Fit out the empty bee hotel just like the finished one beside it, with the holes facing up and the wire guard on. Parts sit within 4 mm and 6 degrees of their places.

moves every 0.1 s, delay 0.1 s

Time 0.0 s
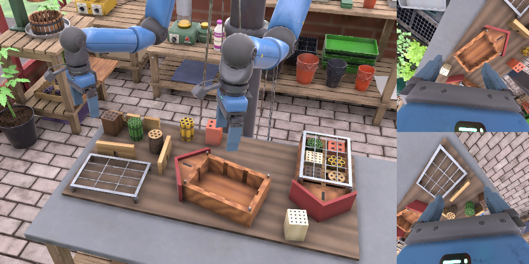C541 R412691492499599489432507573094e463655556 L519666430492599488480510597094e560638502

hold
B500496500
B500486500
B500472500
B500462500
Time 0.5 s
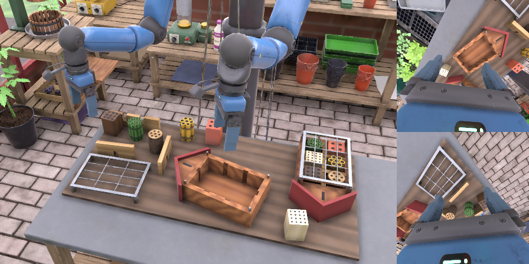C541 R408691493499599490432507573094e457655558 L515667431491599489479509597094e554638503

R493503502 B499458500
L493499502 B499460500
B500467500
B500480500
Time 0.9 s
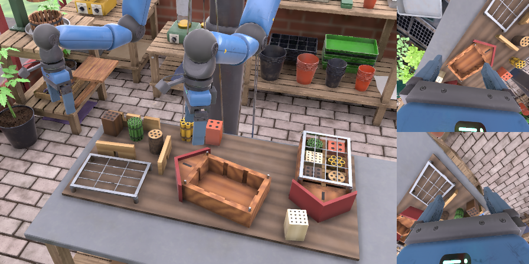C541 R387692499500599489432508573094e440655562 L494666437493599488480510597094e537638508

B500494500
hold
hold
hold
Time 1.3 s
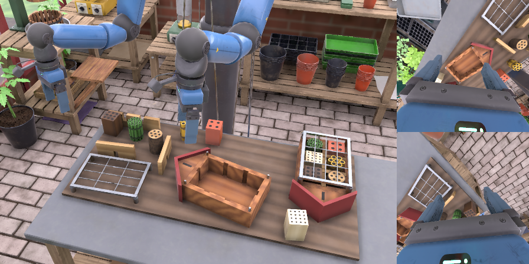C541 R389691498499599489432507573094e439655563 L496666436492599488479510597094e536638508

hold
hold
hold
hold
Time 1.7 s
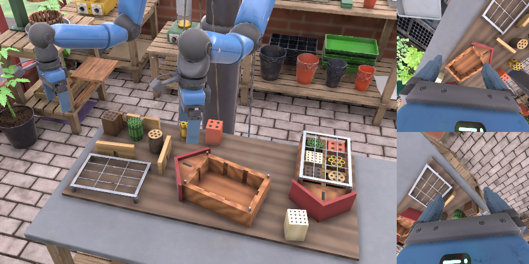C541 R387692499500599489432508573094e439655563 L494666437492599488480510597094e536638508

hold
hold
R499499503499501502460 L497501508500501502460
R495499508498503505460 L488501519501503504460
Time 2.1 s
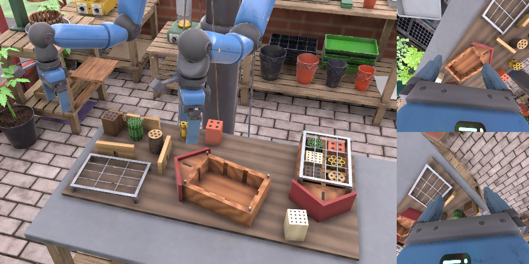C541 R388691499498599489433507573094e439655563 L495667438491599489480509598094e536639509

R492500513496505507460 L481502529501504506460
R489499515495507509500 L478503537501505508500
R489499517495508511460 L476505543501506510500
R490499519495508513500 L474506546502507511460
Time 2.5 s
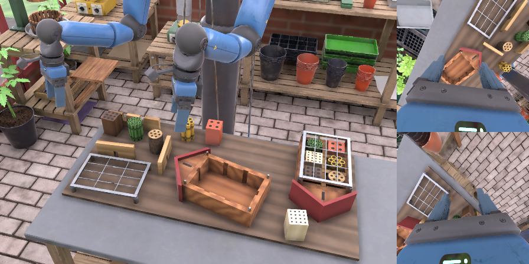C541 R383691505483597483440503580050e445658571 L485668454479597491487506599067e537646519

R490499519494509513500 L474507547502507512460
R488499519494509513500 L473507547502507512471
R488500520494508513500 L472508547502507511500
R488502520494508512500 L472508547502507511500
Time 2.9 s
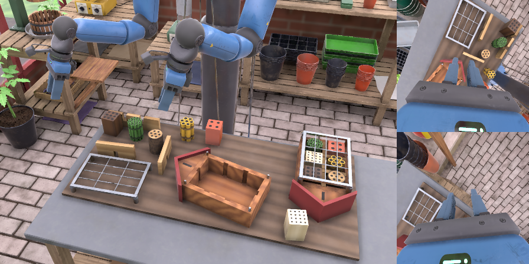C541 R378691514462590478450500587038e454661582 L473672475461592497497502600024e541653532

R487503520494509512500 L472509548502507511500
R488503520495509513500 L473509548502507511500
R491506518495508512500 L474510547502507512500
R493509515495506510500 L474511546502507512500
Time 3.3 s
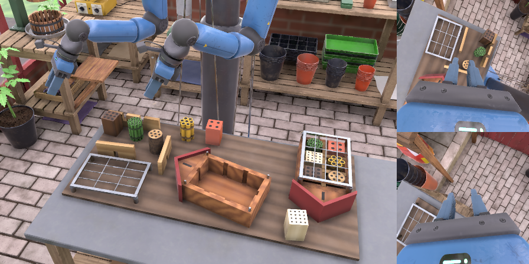C541 R373693523443579477462500593038e463661590 L460676496446584504507500600024e546658544

R495513509497504506500 L474512546502506511500
R498515504 L474514546502506511500
R499509501 L474517545502507511500
L475520543502507511500
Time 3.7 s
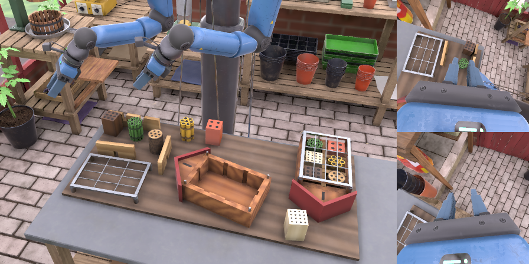C541 R372698525439575477465500594038e466661593 L449682517434574512517499598024e552660552

L477525540502506510500
L480531536501505509500
L487534524501503506500
R500500500 L494536512500502503500
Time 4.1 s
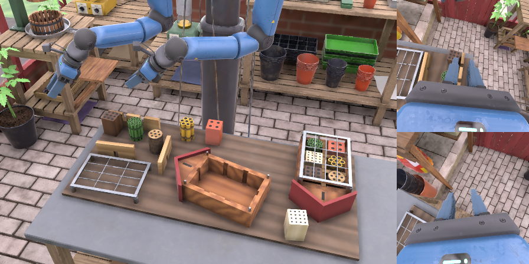C541 R372698525439576477465500594038e466661593 L440695532426565519525500597024e555661556

L498530504
L499521500
L500511499
hold
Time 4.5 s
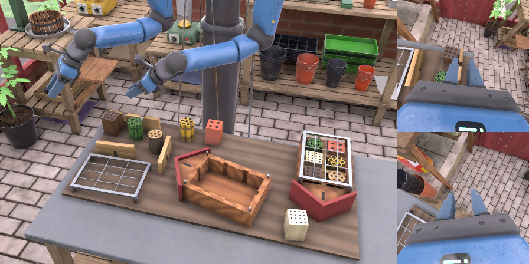C541 R372698525439576477465500594038e466661593 L439705533426564519525500597024e555661556

hold
hold
hold
hold
L499499500
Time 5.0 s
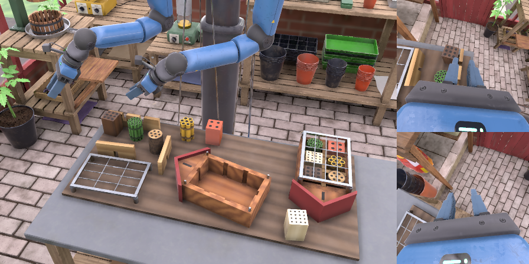C541 R372698525439576477465500594038e466661593 L440705533426564519525500597024e555661556

hold
hold
hold
R500502500 L500502501
R499508500e500509500 L500509500e500509500
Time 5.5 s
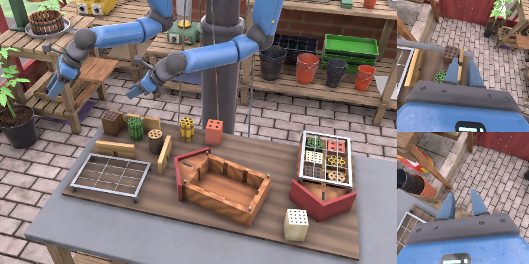C541 R372699525439576477465500594038e466661593 L439705533426564519525500597024e555661556

R499516500e500518500 L500517500e500518500
R500522500e500522500 L500522500e500522500
R500524500e500521501 L500524500e500521500
R500523500e500520501 L500523500e500520500
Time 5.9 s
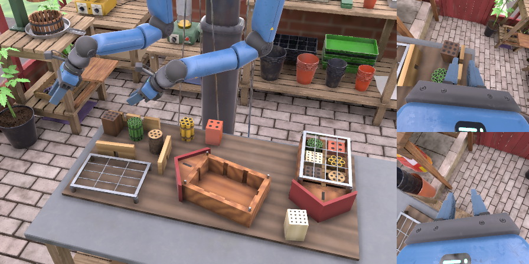C541 R372708525439576477465500594038e466670593 L439715533426564519525500597024e555669556

R500518500e500520500 L500518500e500520500
R500510500e500516500 L500510500e500516500
hold
hold
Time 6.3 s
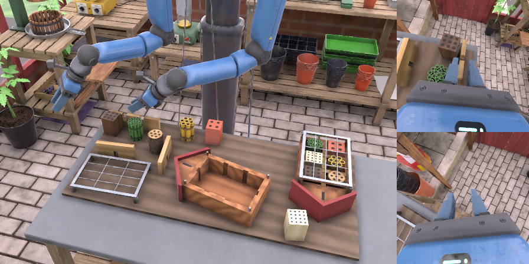C541 R371713525439575477465500594038e466676593 L439720533426564519525500597024e555676556

hold
hold
hold
L495509502501500500500
L491519503
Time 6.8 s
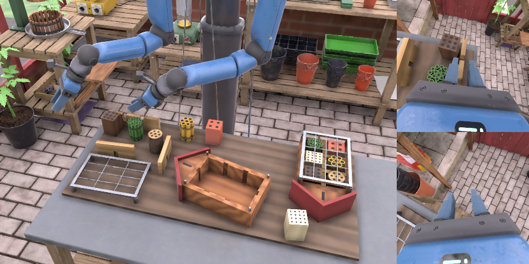C541 R371713525439576477465500594038e466676593 L439720533426564519525500597024e554675556

L493522502
R500500500 L498519501500500500497
L501513500
L501507500
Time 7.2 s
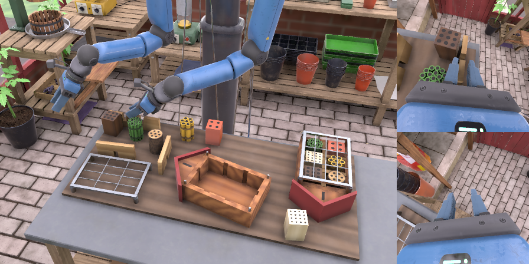C541 R371713525439576477465500594038e466676593 L437729534426564520526500597024e551675555

L500503500
L500501500
hold
L500500500500500500487
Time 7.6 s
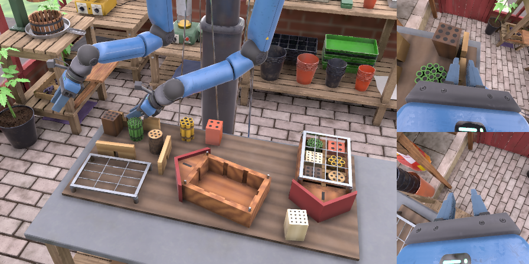C541 R372713525439576477465500594038e466676593 L437731534426564520526500597021e551675555

hold
hold
hold
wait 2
L500493500
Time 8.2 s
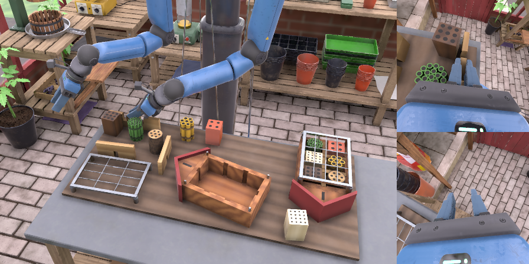C541 R372713525439576477465500594038e466676593 L437731534426564520526499597013e551675555

L500485500
L501475500
L501466500
L502457498
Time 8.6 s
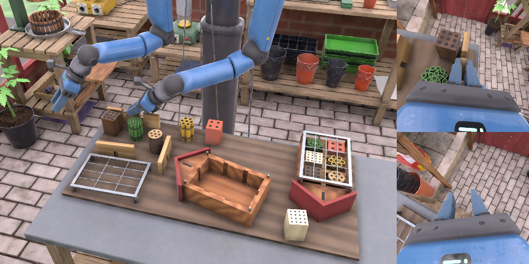C541 R371713525439576477465500594038e466676593 L437722534426564520525500597013e553675555

L505452494
L513455486500501500500
L521461479500502500500
L528470472500503500500
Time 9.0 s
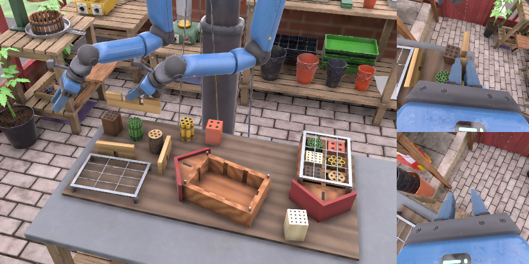C541 R371713525439576477465500594038e466676593 L441702529426564520526500597013e555675555

L533479467500503500500
L535486465500503500500
L535490464500504500500
L535494464500504500500
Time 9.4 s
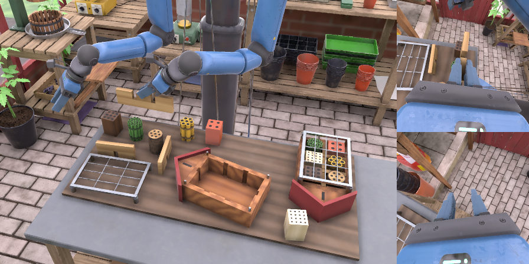C541 R372713525439576477465500594038e466676593 L456694515427564523531500595013e556675552

L536497463500503500500
L537499463500503500500
L537501463500503500500
L537504463500503500500
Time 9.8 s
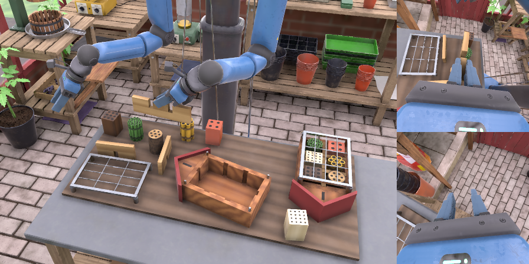C541 R371713525439576477465500594038e466676593 L472692499428564527535500594013e557675547

L536504463500504500500
L536506463500504500500
L536507462500503500500
L536508463500503500500
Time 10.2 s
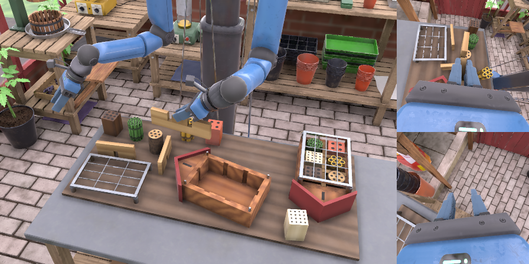C541 R372713525439576477465500594038e466676593 L488694482429564531540500592013e557672536

L536509464500503500500
L536510464500503499500
L536511464499503499500
L536513464499503500500
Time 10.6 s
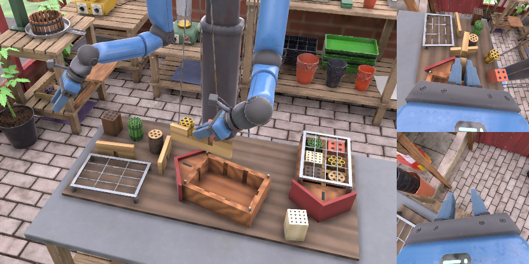C541 R372713525439576477465500594038e466676593 L505698466431564535545499590013e559667522

L534515466500503500500
L529517471
L523519477499501499500
L513519488499501499500
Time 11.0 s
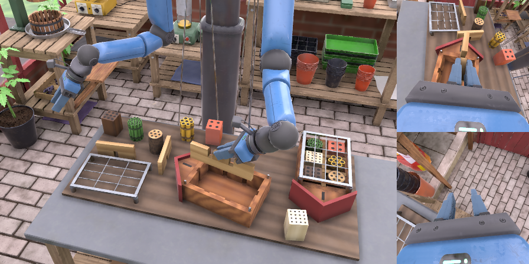C541 R372713525439576477465500594038e466676593 L519706452432563537548499588013e563659508

L503517497
L499511500
L500505500
L500502500
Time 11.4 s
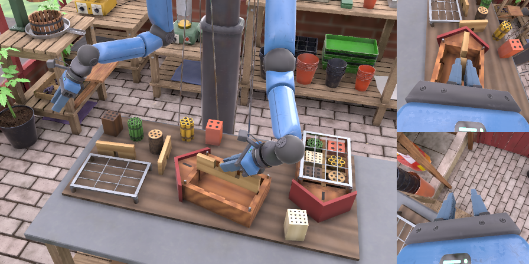C541 R372713525439576477465500594038e466676593 L521712450433564538549500587013e563657506

hold
hold
hold
L500499501
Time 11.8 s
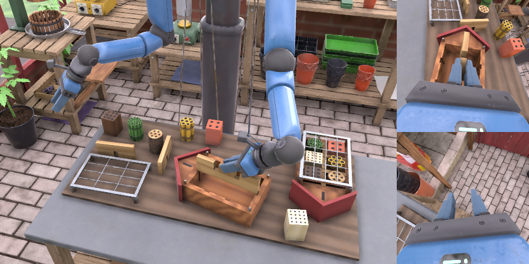C541 R372713525439576477465500594038e466676593 L521713450433564537548500587013e563657506

hold
L500502501
L500505500
L500508500
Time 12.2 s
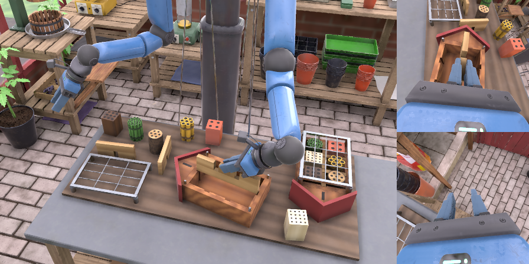C541 R372713525439576477465500594038e466676593 L521714450433564537548500588013e563657506

L501510500
L500515500
L500519500
L500521500
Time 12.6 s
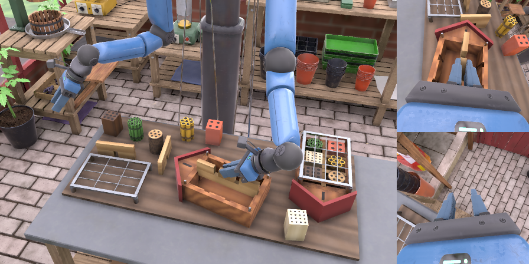C541 R372713525439576477465500594038e466676593 L521721450433564538549500587013e563655503

L500520499
L500516500
L501511500
L501506500
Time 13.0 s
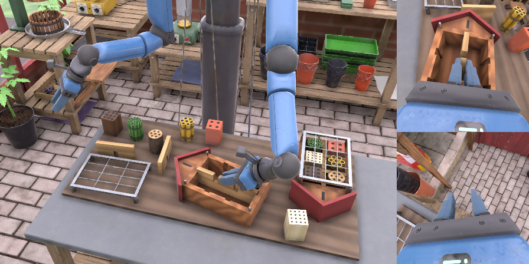C541 R372713525439576477465500594038e466676593 L521728450433564538549500587013e563650497

L500503500
hold
hold
L500500500500500500513
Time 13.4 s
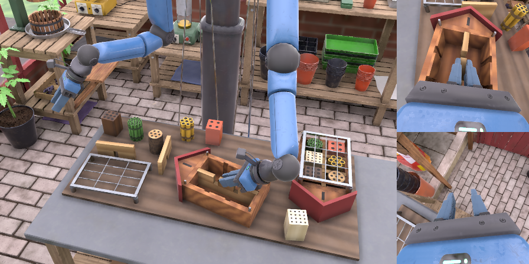C541 R372713525439576477465500594038e466676593 L521729450433564537548500587013e563648495

hold
hold
hold
hold
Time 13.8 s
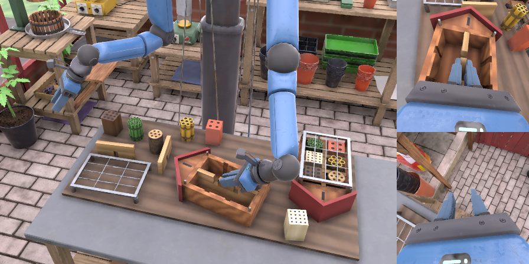C541 R372713525439576477465500594038e466676593 L521729450433564537548500587025e563648495

hold
hold
hold
R508500497500498500500 L500491500
R518500494500496500500 L499482501
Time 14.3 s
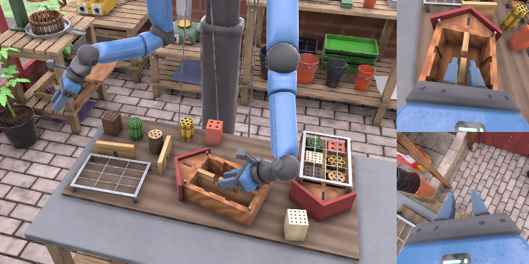C541 R373713524439576476464500593038e466676593 L521727450433564537548500587026e563650497

R528499492500494500500 L493476505500499500500
R536499490500492500500 L484473509500498500512
R543498489500490500500 L470480516500497500500
R547497491500488500500 L459488522501496501500
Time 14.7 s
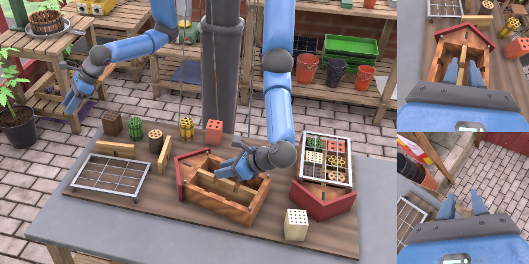C541 R389713520442575470453500589038e471675601 L513717453432565535546500589026e561661510

R549496494500488500500 L454494524501495501500
R549495496500487500500 L453496523500495500500
R549494499500487500500 L454498523500495500500
R549492503500487499500 L455498523500494501500
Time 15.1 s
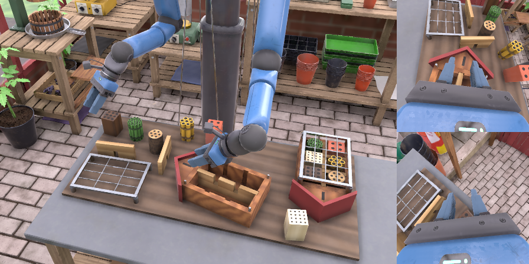C541 R410710518448575459437499578038e473671615 L493715464430565530539499592038e555667523

R544492506500487499500 L455499522500494501500
R537492507500488500500 L455500522500495500500
R528493506500491500500 L455501523500495500500
R519495504500494499500 L455501522500495501500
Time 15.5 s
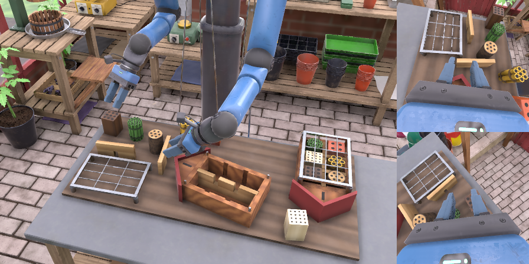C541 R427707521456575451425499566038e470667628 L472715474428565524531499595038e550670531

R509498502 L455502522500495501500
R503500500500499500500 L455503522500494500500
L455503522500494500500
L456503521499495500500
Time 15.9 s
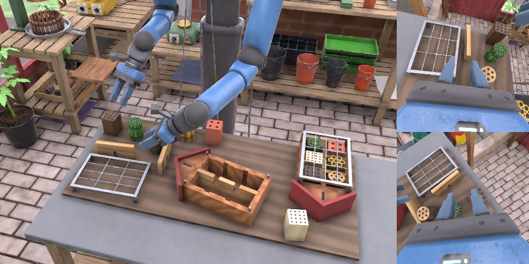C541 R430706521457576450423499564038e468666629 L452717484426564518523499597038e545670536

L460504519499496500500
L466505516500496500500
L476507511500497501500
R500499500 L487509506500498501500
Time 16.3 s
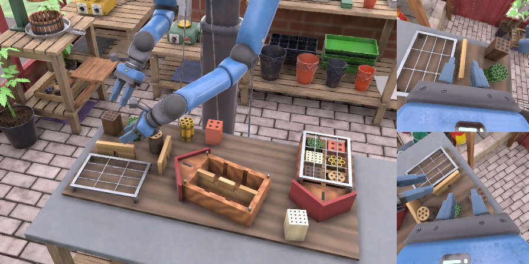C541 R429706522458576450423499564038e468666629 L437719491425564514518500598038e539669537

L495505503500499500500
hold
hold
hold
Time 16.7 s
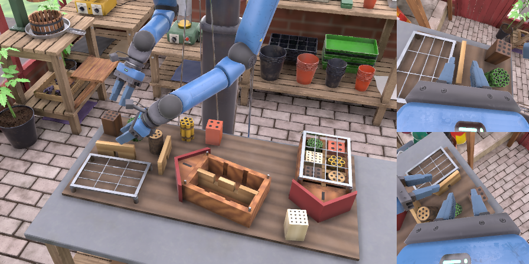C541 R430706522458576450423499564038e469666629 L436720492424564513517500599038e539669537

hold
L496510500
L492520500
L494521501
L498517500499500500483
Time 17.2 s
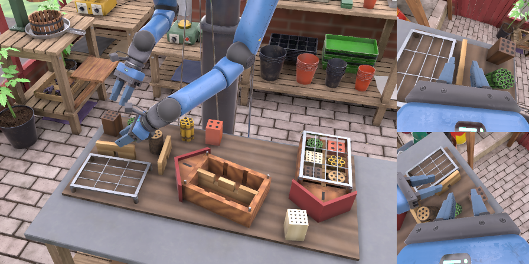C541 R430706522457576450423499564038e469666629 L433726492424564513517500599038e536667535

L500512500
L501507501
hold
hold
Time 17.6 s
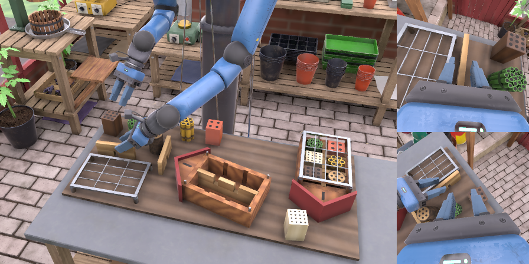C541 R429706522458576450423499564038e469666629 L433731492424564513517500599025e535667535

L500500499500500500486
hold
hold
L500500500
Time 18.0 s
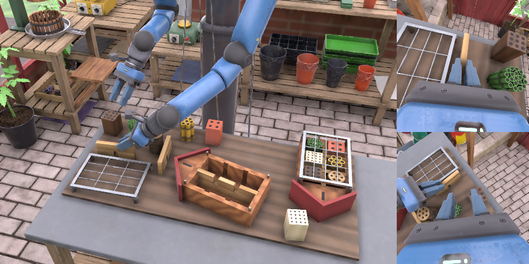C541 R429706522458576450423499564038e469666629 L433731492424564513517500599013e535667534

R500500500
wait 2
L500493500
L500485500
L503475499500499500500
L509468497501497500500
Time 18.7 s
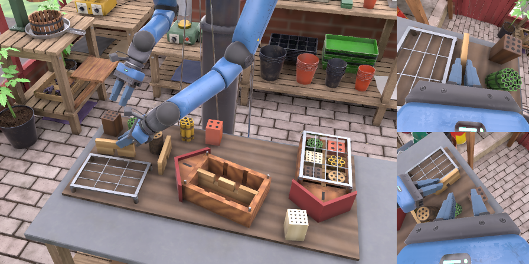C541 R429706521458576450423499564038e469666629 L434724492425564512516500599013e537668536

L523468489500492500500
L537473483500487500500
L545479479500484501500
L548484478500482501500
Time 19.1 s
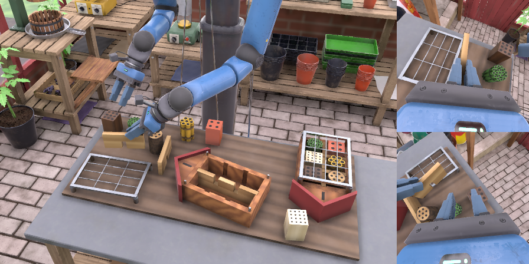C541 R429706522458576450423499564038e469666629 L448712485424564498498500600013e549673544

L549488477500482500500
L549490477500482500500
L550491476500481500500
L551493476500481500500
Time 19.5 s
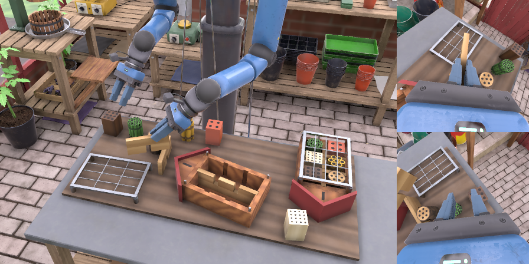C541 R429706522458576450423499564038e469666629 L471707475427564477470500596013e560676553

L551494477500482500500
L552495477500482500500
L552496476500481500500
L552497476500481500500
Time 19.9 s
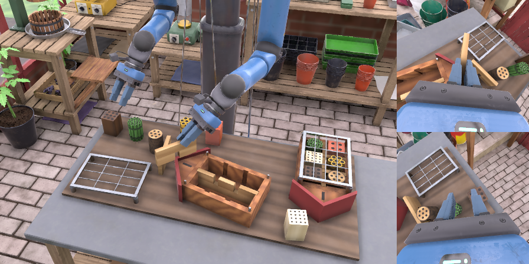C541 R430706522458576450423499564038e469666629 L494704465436564458445499584013e566676561

L553498476499481500500
L553499477499481499500
L553501477500481499500
L552503477500481500500
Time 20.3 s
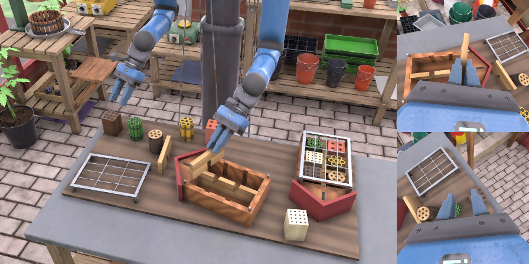C541 R429706522458576450423499564038e469666629 L517704455450564442424500565013e567676566

L547507480500483500500
L538512484500487500500
L521516491500492499500
L506517497
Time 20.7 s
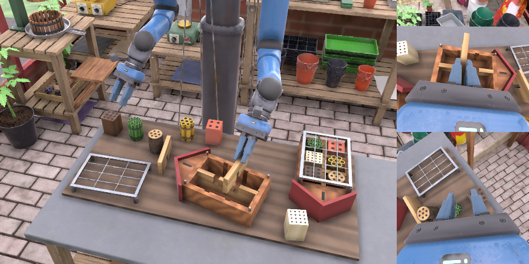C541 R430706522458576450423499564038e469666629 L533708448463564433413500549013e566676566

L500513500
L500507500
hold
L500500500
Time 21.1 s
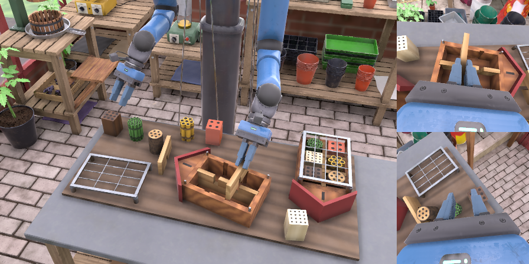C541 R429706522458576450423499564038e469666629 L533712448463564433412500548013e566676566

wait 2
L500501501500500501500
L500502502
L500504502
L500506501
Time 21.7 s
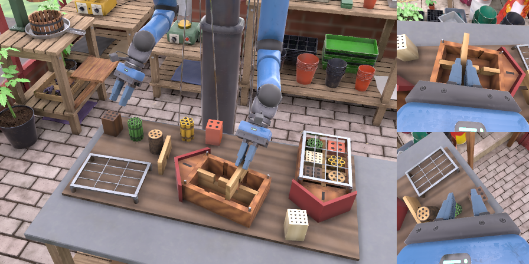C541 R429706522458576450423499564038e469666629 L533713448463564433412499548013e566676567

L500508500
L500510500
L500515500
L500519500
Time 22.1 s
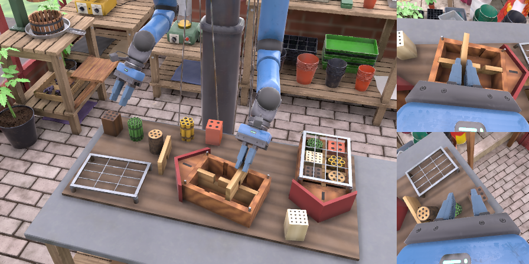C541 R430706522458576450423499564038e469666629 L533717449463564433412500548013e566676567

L500520500
L500520500
L500516500
L500511501
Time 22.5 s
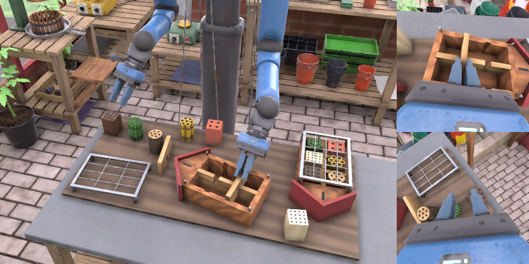C541 R429706522458576450423499564038e469666629 L533726448463564433412499548013e566676566

L500507501
L500504500
hold
hold
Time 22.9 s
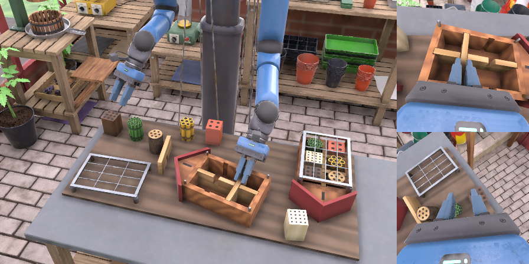C541 R429706522458576450423499564038e469666629 L533729448463564433412500548013e566676565

hold
L500501500500500500513
hold
hold
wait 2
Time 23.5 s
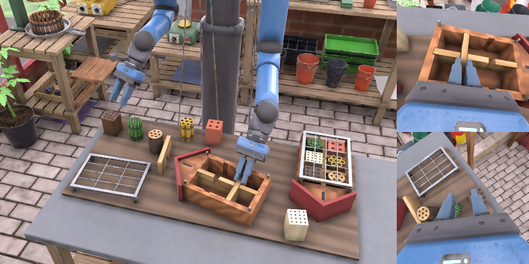C541 R429706522458576450423499564038e469666629 L533729448463564433412500548015e566676565

hold
hold
hold
R506500495500498500500 L500491501
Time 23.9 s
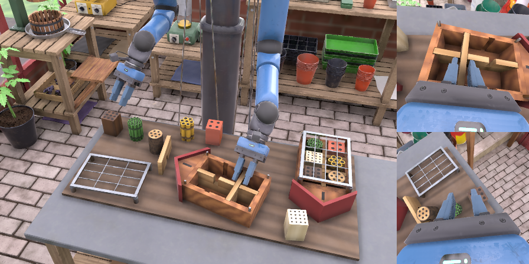C541 R429706522458576450423499564038e469666629 L533729448463564433412500548026e566676565

R512500488500495500500 L501481501
R518501480500493500500 L504472500
R524502475500491500500 L510466499500498500500
R529502471500489499500 L526469498500493500500
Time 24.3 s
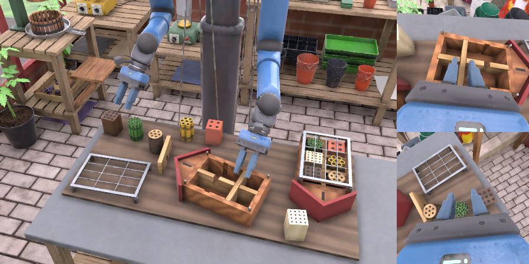C541 R437707513463575446417499556038e463669625 L535717449464564432412500547026e566676568

R531502468500489499500 L542477498500489500500
R533503467499488500500 L550485499500488500500
R533504467500488500500 L553490499500487500500
R532505467500488500500 L554493498500486500500
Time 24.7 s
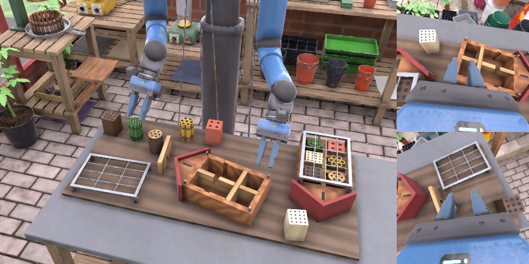C541 R452708499473575440409499540038e458673613 L556709448476564427405499531026e565676571

R532507468500488499500 L554496498500486500500
R532510469500488499500 L554498498500486500500
R530512470500489500500 L553500498500487499500
R524516476500491500500 L548503499500488499500
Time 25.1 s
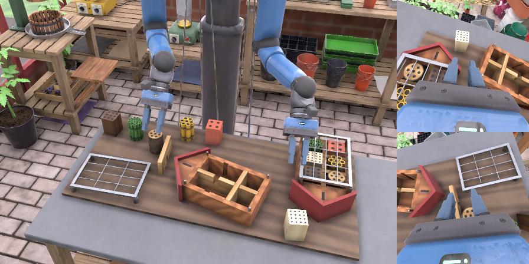C541 R466713485484576437403499524038e459675600 L580708447491564424401499511026e563676569

R518519482500493499500 L542505500500489500500
R510519491500496499500 L529507500500492500500
R502515498 L516508499500496499500
R499508501 L507505500
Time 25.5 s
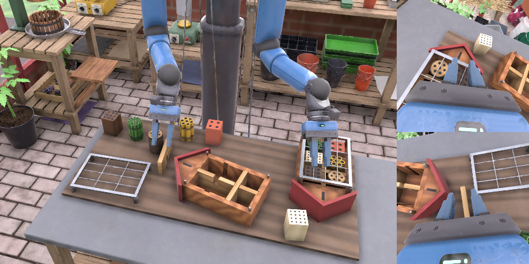C541 R471721480489576436401500517038e460676595 L593711447500564423400499499026e563676566

hold
R500500501
hold
hold
R500508496
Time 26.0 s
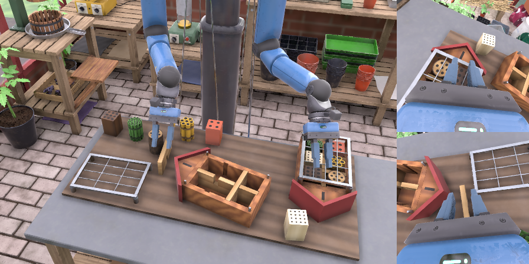C541 R471722480489576436401500517038e460676596 L594712447501564423400500499026e563676566

R499516493
R499518495499500500500
R500517499499499500483
R501512501 L500500500
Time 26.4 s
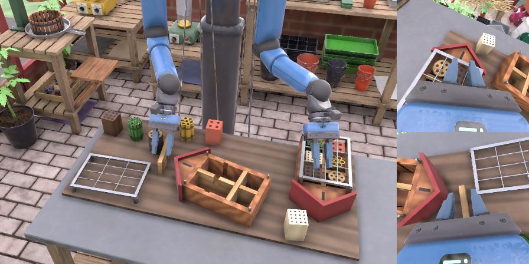C541 R470729478489575435401500517038e460676594 L594712447501564423400500499026e563676566

R500507501
R500503500
hold
hold
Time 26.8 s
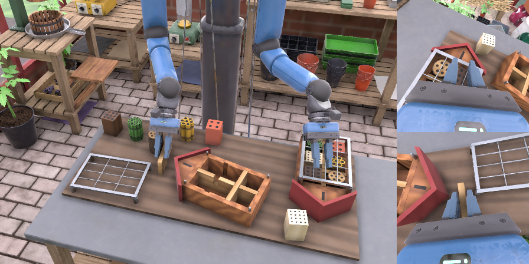C541 R470731478489575435401500516021e460676594 L594712447501564423400500499026e563676566

R500500500500500500486
hold
hold
hold
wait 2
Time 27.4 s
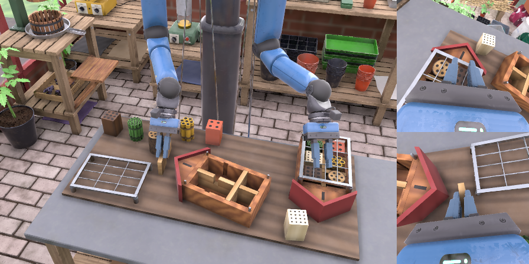C541 R470731478489575435401500516013e460676593 L594712447501564423400500499026e563676566

R500493500
R500485500
R500476500
R502468499500501501500
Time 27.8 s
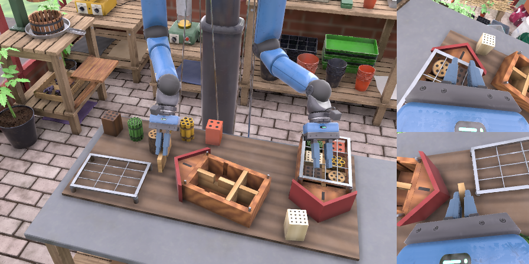C541 R470725478489575435401500516013e460676594 L594712447501564423400500499026e563676566

R508461495500502500500
R514458488500503500500
R522465481500505500500
R530473475500507500500
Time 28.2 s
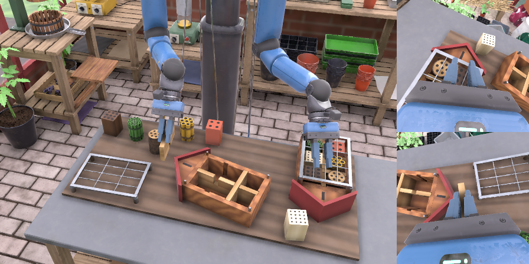C541 R477708473486575435402500521013e462676586 L594712447501564423400500499026e563676566

R535481471500508500500
R536488470501509500500
R537493470500509500500
R538496470500509500500
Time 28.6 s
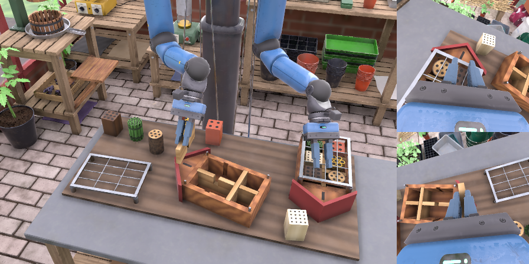C541 R493702460477575438406499535013e472673567 L594712447501564423400500499026e563676566

R537500470500508499500
R536505471500508499500
R530512476500507500500
R523517482500505500500
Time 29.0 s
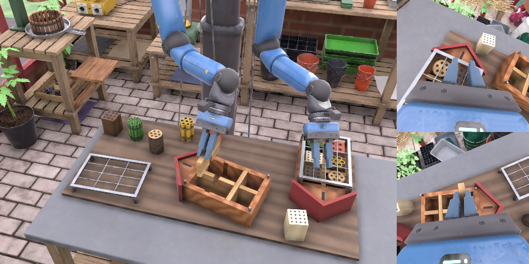C541 R508705447469575442411499546013e485664549 L594712447501564423400500499026e563676566

R512518491
R503516498
R499512501
R499506501
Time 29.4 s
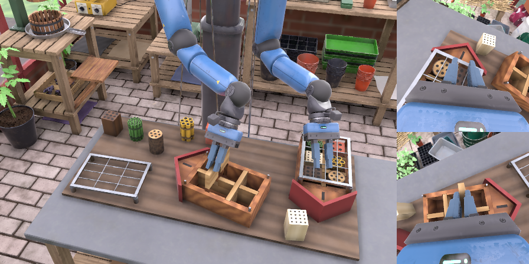C541 R511712444468575442412500548013e488661546 L594712447501564423400500499026e563676566

hold
hold
R500500500
hold
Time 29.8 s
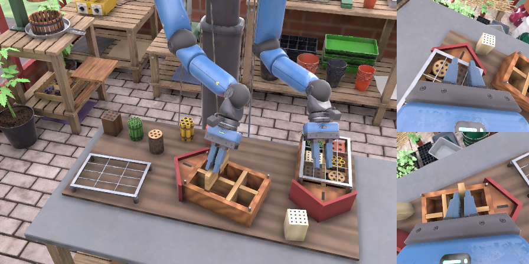C541 R511712444468575442412500548013e488661546 L594712447501564423400500499026e563676566

hold
R499501500
R499502500500501500500
R500503500
R501505500
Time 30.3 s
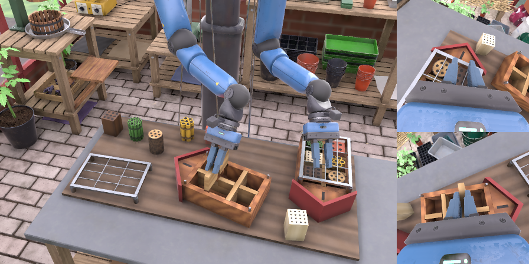C541 R511713444468575443413500549013e488661546 L594712447501564423400500499026e563676566

R500508500
R500511501
R500515501
R500519500
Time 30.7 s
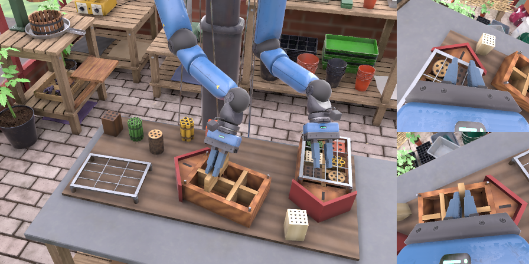C541 R511718445468575443413500549013e488660545 L594712447501564423400500499026e563676566

R500520500
R500519501
R500516501
R500511500
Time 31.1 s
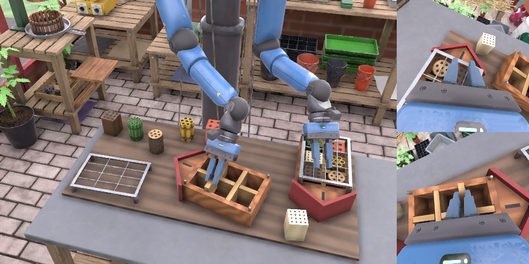C541 R511726445468575443413500549013e490659543 L594712447501564423400500499026e563676566

R500506500
R500503501
R500501500
hold
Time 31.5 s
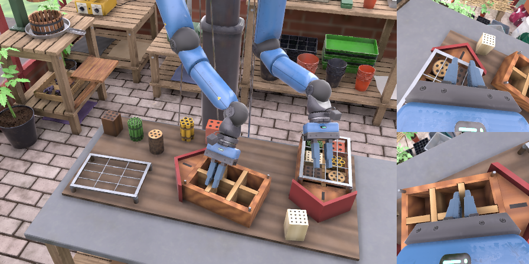C541 R511729444468575443413500549013e490658542 L594712447501564423400500499026e563676566

hold
R500500500500500500513
hold
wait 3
R500500500
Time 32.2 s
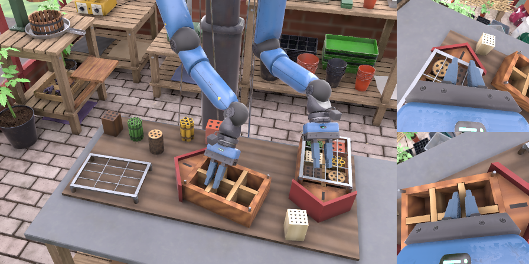C541 R511729444468575443413500549026e490658542 L594712447501564423400500499026e563676566

hold
hold
R500491500
R499481501
R495473506
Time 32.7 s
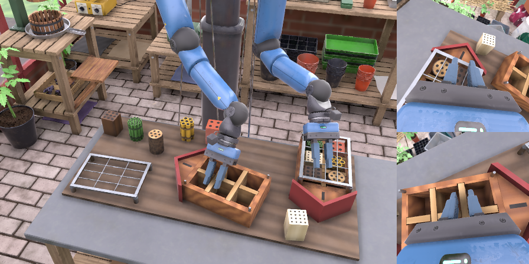C541 R511726444468575443413500549026e489659544 L594712447501564423400500499026e563676566

R489470513500502500540
R479476525499504501540
R470483535498505501540
R466490540498506501540
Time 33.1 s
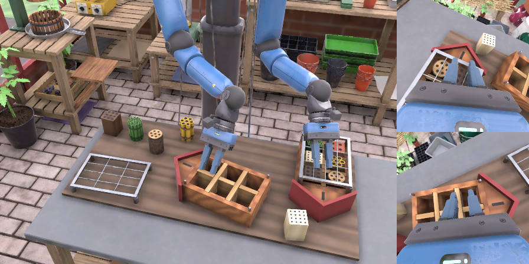C541 R504715453465575443414500552040e481668556 L594712447501564423400500499026e563676566

R465494540499506502527
R465497540499506502500
R465498541498507502500
R465499541498507501500
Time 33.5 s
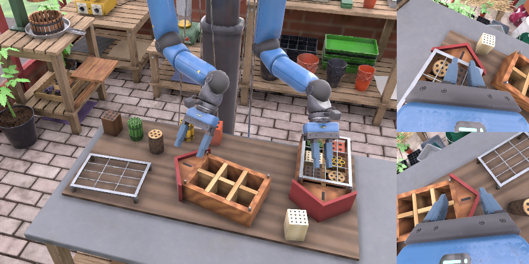C541 R489712470460573445419500559074e470674573 L594712447501564423400500499026e563676566

R465500541499506501500
R464502541499506502500
R466503540499506502500
R470504536499506501500
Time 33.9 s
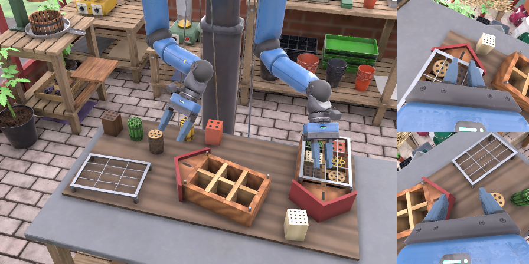C541 R474713489453571447425500566074e460676591 L594712447501564423400500499026e563676566

R474505530499505501500
R482507521499503501500
R490509512
R496506505500501501500
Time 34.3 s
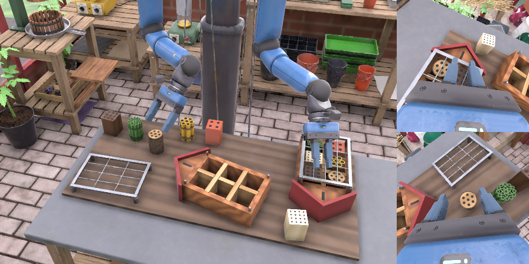C541 R464715501450570449429501570074e454675601 L594712447501564423400500499026e563676566

R499502501
hold
hold
hold
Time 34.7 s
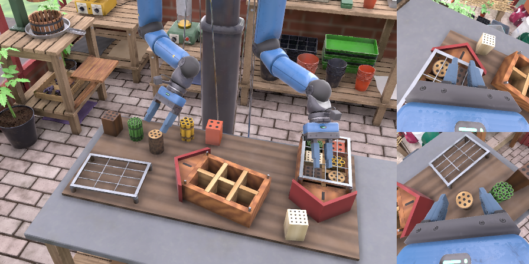C541 R463716501449569449429500571074e454675601 L594712447501564423400500499026e563676566

R497509497
R494517494500500499500
R496518495
R499516498500500500486
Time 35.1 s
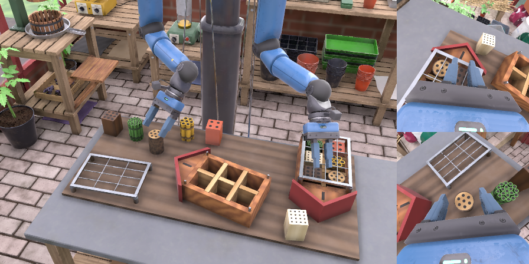C541 R462722499449570449429500571074e455675600 L594712447501564423400500499026e563676566

R500512500
R501507500
hold
R500500501
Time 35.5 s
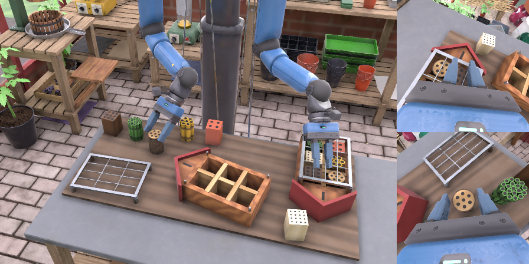C541 R462726499449570449429500571060e455675600 L594712447501564423400500499026e563676566

R500500501500500500484
R500500500
hold
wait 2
R500500500500500500490
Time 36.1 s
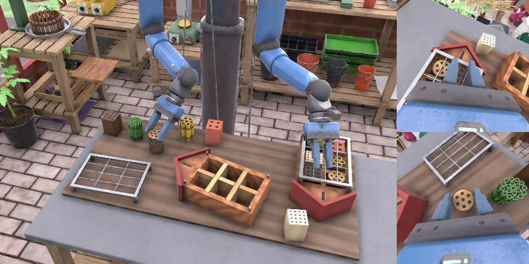C541 R462726499449570449429500571052e455675600 L594712447501564423400500499026e563676566

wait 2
R500493500
R500485500
R501475498
R504467495500499500500
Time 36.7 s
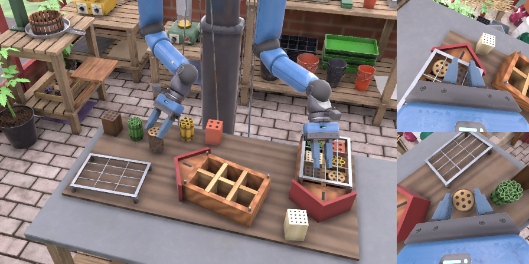C541 R462720499449570449429500571052e455675600 L594712447501564423400500499026e563676566

R513465483500497500500
R522467471500496500500
R528474463500495500500
R531480460500494500500
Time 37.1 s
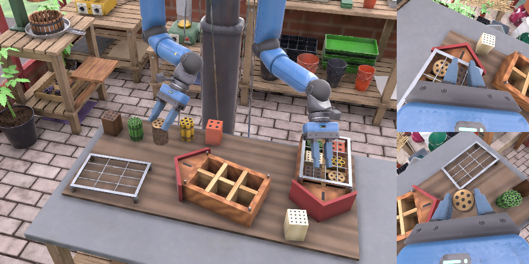C541 R471706488453570446425500566052e461676589 L594712447501564423400500499026e563676566

R533484459499493500500
R533487459499493500500
R532490459500493500500
R533493458500493500500
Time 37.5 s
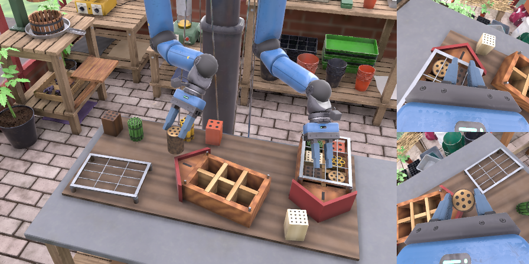C541 R485700469458569442419500558052e471674571 L594712447501564423400500499026e563676566

R534496458500493499500
R533498459500493499500
R529504464499494500500
R523511472499495500500
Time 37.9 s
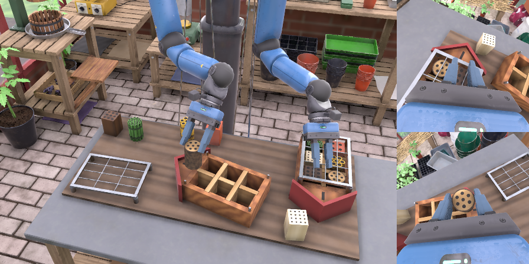C541 R499700451464569438414500550052e480668556 L594712447501564423400500499026e563676566

R512516486
R503517497
R499512501
R499506502
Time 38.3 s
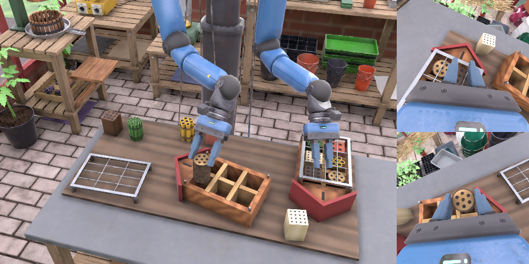C541 R503706447465569437412500548052e482666553 L594712447501564423400500499026e563676566

R500503501
L500500500
hold
hold
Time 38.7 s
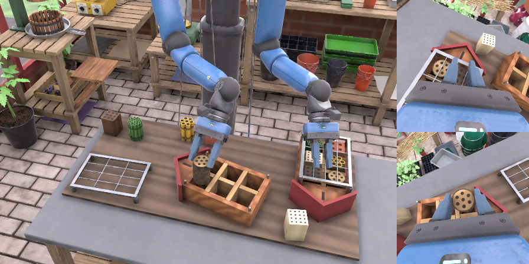C541 R503707447465569437412500548052e482666553 L594712447501564423400500499026e563676566

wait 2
R499500501
R499502501
R500504501
R500505501
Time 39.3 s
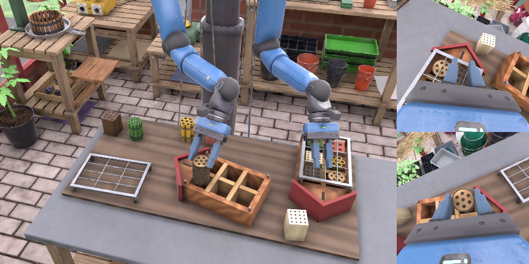C541 R502708447465569437412500548052e482667553 L594712447501564423400500499026e563676566

R500508500
R500511500
R500514500
R500519501
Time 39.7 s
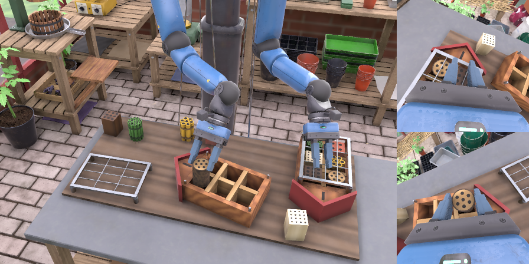C541 R502712447465569437412500548052e482666553 L594712447501564423400500499026e563676566

R501520501
R501520501
R500516500
R500511500
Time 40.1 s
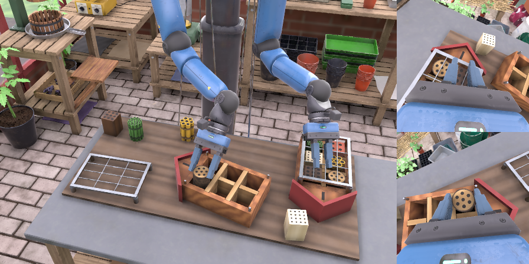C541 R503721447465569437412500548052e483666552 L594712447501564423400500499026e563676566

R500506500
R500503501
hold
hold
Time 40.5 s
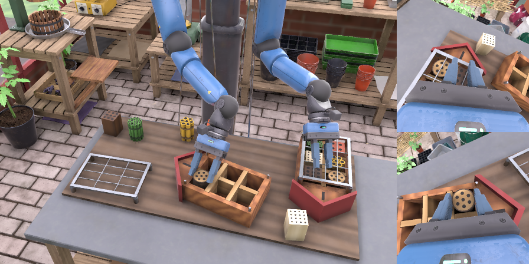C541 R503724447465569437412501548052e483666552 L594712447501564423400500499026e563676566

R500500500
hold
R500500500500500500510
R500500500500500500507
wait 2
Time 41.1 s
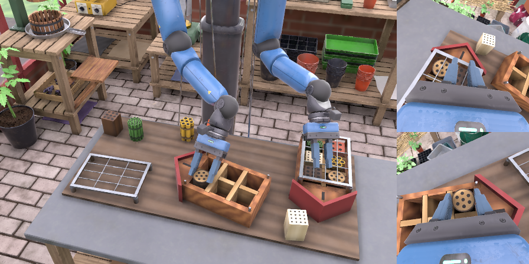C541 R503724447465569437412500548062e483665552 L594712447501564423400500499026e563676566

hold
hold
hold
hold
R500491500
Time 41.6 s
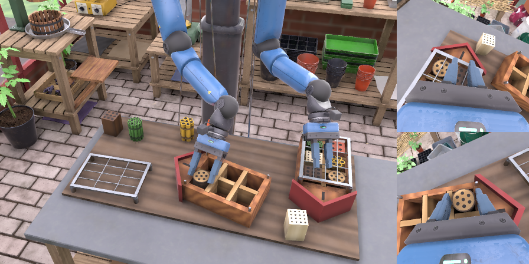C541 R503724447465569437412500548059e483665552 L594712447501564423400500499026e563676566

R499482501
R494477507
R487476515501501500515
R478482526
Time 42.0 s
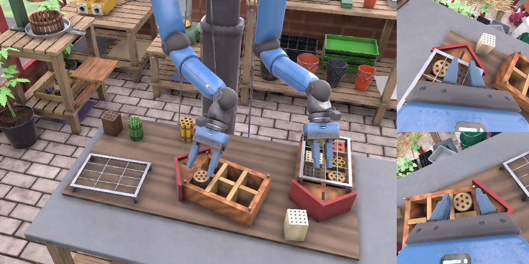C541 R500715451465570437413500549059e480668556 L594712447501564423400500499026e563676566

R471489534500501500500
R468494538
R468497538
R468499538500501500500
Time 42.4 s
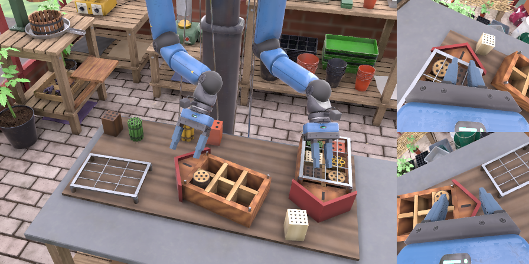C541 R487711467465570438413501549074e469675574 L594712447501564423400500499026e563676566

R468499538500502501500
R468500537
R468500537
R468501538500501500500
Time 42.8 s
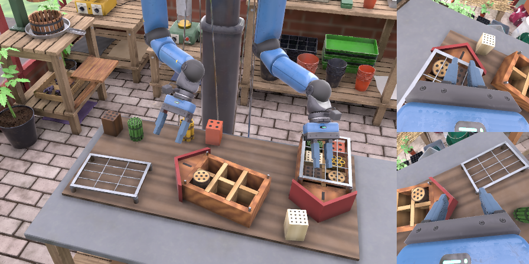C541 R472711484464570438414500550074e459676592 L594712447501564423400500499026e563676566

R468501538
R468502538500501500500
R468503538
R468503538500502501500
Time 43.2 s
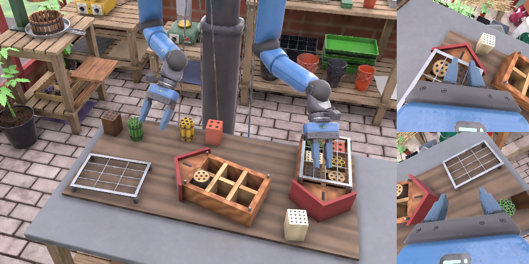C541 R458712501464570439414501551074e453673612 L594712447501564423400500499026e563676566

R469503537
R472504533
R476505528
R484507520
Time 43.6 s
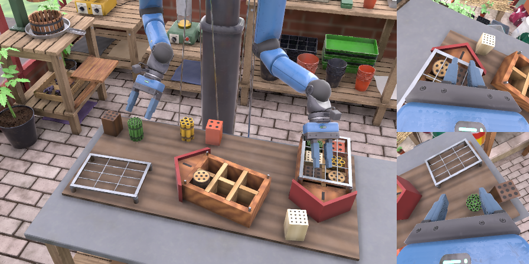C541 R445714516462570439415500553074e454666630 L594712447501564423400500499026e563676566

R491509511500501500500
R496506504
hold
R500500500
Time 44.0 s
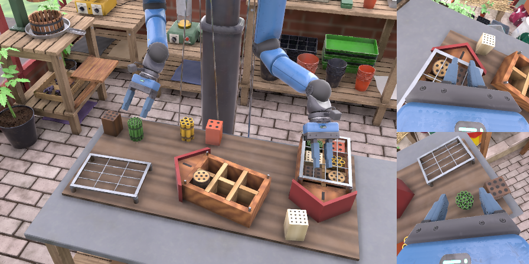C541 R443716519462570439415500553074e456664633 L594712447501564423400500499026e563676566

hold
hold
R497509496
R495519493499500501500
R497520494
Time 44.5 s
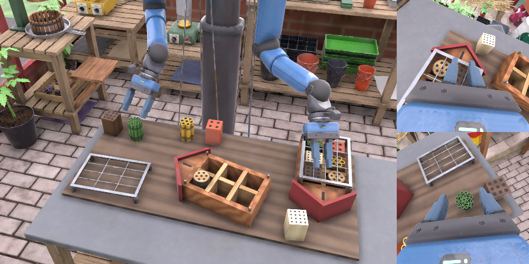C541 R442719517462570439415500553074e457665631 L594712447501564423400500499026e563676566

R500516498500500500486
R500511500
R500507501
hold
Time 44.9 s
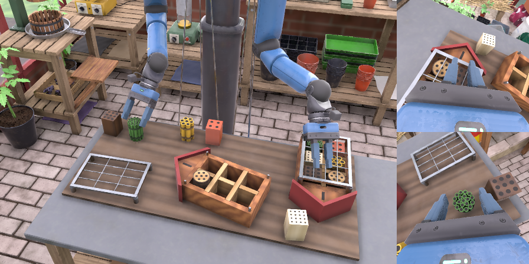C541 R442726516461569439416500554060e458666630 L594712447501564423400500499026e563676566

hold
R500500500500500500489
hold
R500500500
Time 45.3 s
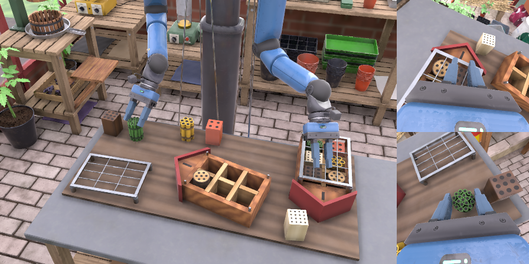C541 R442726517461569439415500553051e458666630 L594712447501564423400500499026e563676566

hold
R500500500500500500496
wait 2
R500493500500500500504
R500485500
R502477498
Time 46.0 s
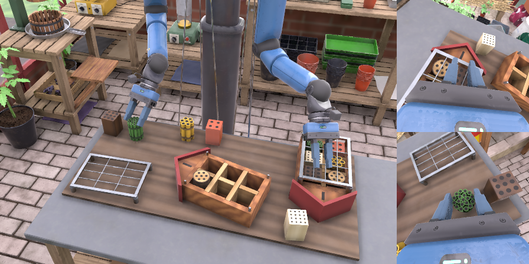C541 R442724517461569439415500553051e457666630 L594712447501564423400500499026e563676566

R507470495
R519470486500498500500
R531475477500496500500
R538480472500495500500
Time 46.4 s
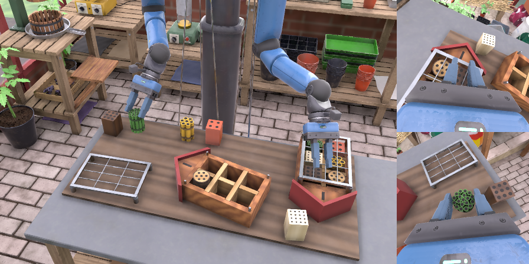C541 R448712512462569438414500552051e452668625 L594712447501564423400500499026e563676566

R541485471500495500500
R541488471500495500500
R542490471500495499500
R542491471500495499500
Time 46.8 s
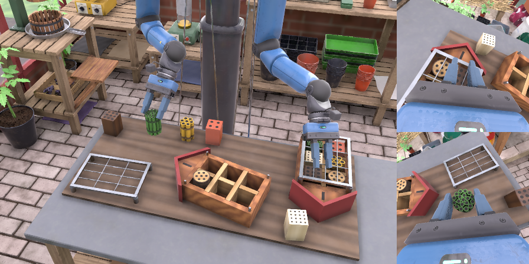C541 R466705499467569435411500545051e452674607 L594712447501564423400500499026e563676566

R542492470500495500500
R542493470500495500500
R542494470500495500500
R542494471500494500500
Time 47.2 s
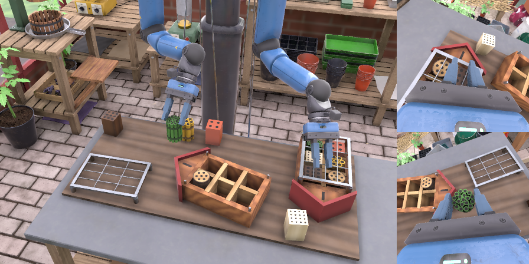C541 R485702486472569433408499539051e461676589 L594712447501564423400500499026e563676566

R542495471500494499500
R542496471500495499500
R542496470500495500500
R542496470500495500500
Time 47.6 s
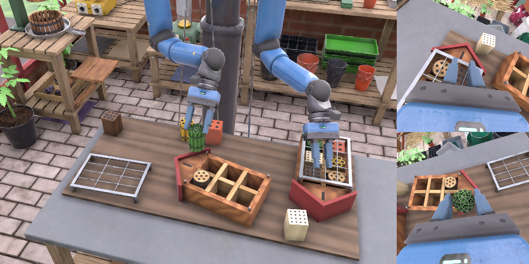C541 R504700473477569431405500531051e472674574 L594712447501564423400500499026e563676566

R542497471500495499500
R543498471500494499500
R542499471500494500500
R542500471500495500500
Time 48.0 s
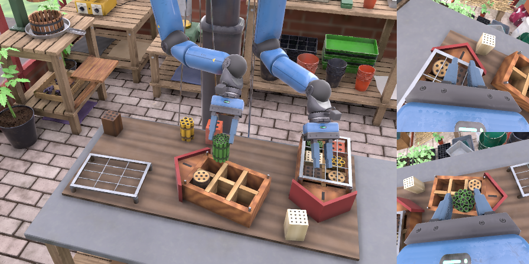C541 R523699459483569430403500523051e485668560 L594712447501564423400500499026e563676566

R541502472500495499500
R536507475500495499500
R529511480500496500500
R516514489
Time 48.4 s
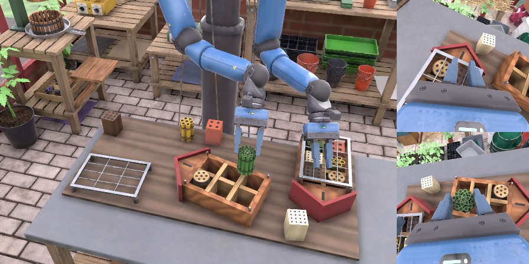C541 R540702447488569429401499517051e496659548 L594712447501564423400500499026e563676566

R504516498
R499513501
R498506501
hold
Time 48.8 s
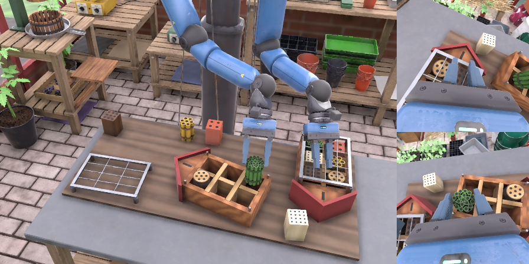C541 R543707445488569429401500516051e497658547 L594712447501564423400500499026e563676566

hold
hold
R500502500
R500503501
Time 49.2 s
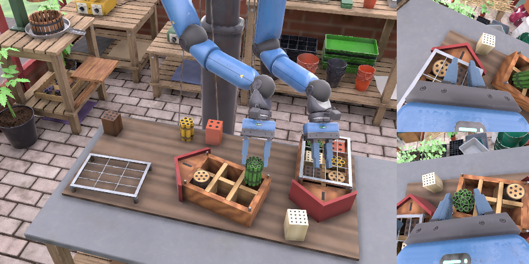C541 R543708445488569429401500516051e497658547 L594712447501564423400500499026e563676566

R500504501
R500505500
R500507500
R500510500
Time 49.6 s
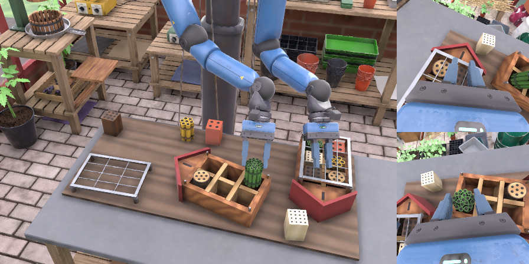C541 R543710445488569429401499516051e497658547 L594712447501564423400500499026e563676566

R500516500
R500519500
R500520501
R500520501
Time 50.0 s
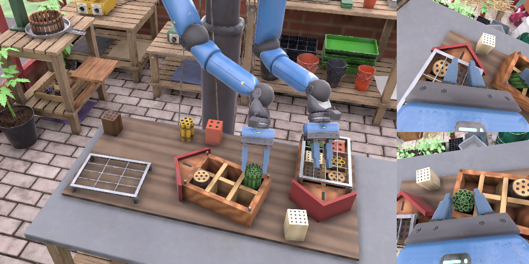C541 R543717445488569429401499516051e499656545 L594712447501564423400500499026e563676566

R500516500
R500511500
R500507501
R500503501
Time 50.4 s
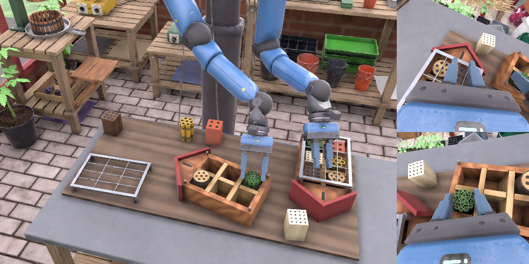C541 R542724445488569429401499516051e501654543 L594712447501564423400500499026e563676566

hold
R500501500
hold
hold
R500501500500500500510
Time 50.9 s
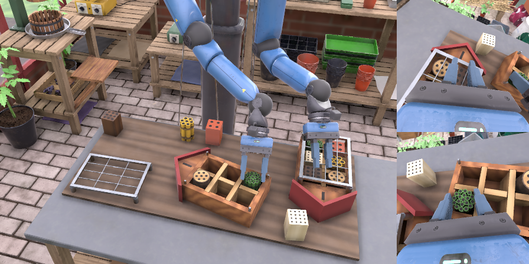C541 R543724445488569429401499516051e501654543 L594712447501564423400500499026e563676566

R500501500500500500508
hold
hold
hold
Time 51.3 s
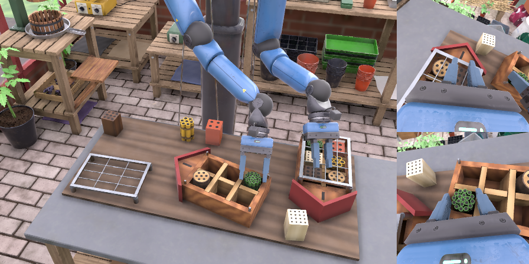C541 R543724446488569429401499516059e501653543 L594712447501564423400500499026e563676566

R500500500
hold
hold
R500490500
R499480502500499500500
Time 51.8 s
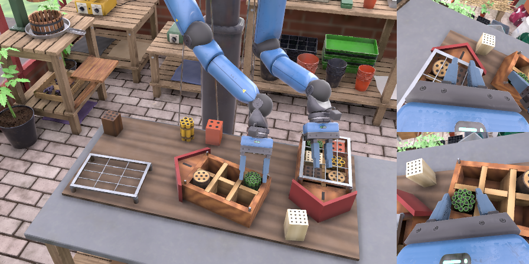C541 R543723445488569429401499516059e500654544 L594712447501564423400500499026e563676566

R493476509
R486477519501498500515
R478482531502495500500
R471489540502494500500
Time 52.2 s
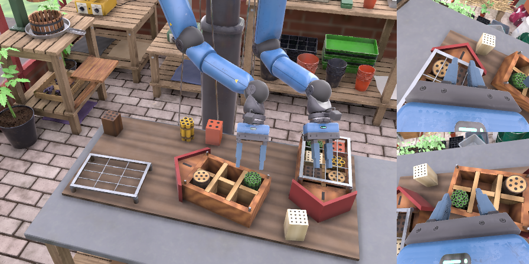C541 R537713454492570429401499511059e490665555 L594712447501564423400499499026e563676566

R468495543502494500500
R468498544502493500500
R468500544501493500500
R468501543501493500500
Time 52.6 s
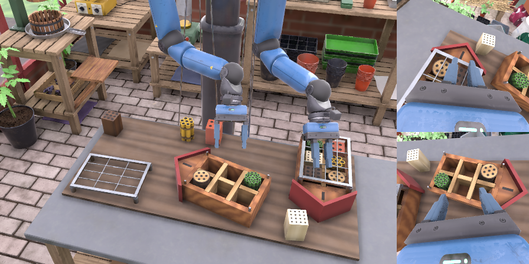C541 R523711473499572431400500500074e472675575 L594712447501564423400500499026e563676566

R468501543501493500500
R468501543500493500500
R468502543499493500500
R469503543499493499500
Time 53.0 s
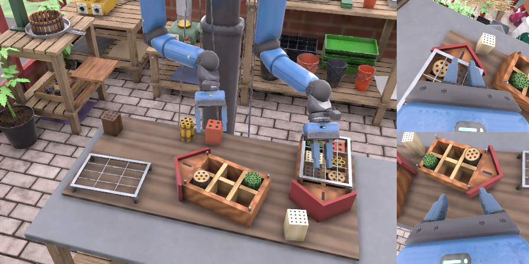C541 R509712493507572431401500489074e455676596 L594712447501564423400500499026e563676566

R469503543499493499500
R469504542498492500500
R472505538498493500500
R477506533498495500500
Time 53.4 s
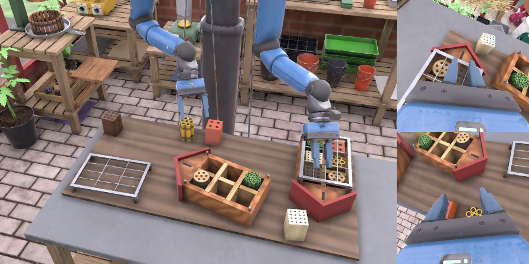C541 R495713511516571431403500478074e441669618 L594712447501564423400500499026e563676566

R484507522499496500500
R491509513499497500500
R496506505
hold
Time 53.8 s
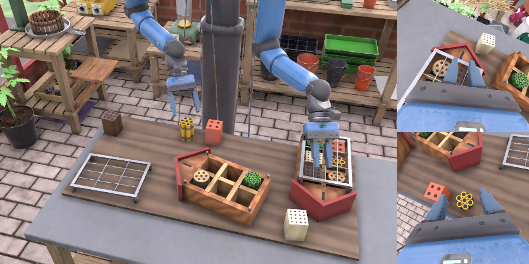C541 R490716518519569430404500473074e438664627 L594712447501564423400500499026e563676566

hold
hold
hold
R502508496
R504517493500501500500
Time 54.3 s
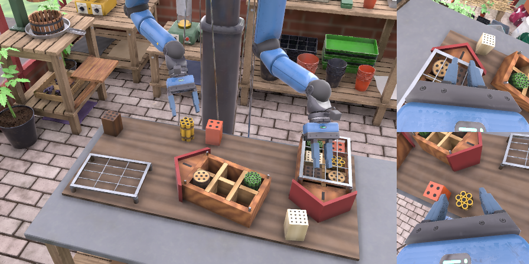C541 R491717518519569431404500473074e439665626 L594712447501564423400500499026e563676566

R503519495
R501516498500500500486
R500511500
R499506501
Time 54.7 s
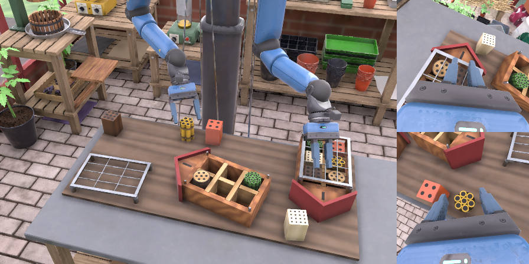C541 R492725516519569430403500474074e440667623 L594712447501564423400500499026e563676566

R499503501
R500501500
hold
R500500500500500500488
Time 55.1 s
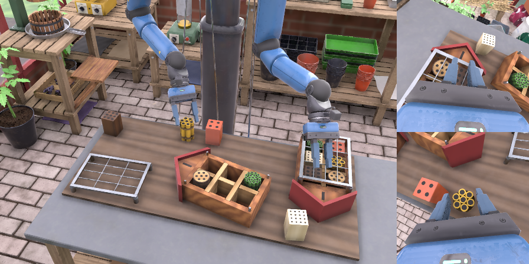C541 R491726516519569430403500474060e440667623 L594712447501564423400500499026e563676566

hold
hold
hold
R500493500500500500494
R500485500
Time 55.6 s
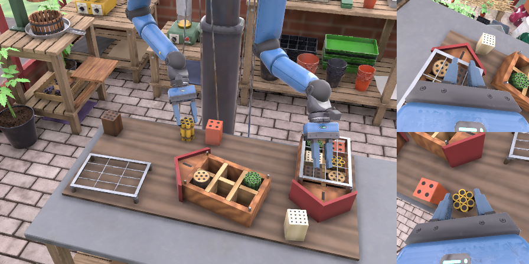C541 R491726516519569430403500474052e440666623 L594712447501564423400500499026e563676566

R501476498
R502469494500502500500
R506468481500506500500
R511471467500509500500
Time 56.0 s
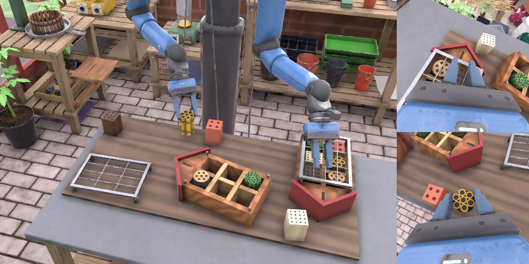C541 R492714514517570430403500477051e441668621 L594712447501564423400500499026e563676566

R514476458500511500500
R515482455500512500500
R516486455500513500500
R516488456500513500500
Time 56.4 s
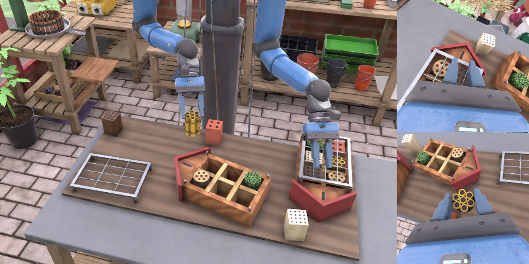C541 R498705495505570428400500494051e453675600 L594712447501564423400500499026e563676566

R515489455500513500500
R515491455500513500500
R515493455500513500500
R516494454500513500500
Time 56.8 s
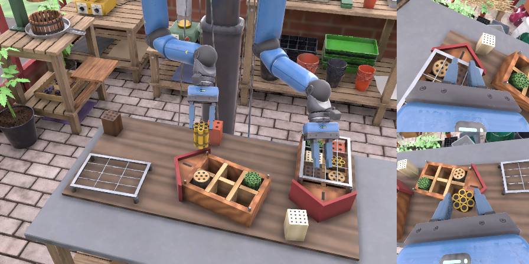C541 R505701475490570429401500514051e468675578 L594712447501564423400500499026e563676566

R516495454500513500500
R516496455500513500500
R516498455500513500500
R515501457500512500500
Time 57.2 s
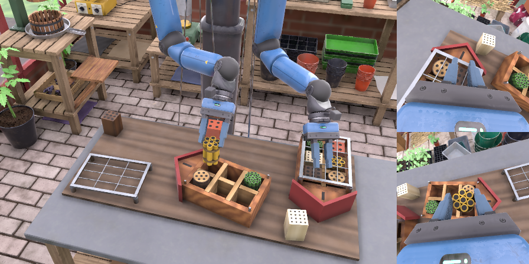C541 R512699454475570433406500535051e484667556 L594712447501564423400500499026e563676566

R513507463500510500500
R511512471500508499500
R506515484499505499500
R501516496
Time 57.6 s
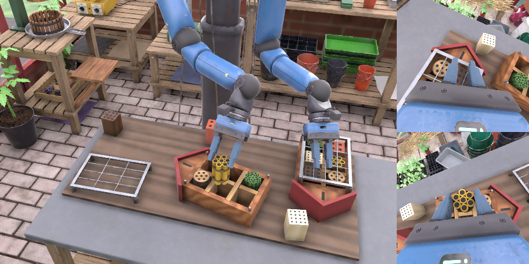C541 R518703439465570437412500548051e493656541 L594712447501564423400500499026e563676566

R500513502
R500506502
R500502501
hold
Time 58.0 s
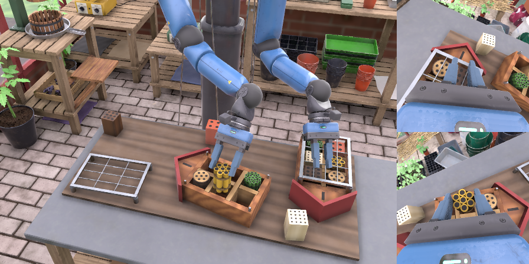C541 R518707439465569437413501549051e494656541 L594712447501564423400500499026e563676566

hold
hold
hold
R500501501
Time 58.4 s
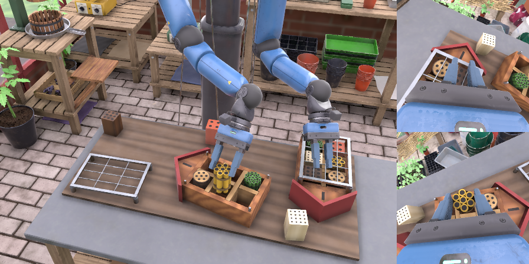C541 R518707439465570437413501549051e493656541 L594712447501564423400500499026e563676566

R500502501501500501500
R500504500
R501506500
R500508500
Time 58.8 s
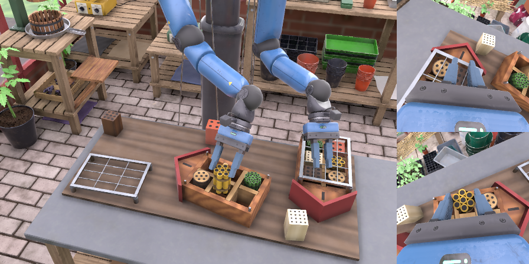C541 R518709439465570438413499549051e494655540 L594712447501564423400500499026e563676566

R500510501
R500515501
R500519501
R500520500
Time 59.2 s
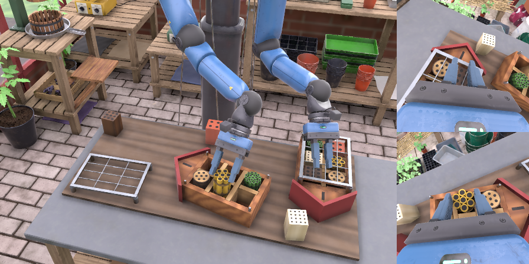C541 R518716439465570438413499549051e495654539 L594712447501564423400500499026e563676566

R500519500
R500516500
R500511500
R500507501
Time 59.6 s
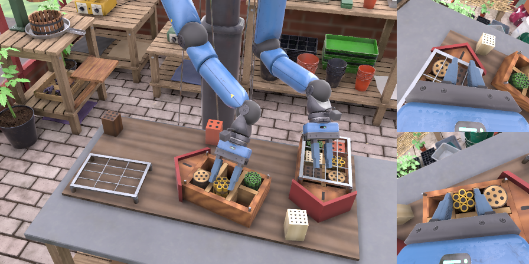C541 R518723439465570438413499549051e497650536 L594712447501564423400500499026e563676566

R500503501
hold
hold
R500501500500499500510
R500501500500499500507
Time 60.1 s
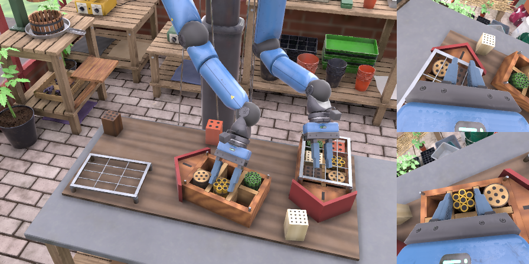C541 R518724439465570437413500549051e497650536 L594712447501564423400500499026e563676566

R500501500500500500500
hold
hold
hold
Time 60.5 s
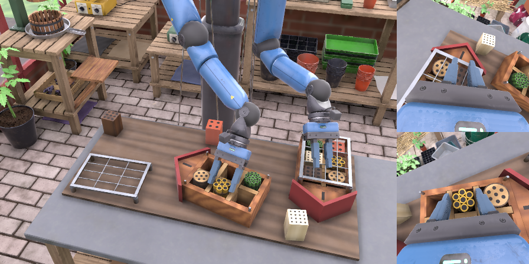C541 R518725439465569437412500548058e498650535 L594712447501564423400500499026e563676566

hold
hold
R499497501 L500497501
R500490500e499492501 L500491500e500491501
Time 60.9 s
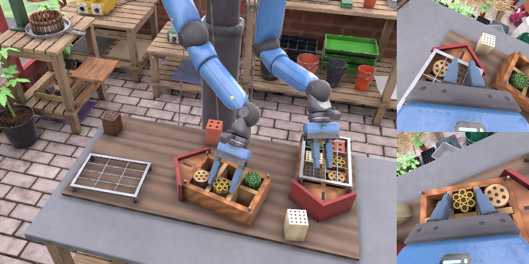C541 R518724439465570437412500548058e497650536 L594711447501564423400500499026e563676566

R500483500e501481499 L500483500e500482500
R500478500e500478499 L500479500e500478500
R499481501e500479500 L500480501e500479500
R500485501e501483499 L500485500e500484500
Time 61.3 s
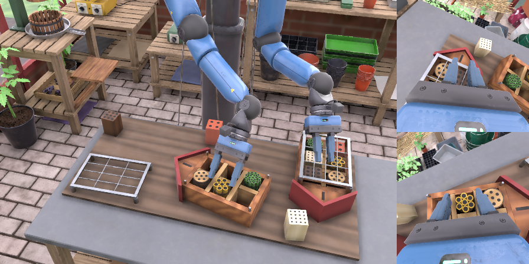C541 R518716439465570437412500548058e497642536 L594703447501564423400500499026e563668566

R500493500e501492499 L500494500
Re500499500
hold
R500499500
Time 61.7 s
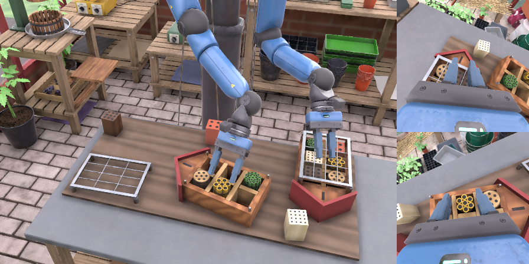C541 R518714439465570437412500548058e497639535 L594702447501564423400500499026e563666566

hold
R499499501500501499531 L499499500500500500540
R492500505499504497500 L498499499500500500540
R482500510499508494500 L497499496500500500540
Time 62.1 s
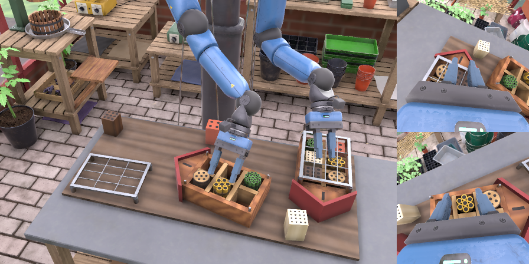C541 R517714440465570438414502551064e496642537 L594701447501564423400499499026e564666566

R472500516498513490500 L495500493500500500540
R464500520496518487500 L493500491500501500540
R457501524495522486500 L493500490500501500537
R453500526495524485500 L493500489
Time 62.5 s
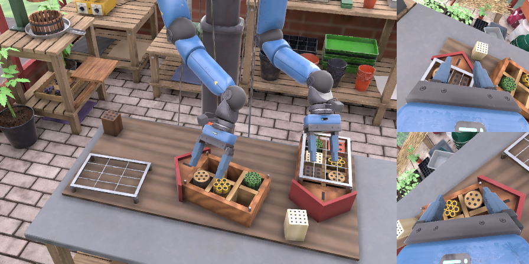C541 R501714448463574444432519570089e484654549 L591702443500564423400499500066e565666563

R452500526494524484500 L492500489
R453500526493524484500 L492500489500501500500
R452500526493525485500 L493501489
R452500526492525485500 L493501489499501500500
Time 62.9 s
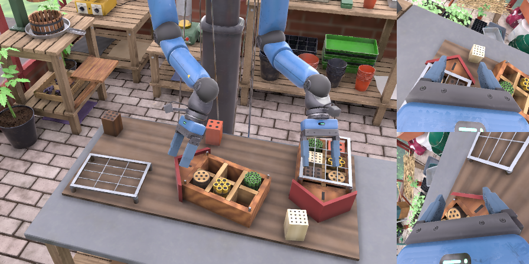C541 R480714460462578450470540586089e472662563 L588702438499564424400500500074e566666560

R453500526491525485500 L492501488
R453500526491525486500 L492501489500501500500
R453501525491525487500 L492500489
R453501525490525487500 L492501489
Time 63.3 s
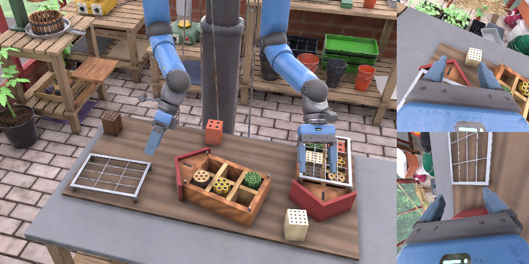C541 R459714472462580454514554583089e464665577 L584703433498564423400500502074e567666556

R452500525490525487500 L493501488500501500500
R452500526489525487500 L493502489
R453500526489525488500 L493502489500501500500
R453500525488525488500 L492502489
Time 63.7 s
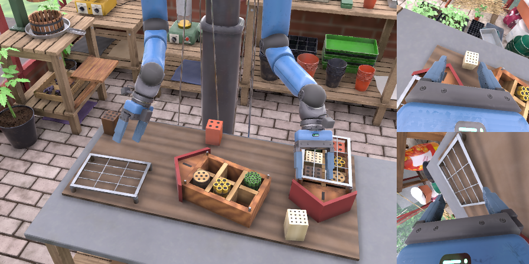C541 R437715483461581456555559559089e461666589 L581704427497564423400500503074e567665551

R452500525488525489500 L492502489500501500500
R452500526488526489500 L492502489
R453500525487526489500 L493503489500501500500
R452501525486525490500 L493503489
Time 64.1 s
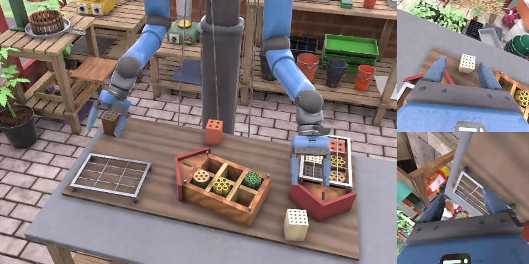C541 R416715494458579456582554520089e464665597 L577705422496564423400500504074e568665546

R452501525486525491500 L493504489500501500500
R452500525486525491500 L492504489
R452501525486525491500 L492504489
R451501525485525492500 L493506490500501500500
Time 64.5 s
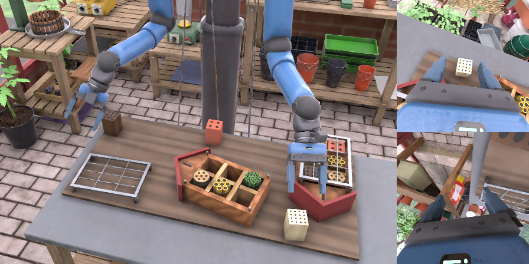C541 R394715506453576456588540476089e467665597 L574707417496564423400500505074e568664542

R451501525485525493500 L494506490
R451502525485524493500 L494508491
R451502525484524493500 L495510493
R452503525484524494500 L496511495500501500500
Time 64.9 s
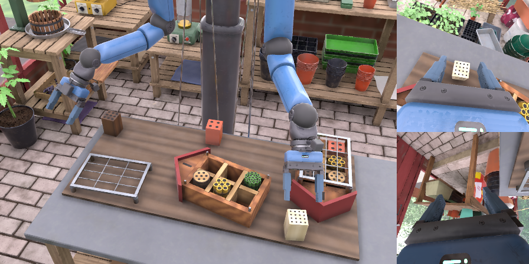C541 R372716517445572457575519436089e466666593 L571711413495564423400500506074e568663537

R456505522485522495500 L498511498
R463506519488518496500 L500509499
R477509512493512498500 L500507500
R489512506496506500500 L500505500
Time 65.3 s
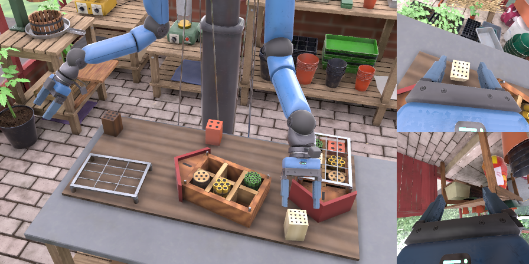C541 R356719526438568460555501417089e461666588 L571715412494564423400500507074e568662536

R496508502
R500502500
hold
hold
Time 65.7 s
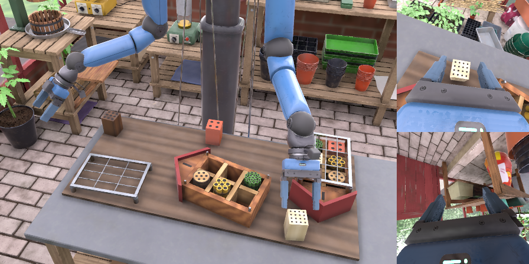C541 R355721526437567460554500416089e461666588 L571716412494564423400500507074e568662536

hold
L500511496
L500520493
L500521495
L500517498500500500486
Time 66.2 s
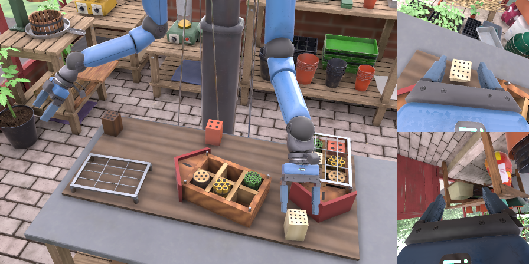C541 R355721526437567460554500416089e461666588 L571721410494564423400500507074e568661531

L500512500
L500506500
hold
hold
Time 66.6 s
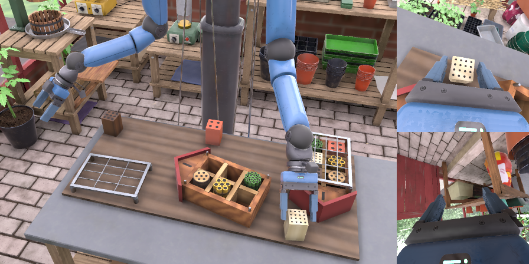C541 R355721526437567460554500416089e461666588 L571726410494564423400500507060e568660530

L500499500500500500484
hold
hold
hold
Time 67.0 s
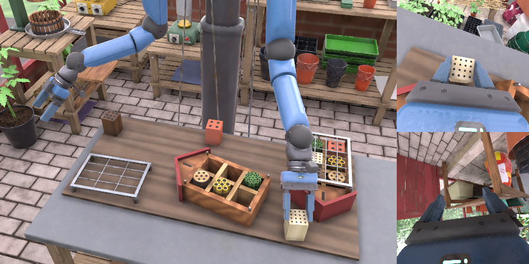C541 R355721526437567460554500416089e461666588 L571726410494564423400500507052e568660530

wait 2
L500493500
L500485500
L500475501
L498466503500501499500
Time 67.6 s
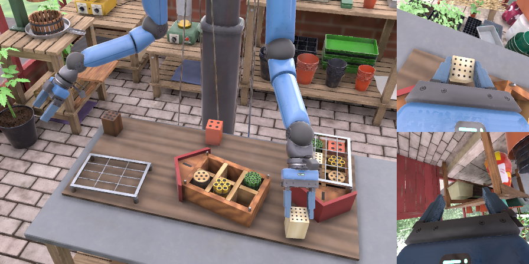C541 R356721526437567460554500416089e461666588 L571720410494564423400500507052e568661532

L489462511500503500500
L479462520500506500500
L470469529500508500500
L465477533500510500500
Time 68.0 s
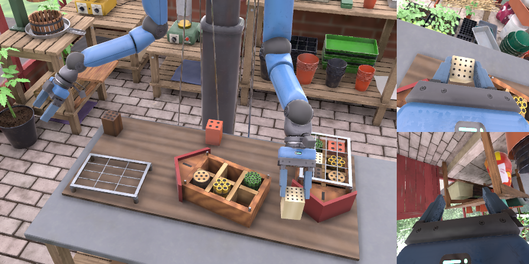C541 R355721526437567460554500416089e461666588 L562704419489565425401500515052e566664543

L463484535499511500500
L462489536499511501500
L461493537500511501500
L461495538500511500500
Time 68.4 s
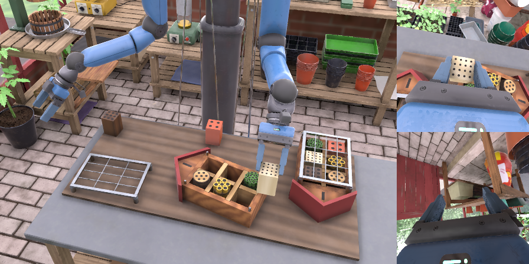C541 R355721526437567460554500416089e461666588 L546698435477564427405500530052e565666557

L461499538500511500500
L462503537500511500500
L467509532500510500500
L474515525500508501500
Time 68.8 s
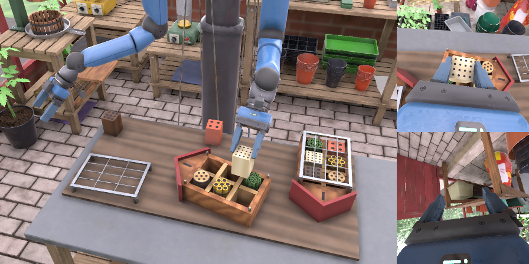C541 R355721526437567460554500416089e461666588 L530700450466564431411501545052e567666569

L486518514
L496517504
L499512500
L500507500
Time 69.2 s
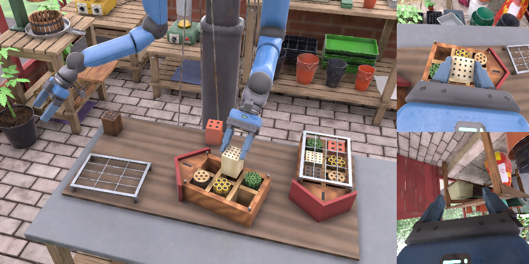C541 R356721526437567460554500416089e461666588 L526707454463564433412500548052e568665571

hold
hold
hold
L501500501
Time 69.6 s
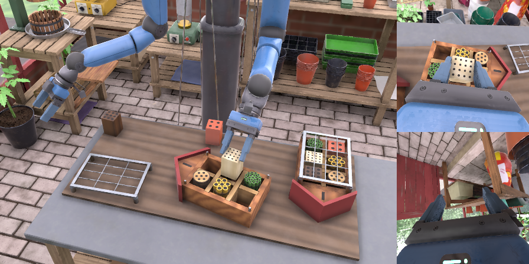C541 R355721526437567460554500416089e461666588 L526707454463564433412500548052e568665571

L501502501
L500503500
L500505500
L500507500
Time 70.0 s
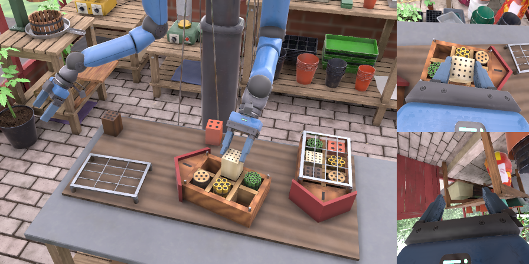C541 R355721526437567460554500416089e461666588 L526709454463564433412500548052e568665571

L500510501
L500515501
L500519500
L500520500
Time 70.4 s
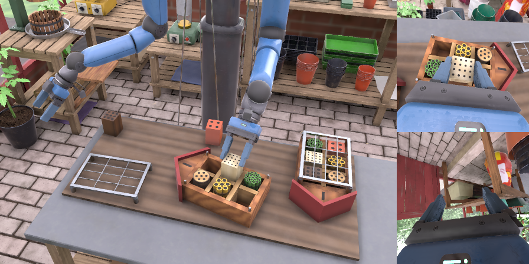C541 R355721526437567460554500416089e461666588 L526716454463564433412500548052e568665570

L501519500
L501515500
L500511501
L500507501
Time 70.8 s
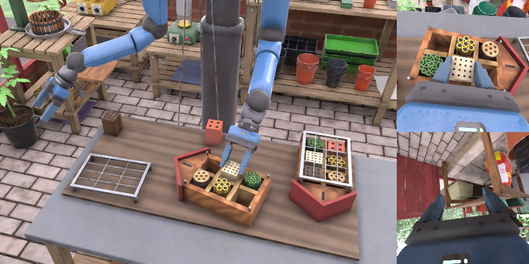C541 R355721526437567460554500416089e461666588 L526723454463564433412500548052e567666569

L500503501
L500501500
hold
hold
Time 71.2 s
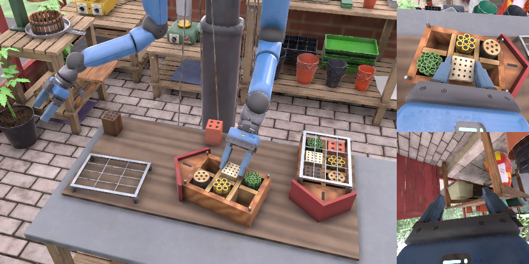C541 R355721526437567460554500416089e461666588 L526724454463564433412500548052e567666568

L500501500500500500510
L500501500500500500507
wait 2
L500500500
hold
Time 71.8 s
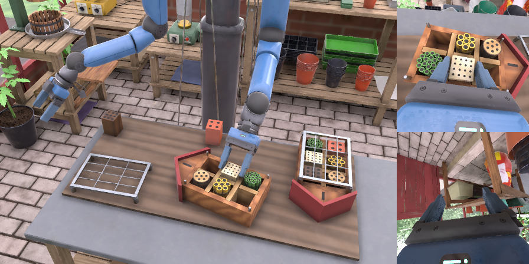C541 R355721526437567460554500416089e461666588 L526724454463564433412500548059e567666568

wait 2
L500491500
L499481501500501500500
L490477507500504500500
L479477513500508500515
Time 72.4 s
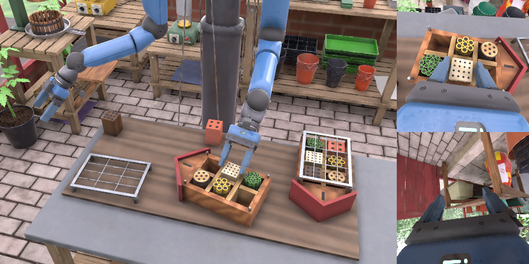C541 R355721526437567460554500416089e461666588 L526719455462564433413500549059e568665570

L467482521500512500500
L458490527500516500500
L454495530500518500500
L452496531500518500500
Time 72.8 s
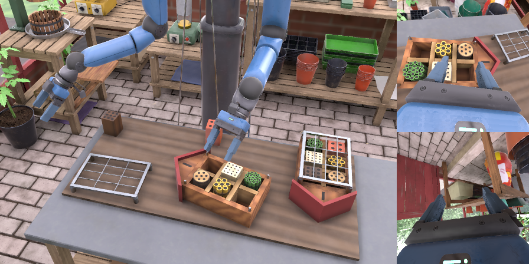C541 R355721526437567460554500416089e461666588 L510712465450564442425500566074e570665572

L452497531500518500500
L453498531500518501500
L453499531500518501500
L453500531501519500500
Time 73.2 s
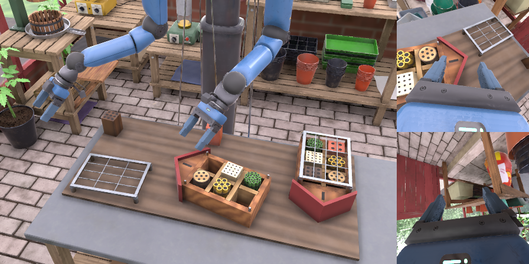C541 R355721526437567460554500416089e461666588 L489711479436564457445501583074e571665569

L453500532501519500500
L454500532500518501500
L454500532500518501500
L454501532501519500500
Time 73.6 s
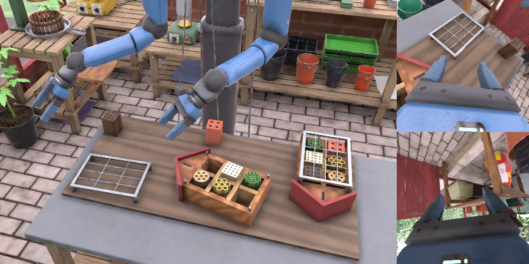C541 R355721526437567460554500416089e461666588 L469711493427564477470500595074e567666562

L455501531501519500500
L455502531500518500500
L455502532500518500500
L455502532500518500500
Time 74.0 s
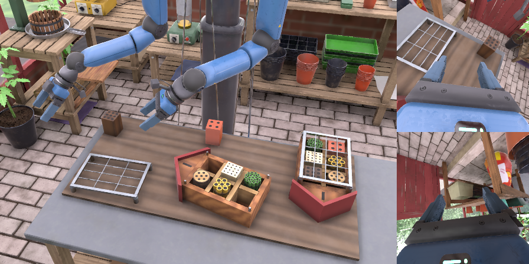C541 R355721526437567460554500416089e461666588 L448712507424565498497500600074e556665554

L456503532500518500500
L457503531501518500500
L461503528501516500500
L467504523500514500500
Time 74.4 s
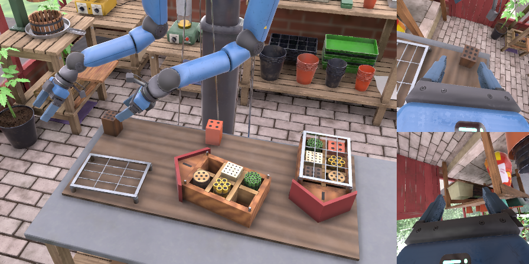C541 R355721526437567460554500416089e461666588 L429713521426565519524500597074e540661547

L477507516500510500500
L487507510500505500500
L495504504500502500500
hold
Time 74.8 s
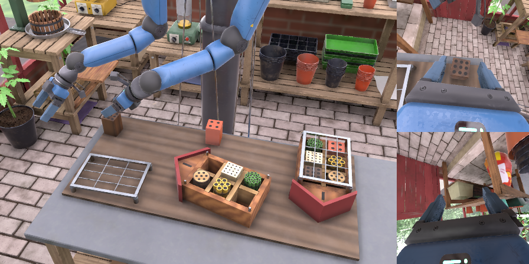C541 R355721526437567460554500416089e461666588 L420716528429565528536500593074e531658545

hold
L500500500
hold
hold
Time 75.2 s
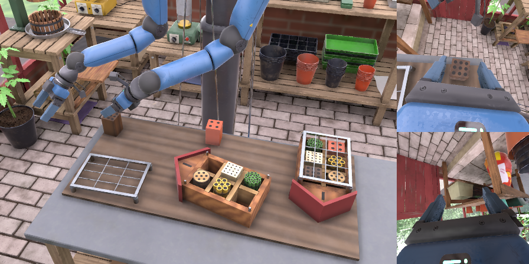C541 R355721526437567460554500416089e461666588 L420717528429565528537500593074e531658545

L495508501500500501500
L492517501
L494518501
L498516501501500500486
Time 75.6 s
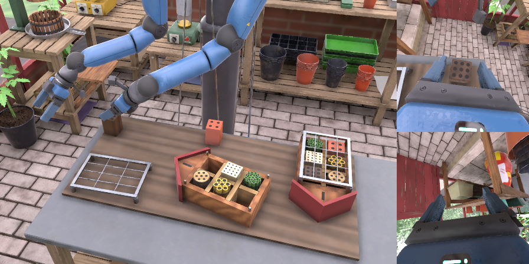C541 R355721526437567460554500416089e461666588 L417722528429564528537500593074e527655543

L500512500
L500506499
L501502500
hold
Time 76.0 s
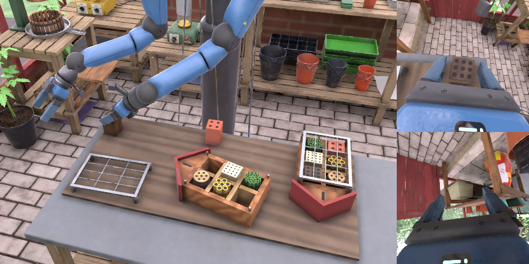C541 R355721526437567460554500416089e461666588 L417726528429564529537499593062e525654542

L500500500500500500482
L500500500
hold
hold
hold
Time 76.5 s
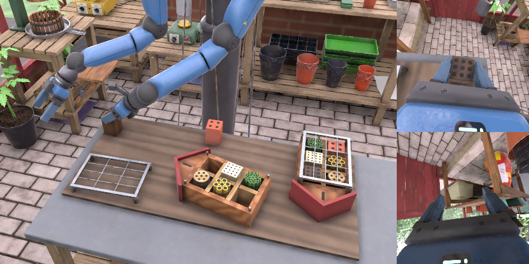C541 R355721526437567460554500416089e461666588 L417726528429564529537499593052e525654542

hold
L500493500
L501485500
L503476499
L507468496
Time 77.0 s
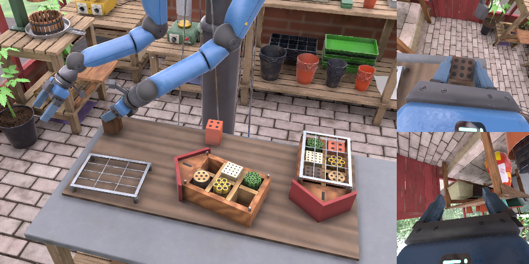C541 R355721526437567460554500416089e461666588 L418722528429564528537499593052e528656544

L519469487
L532474478500501501500
L539480474500502501500
L541484473500502500500
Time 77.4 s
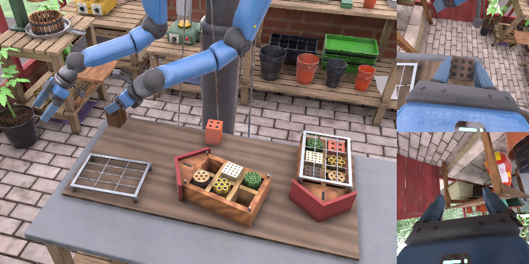C541 R355721526437567460554500416089e461666588 L428709521429564529537500593052e539661545

L541488472500502500500
L541490472500502500500
L542491471500502500500
L543492471500502500500
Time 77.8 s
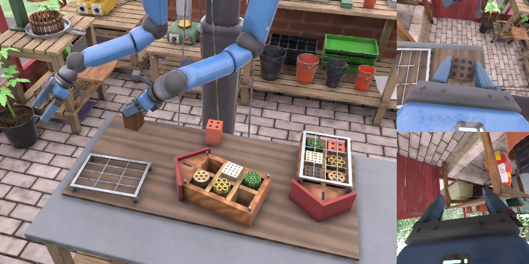C541 R355721526437567460554500416089e461666588 L447704508430564531540500592052e548663544

L543493471500502500500
L543495471500502500500
L542496471500503500500
L542496471
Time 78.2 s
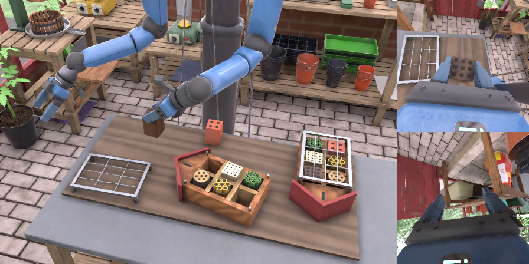C541 R355721526437567460554500416089e461666588 L466701496431564533542500591052e553663542

L543497470500502500500
L543498471500502500500
L543498471500502500500
L543499470500502501500
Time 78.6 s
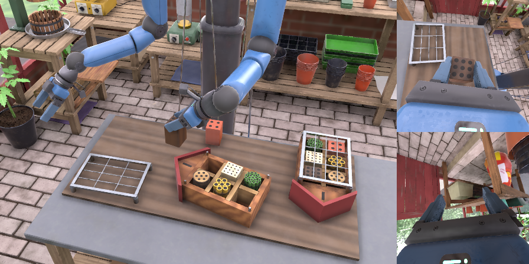C541 R355721526437567460554500416089e461666588 L485699483432564535545500589052e556662536

L543501470500502501500
L542503471500502500500
L537506475500502500500
L529511480
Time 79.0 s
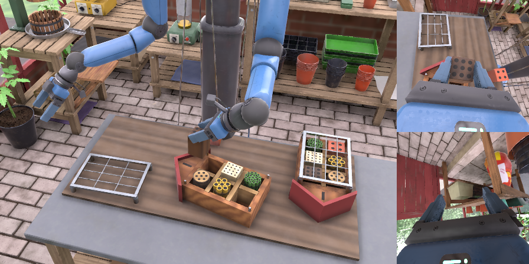C541 R355721526437567460554500416089e461666588 L504700470432564537547500588052e559659526

L516515488
L505516496
L500511500
L500505501
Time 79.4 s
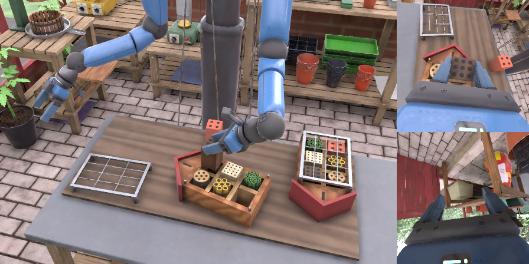C541 R356721526437567460554500416089e461666588 L510707466432563537548500588052e560657522

L500502501
hold
hold
hold
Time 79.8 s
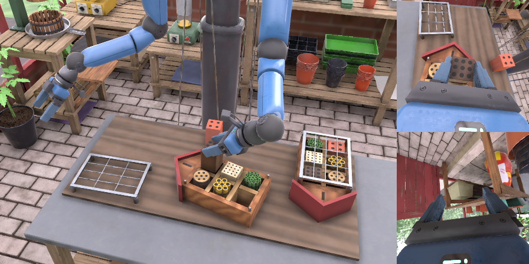C541 R355721526437567460554500416089e461666588 L510708466432564537548500588052e560657522

L500499500500501499500
L500500500
L500502500
L501505500
L501508500
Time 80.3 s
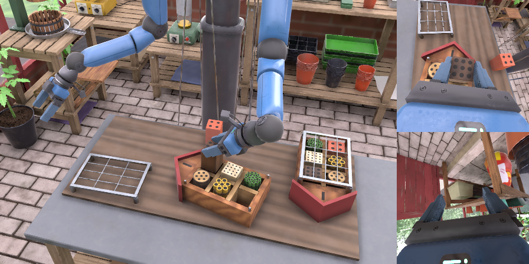C541 R355721526437567460554500416089e461666588 L510709466433564538549500587052e560657522

L500510500501500500500
L500514500
L500518500
L500520500
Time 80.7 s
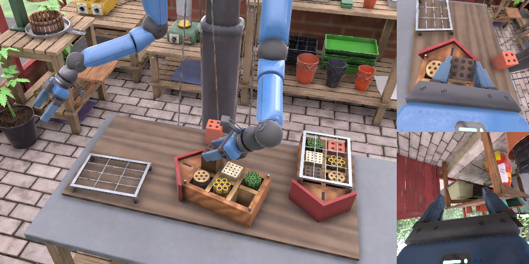C541 R355721526437567460554500416089e461666588 L510715466433564538549499587052e560656519

L501520500
L501516500
L500511500
L500507500
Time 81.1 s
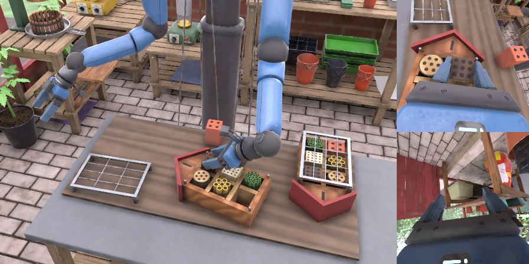C541 R355721526437567460554500416089e461666588 L510723466433564538549499587052e559654516

L500503500
hold
hold
L500501500500500500510
L500501500500500500507
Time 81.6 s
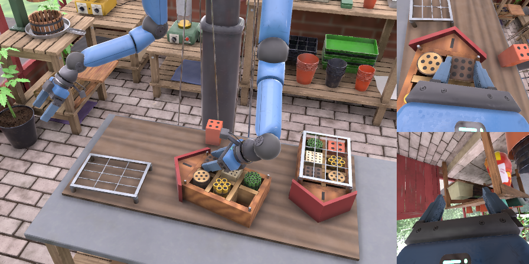C541 R355721526437567460554500416089e461666588 L510724466433564538549499587052e559653516

hold
hold
L500500500
hold
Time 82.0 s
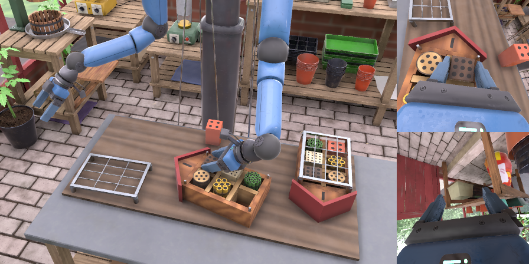C541 R355721526437567460554500416089e461666588 L510724466433564538549499587059e559653516

hold
hold
R507499494500498500500 L500490501
R515498486500495500500 L500481502
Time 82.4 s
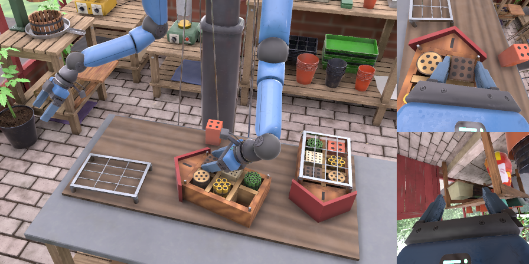C541 R357721525438567459555500416089e461666588 L510722466433564538549499587059e559654517

R523498477500492500500 L501476508500499500500
R529497471500490500500 L502474518500497499515
R534496466500489500500 L504480533499495499500
R538496464500488499500 L505488545499493499500
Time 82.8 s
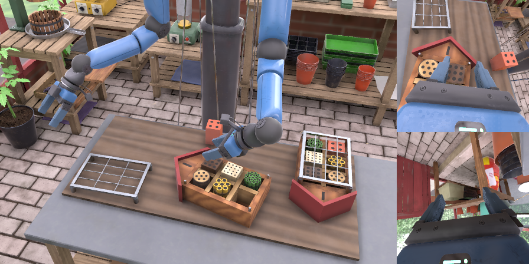C541 R369720512444567451566501425089e463666590 L511712474433566534545499589059e561661532

R539497462500487499500 L505495551500492498500
R539497462499486500500 L505499551500492498500
R539498461499486500500 L505502550499492499500
R539499462500487500500 L505504549499492499500
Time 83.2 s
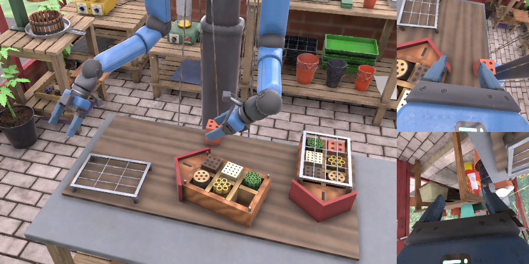C541 R387719495455567441580500440089e463666591 L513711496431568525533500594074e565666561

R535500465500488500500 L505506544500493499500
R530502471500490499500 L504507537500494499500
R521505479500493499500 L503509526500496499500
R512507488500495500500 L502510515
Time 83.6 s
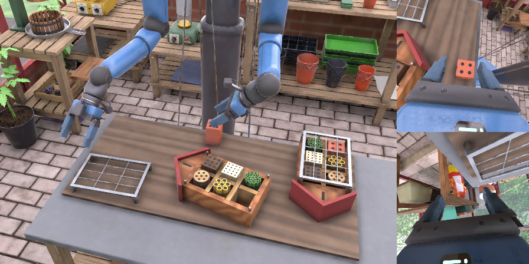C541 R400720483464567435588500452089e461666588 L515715512430570518524500597074e569664580

R505505494 L501507506500499500500
R501502498
hold
hold
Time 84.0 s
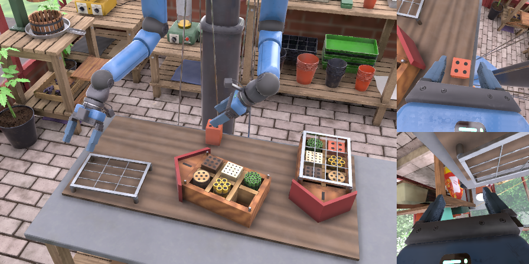C541 R401721481466567434589500454089e461666587 L515716514430570517523500597074e569663582

hold
hold
L495509501
L491518502
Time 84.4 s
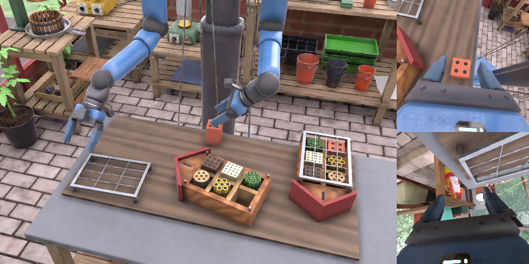C541 R401721481466567434589500454089e461666587 L515718514430570517523500597074e569663582

L494519501
L498516500499500500486
L500511500
L500507500
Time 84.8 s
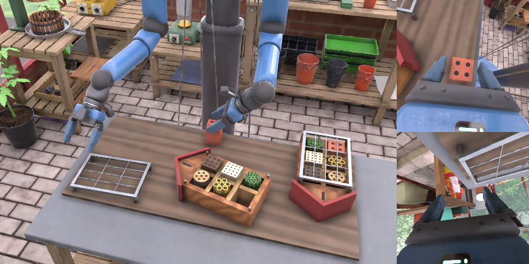C541 R401721481466567434589500454089e461666587 L513725514430570517524500597074e569664580

hold
hold
L500500500500500500484
hold
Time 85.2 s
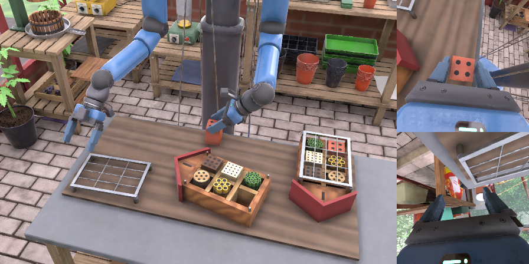C541 R401721481466567434589500454089e461666587 L513726514430570517524500597053e569664580

hold
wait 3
L500493500
L501485500
L500475499
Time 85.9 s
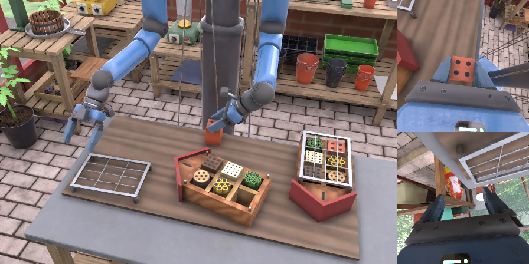C541 R401721481466567434589500454089e461666587 L513724514430570516523500597052e570664581

L501466496500499500500
L503463485500493500500
L505466472500487501500
L506474464500485501500
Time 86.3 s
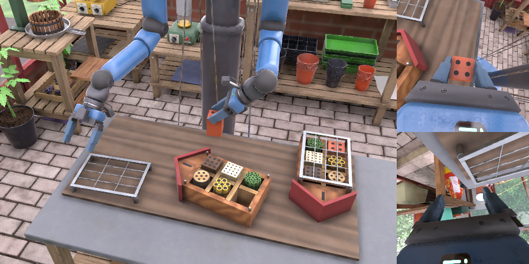C541 R401721481466567434589500454089e461666587 L514710510430570511516500599052e569664581

L507481460500483500500
L508486460500482500500
L508488461500483501500
L509490461500483500500
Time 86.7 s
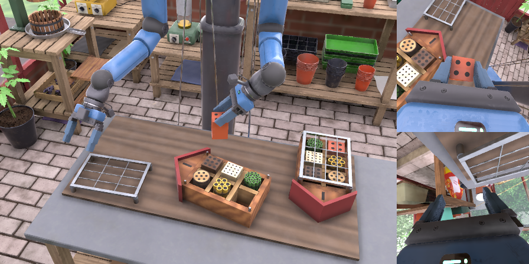C541 R401721481466567434589500454089e461666587 L517702492429570493490500599052e567665575

L509492461499483500500
L509493461499482500500
L509494461500482500500
L510495461500482500500
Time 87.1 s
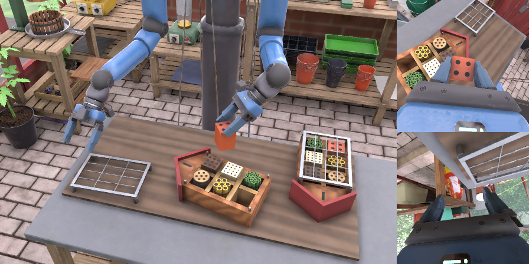C541 R401721481466567434589500454089e461666587 L521699474433570474464500593052e566666568

L510496461500482500500
L510497461499483500500
L510498462499483500500
L510498463500482500500
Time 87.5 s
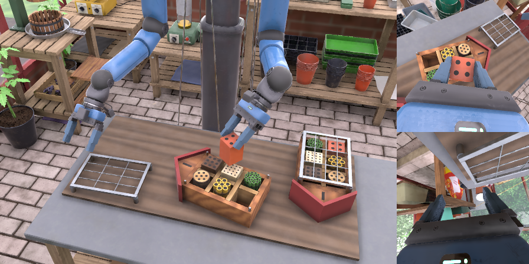C541 R401721481466567434589500454089e461666587 L526698457442569457440500580052e565666560

L510499462500483500500
L510501462500483500500
L510503463500483500500
L509508468500485500500
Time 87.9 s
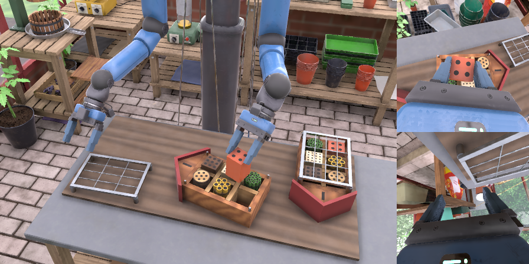C541 R401721481466567434589500454089e461666587 L530699439456569443421500561052e564665551

L508512475500488500500
L505514487500493499500
L501515497
L500511502
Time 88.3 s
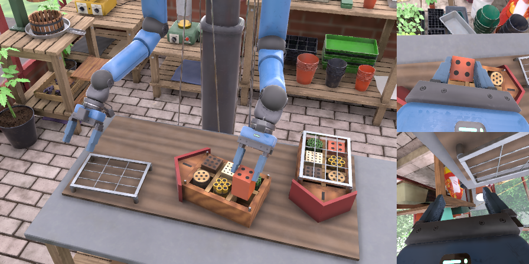C541 R401721481466567434589500454089e461666587 L533705430465570437413500549052e564665546

L500505502
hold
hold
L500499501
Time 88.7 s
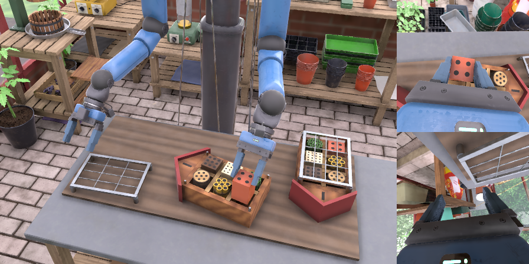C541 R401721481466567434589500454089e461666587 L533707430465570437413500549052e564665546

hold
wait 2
L501500501499499501500
L501502501
L501504501
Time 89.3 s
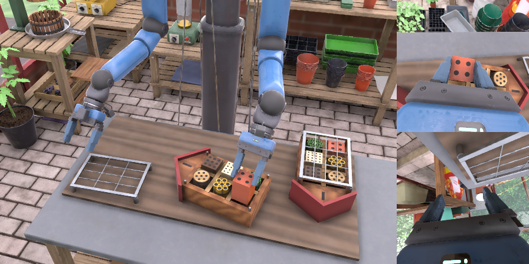C541 R401721481466567434589500454089e461666587 L533708430465569437412500548052e564665547

L501505500
L500507500
L500509501
L500514501
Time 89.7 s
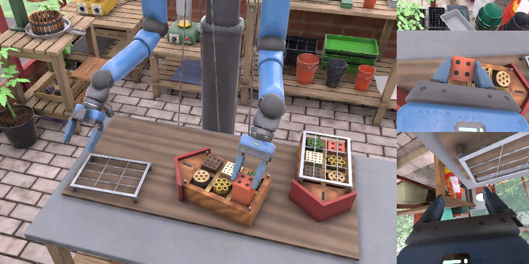C541 R401721481466567434589500454089e461666587 L533712430465569437412500548052e564665547

L500518501
L500519501
L500519501
L500515501
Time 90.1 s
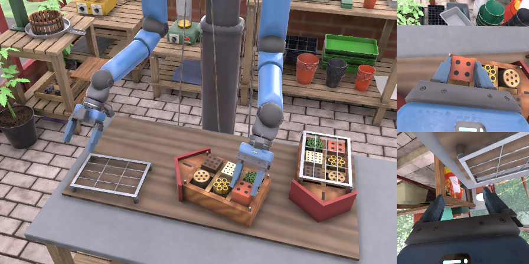C541 R401721481466567434589500454089e461666587 L533721430465569437412500548052e563664545

L500510501
L500505500
L500502500
hold
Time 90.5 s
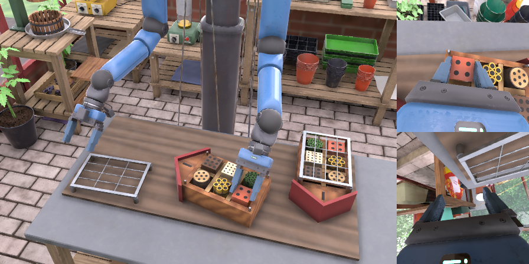C541 R401721481466567434589500454089e461666587 L533724430465569437412500548052e563664544

hold
L500501501500500500510
L500501501500500500506
hold
hold
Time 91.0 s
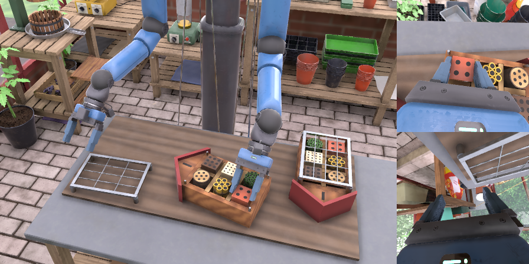C541 R401721481466567434589500454089e461666587 L533724430466569436412501548062e563664545

hold
hold
hold
hold
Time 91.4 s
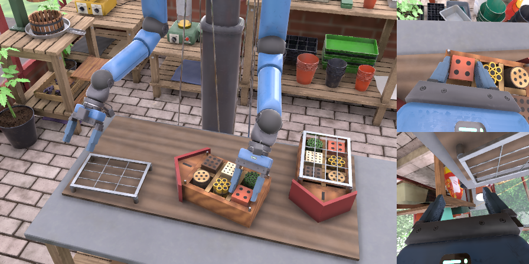C541 R401721481466567434589500454089e461666587 L533724430465569436412500548058e563664545

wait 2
R504500499500499500500 L500491500
R508500497500498500500 L501481500
R512499495500497500500 L504473501500499500500
R515499494500496500500 L509468503500498500500
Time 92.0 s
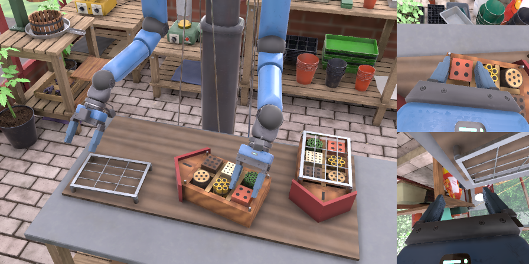C541 R404721480468567433590500457089e461666588 L534717430466569436412500548058e564665546

R518500494500496500500 L523471507500495500500
R520501493499495500500 L537477510500491500500
R521501492499495500500 L544484512500489500500
R521501492500495499500 L547489513500489500500
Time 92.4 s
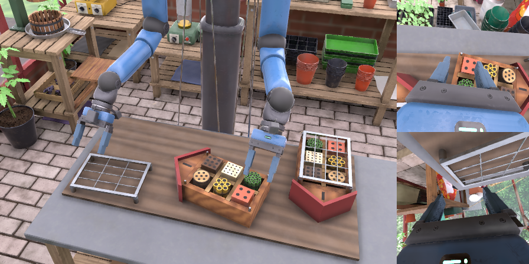C541 R413722477472567431593500463089e461666588 L548706434474569433407500537058e565666554

R520501492500495499500 L548493513500489500500
R520502492500495500500 L548495513500489500500
R520503492500494500500 L548497513500489500500
R520503492500494500500 L548498513500488500500
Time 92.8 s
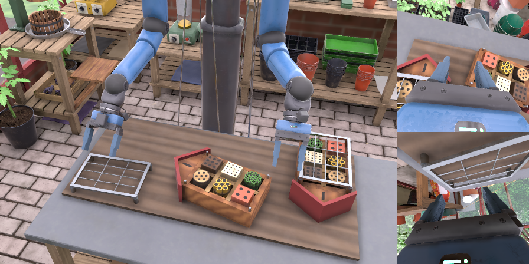C541 R422723473478567429596500471089e461666588 L570704440485569429402500521058e566666561

R520504492500495500500 L548500514500488499500
R518506493500496500500 L547501513500489499500
R514508494500496500500 L543503512500490500500
R510510496500497500500 L537505511500491500500
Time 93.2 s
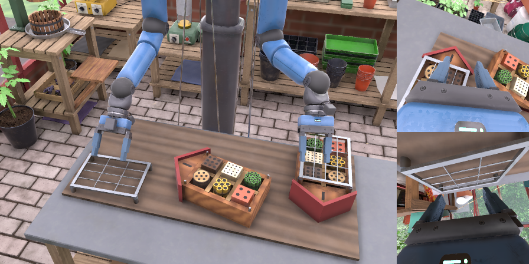C541 R429725470483567428597500477089e461666587 L590704446497569428400500504058e564666564

R505509498 L525507507500494499500
R502507500 L513508503500497499500
R500504500 L505505501
L502501501500499500500
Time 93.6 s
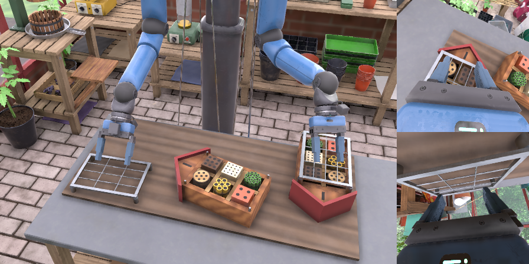C541 R431729469484567427598500478089e460666586 L598707449501569428400500498058e564666564

hold
L500500500
hold
hold
R499509495
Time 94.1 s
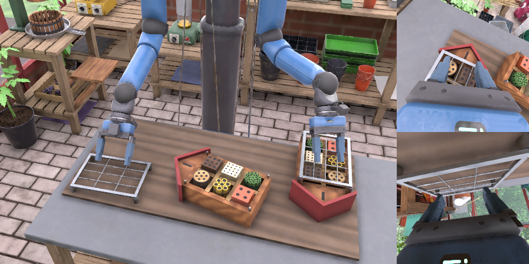C541 R431729469484567427598500478089e460666586 L598707449502569428400500498058e564666564

R498517491
R499515493
R500510498500499500492
R500507500
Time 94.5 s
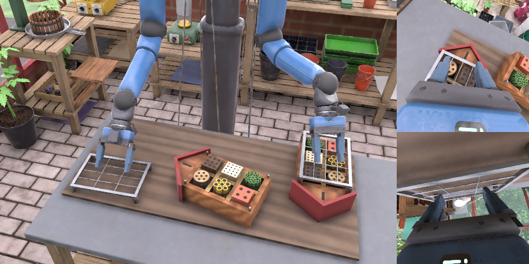C541 R430735467484567427598500479089e459666581 L598707448502569428400500498058e564666564

R500505501
hold
hold
R500500500500500500487
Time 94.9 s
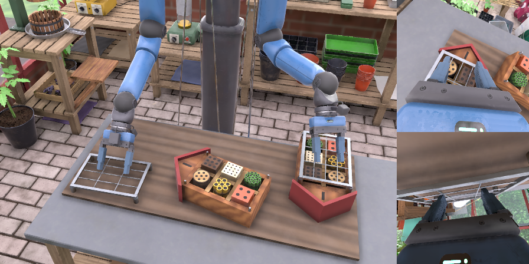C541 R430736467484567427598500479081e459665580 L598707449502569428400500498058e564666564

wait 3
R500500500500500499494
hold
hold
R500493500
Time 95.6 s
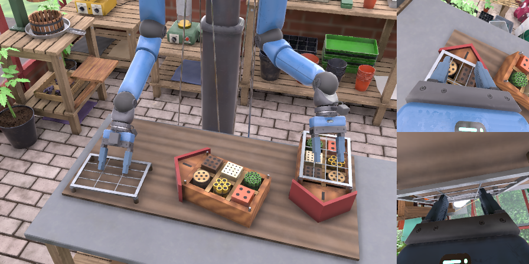C541 R430737467484567427598500479073e459665580 L598707449502569428400500498058e564666564

R500485500
R500474499
R504466499500501501500
R516462497500502501500
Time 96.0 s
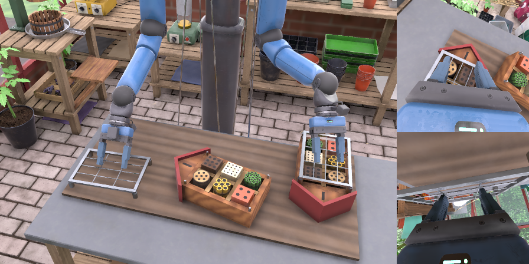C541 R431726467484567428598500479073e460666584 L598707448502569428400500498058e564666564

R530463495499502500500
R540470493499503500500
R545478492500504500500
R548483490500504500500
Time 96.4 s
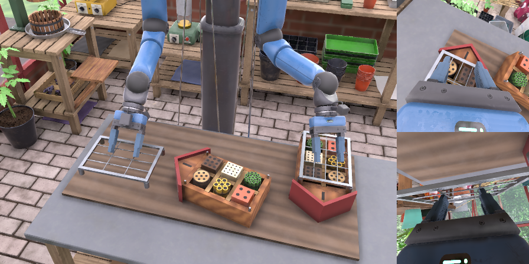C541 R447713464480567429596500473073e461666585 L598707449502569428400500498058e564666564

R549486490500504499500
R550488491500504499500
R550490492499504500500
R550493492499504500500
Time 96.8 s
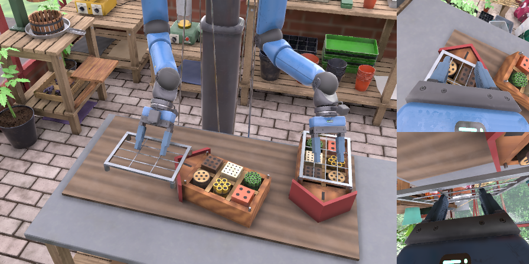C541 R470708460475567430594500467073e464665578 L598707449502569428400500498058e564666564

R551494491500504499500
R551495491500504499500
R551496491500504500500
R551497491500504500500
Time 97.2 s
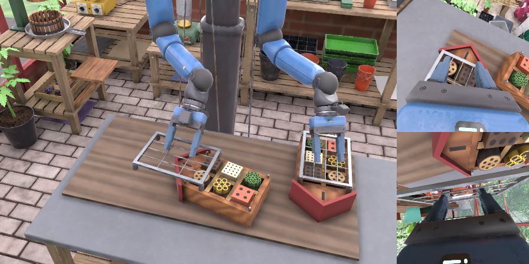C541 R492706456470567432592500460073e473662567 L598707449502569428400500498058e564666564

R551498492500504500500
R551500492500504500500
R549503492500503499500
R543507493501503499500
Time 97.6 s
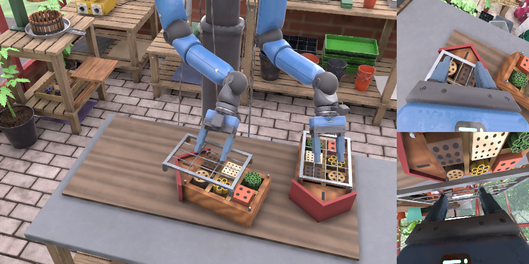C541 R515706452466567434589500454073e487655554 L598707449502569428400500498058e564666564

R534511494501503500500
R519515497
R505516500
R499512501
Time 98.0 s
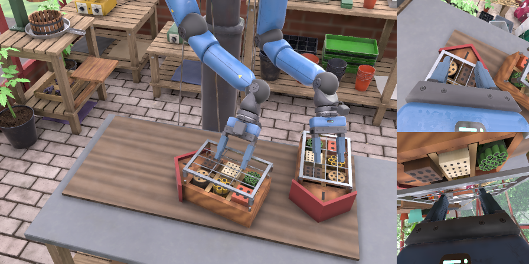C541 R525713450464567435587501452073e497647546 L598707448502569428400500498058e564666564

R499505501
R499502501
hold
hold
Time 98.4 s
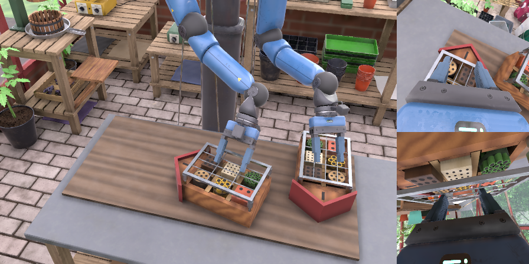C541 R524714450464567435588500452073e497647546 L598707449502569428400500498058e564666564

R500499500
hold
R500499500499500500500
hold
R500499501
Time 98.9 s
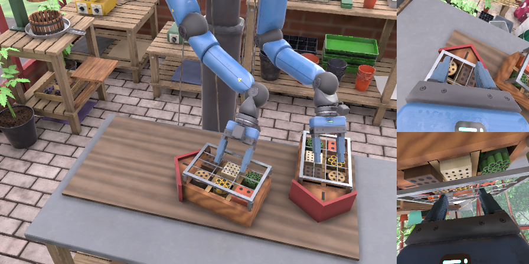C541 R524714450464567435588500452073e497647546 L598707449502569428400500498058e564666564

hold
hold
R500501500
R500503500
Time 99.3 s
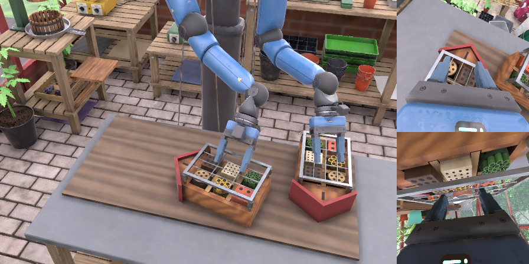C541 R524714450464567435588500452073e497647546 L598707449502569428400500498058e564666564

R500504500
R500505501
R500505501
R500504500
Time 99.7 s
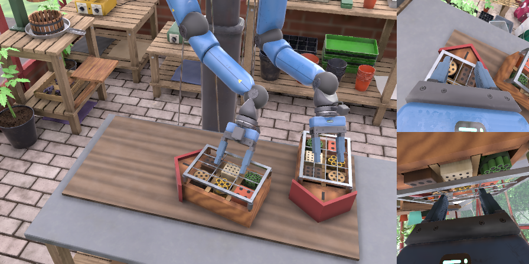C541 R524717450464567435588500452073e498646545 L598707449502569428400500498058e564666564

R500505500
R500505500
R500504501
R500503501
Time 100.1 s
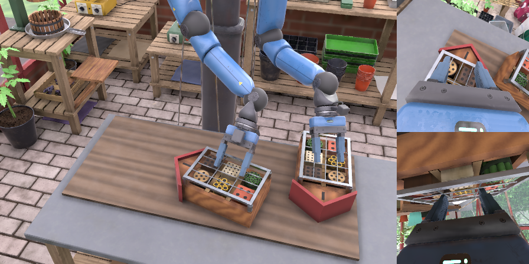C541 R524719450464567435588500452073e499644544 L598707449502569428400500498058e564666564

hold
R500500500
hold
hold
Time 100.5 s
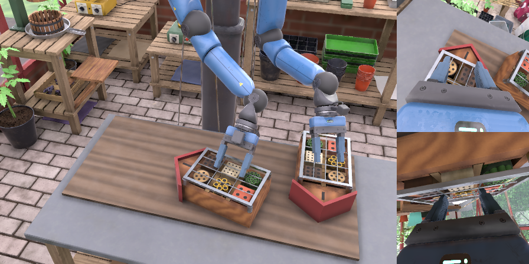C541 R524720450464567435588500452073e500644543 L598707449502569428400500498058e564666564

R500501500500500500511
hold
hold
hold
hold
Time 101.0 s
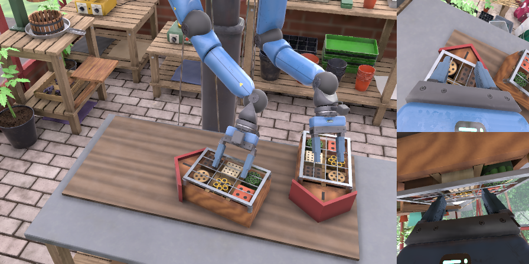C541 R524720450464567435588500452084e500644543 L598707449502569428400500498058e564666564

hold
R500491500 L500499501500500500535
R499481501500500500510
R496472502
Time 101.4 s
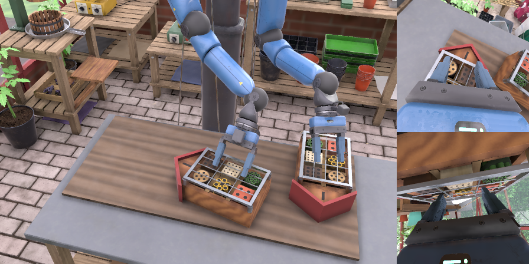C541 R524716450464567435588500452084e498646545 L598707449502569428400500498058e564666564

R492467505500501500500
R482466511500503500500
R471470517500504500500
R463477521500505501500
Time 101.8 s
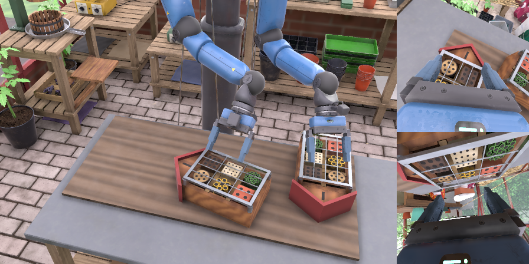C541 R517702455463567436586500449094e489655554 L598707449502569428400500498093e564666564

R460483523500506501500
R462489522500506500500
R467495519500506500500
R476500513500504501500
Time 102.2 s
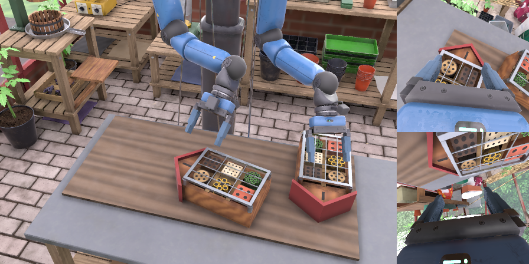C541 R501696465458568440582500442094e479661564 L598707449502569428400500498093e564666564

R485504508499502501500
R494504504
R499501501500501500500
hold
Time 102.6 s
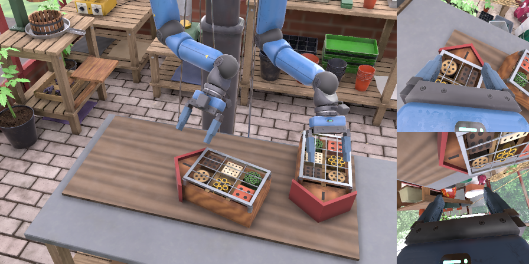C541 R497697467456567440580500440094e476662567 L598707449502569428400500498093e564666564

hold
hold
hold
hold
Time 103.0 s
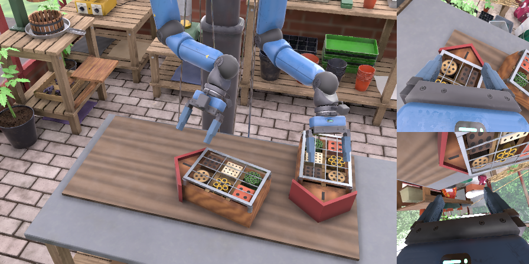C541 R497697467456567441580500440094e477662567 L598707449502569428400500498093e564666564

hold
hold
hold
hold
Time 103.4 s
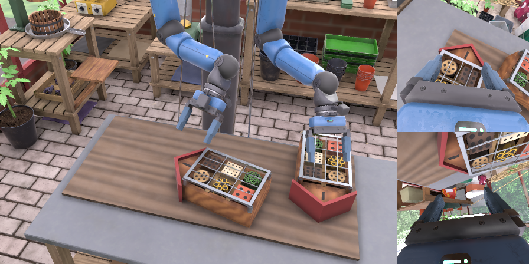C541 R497697467456567441580500440094e477662567 L598707449502569428400500498093e564666564

done
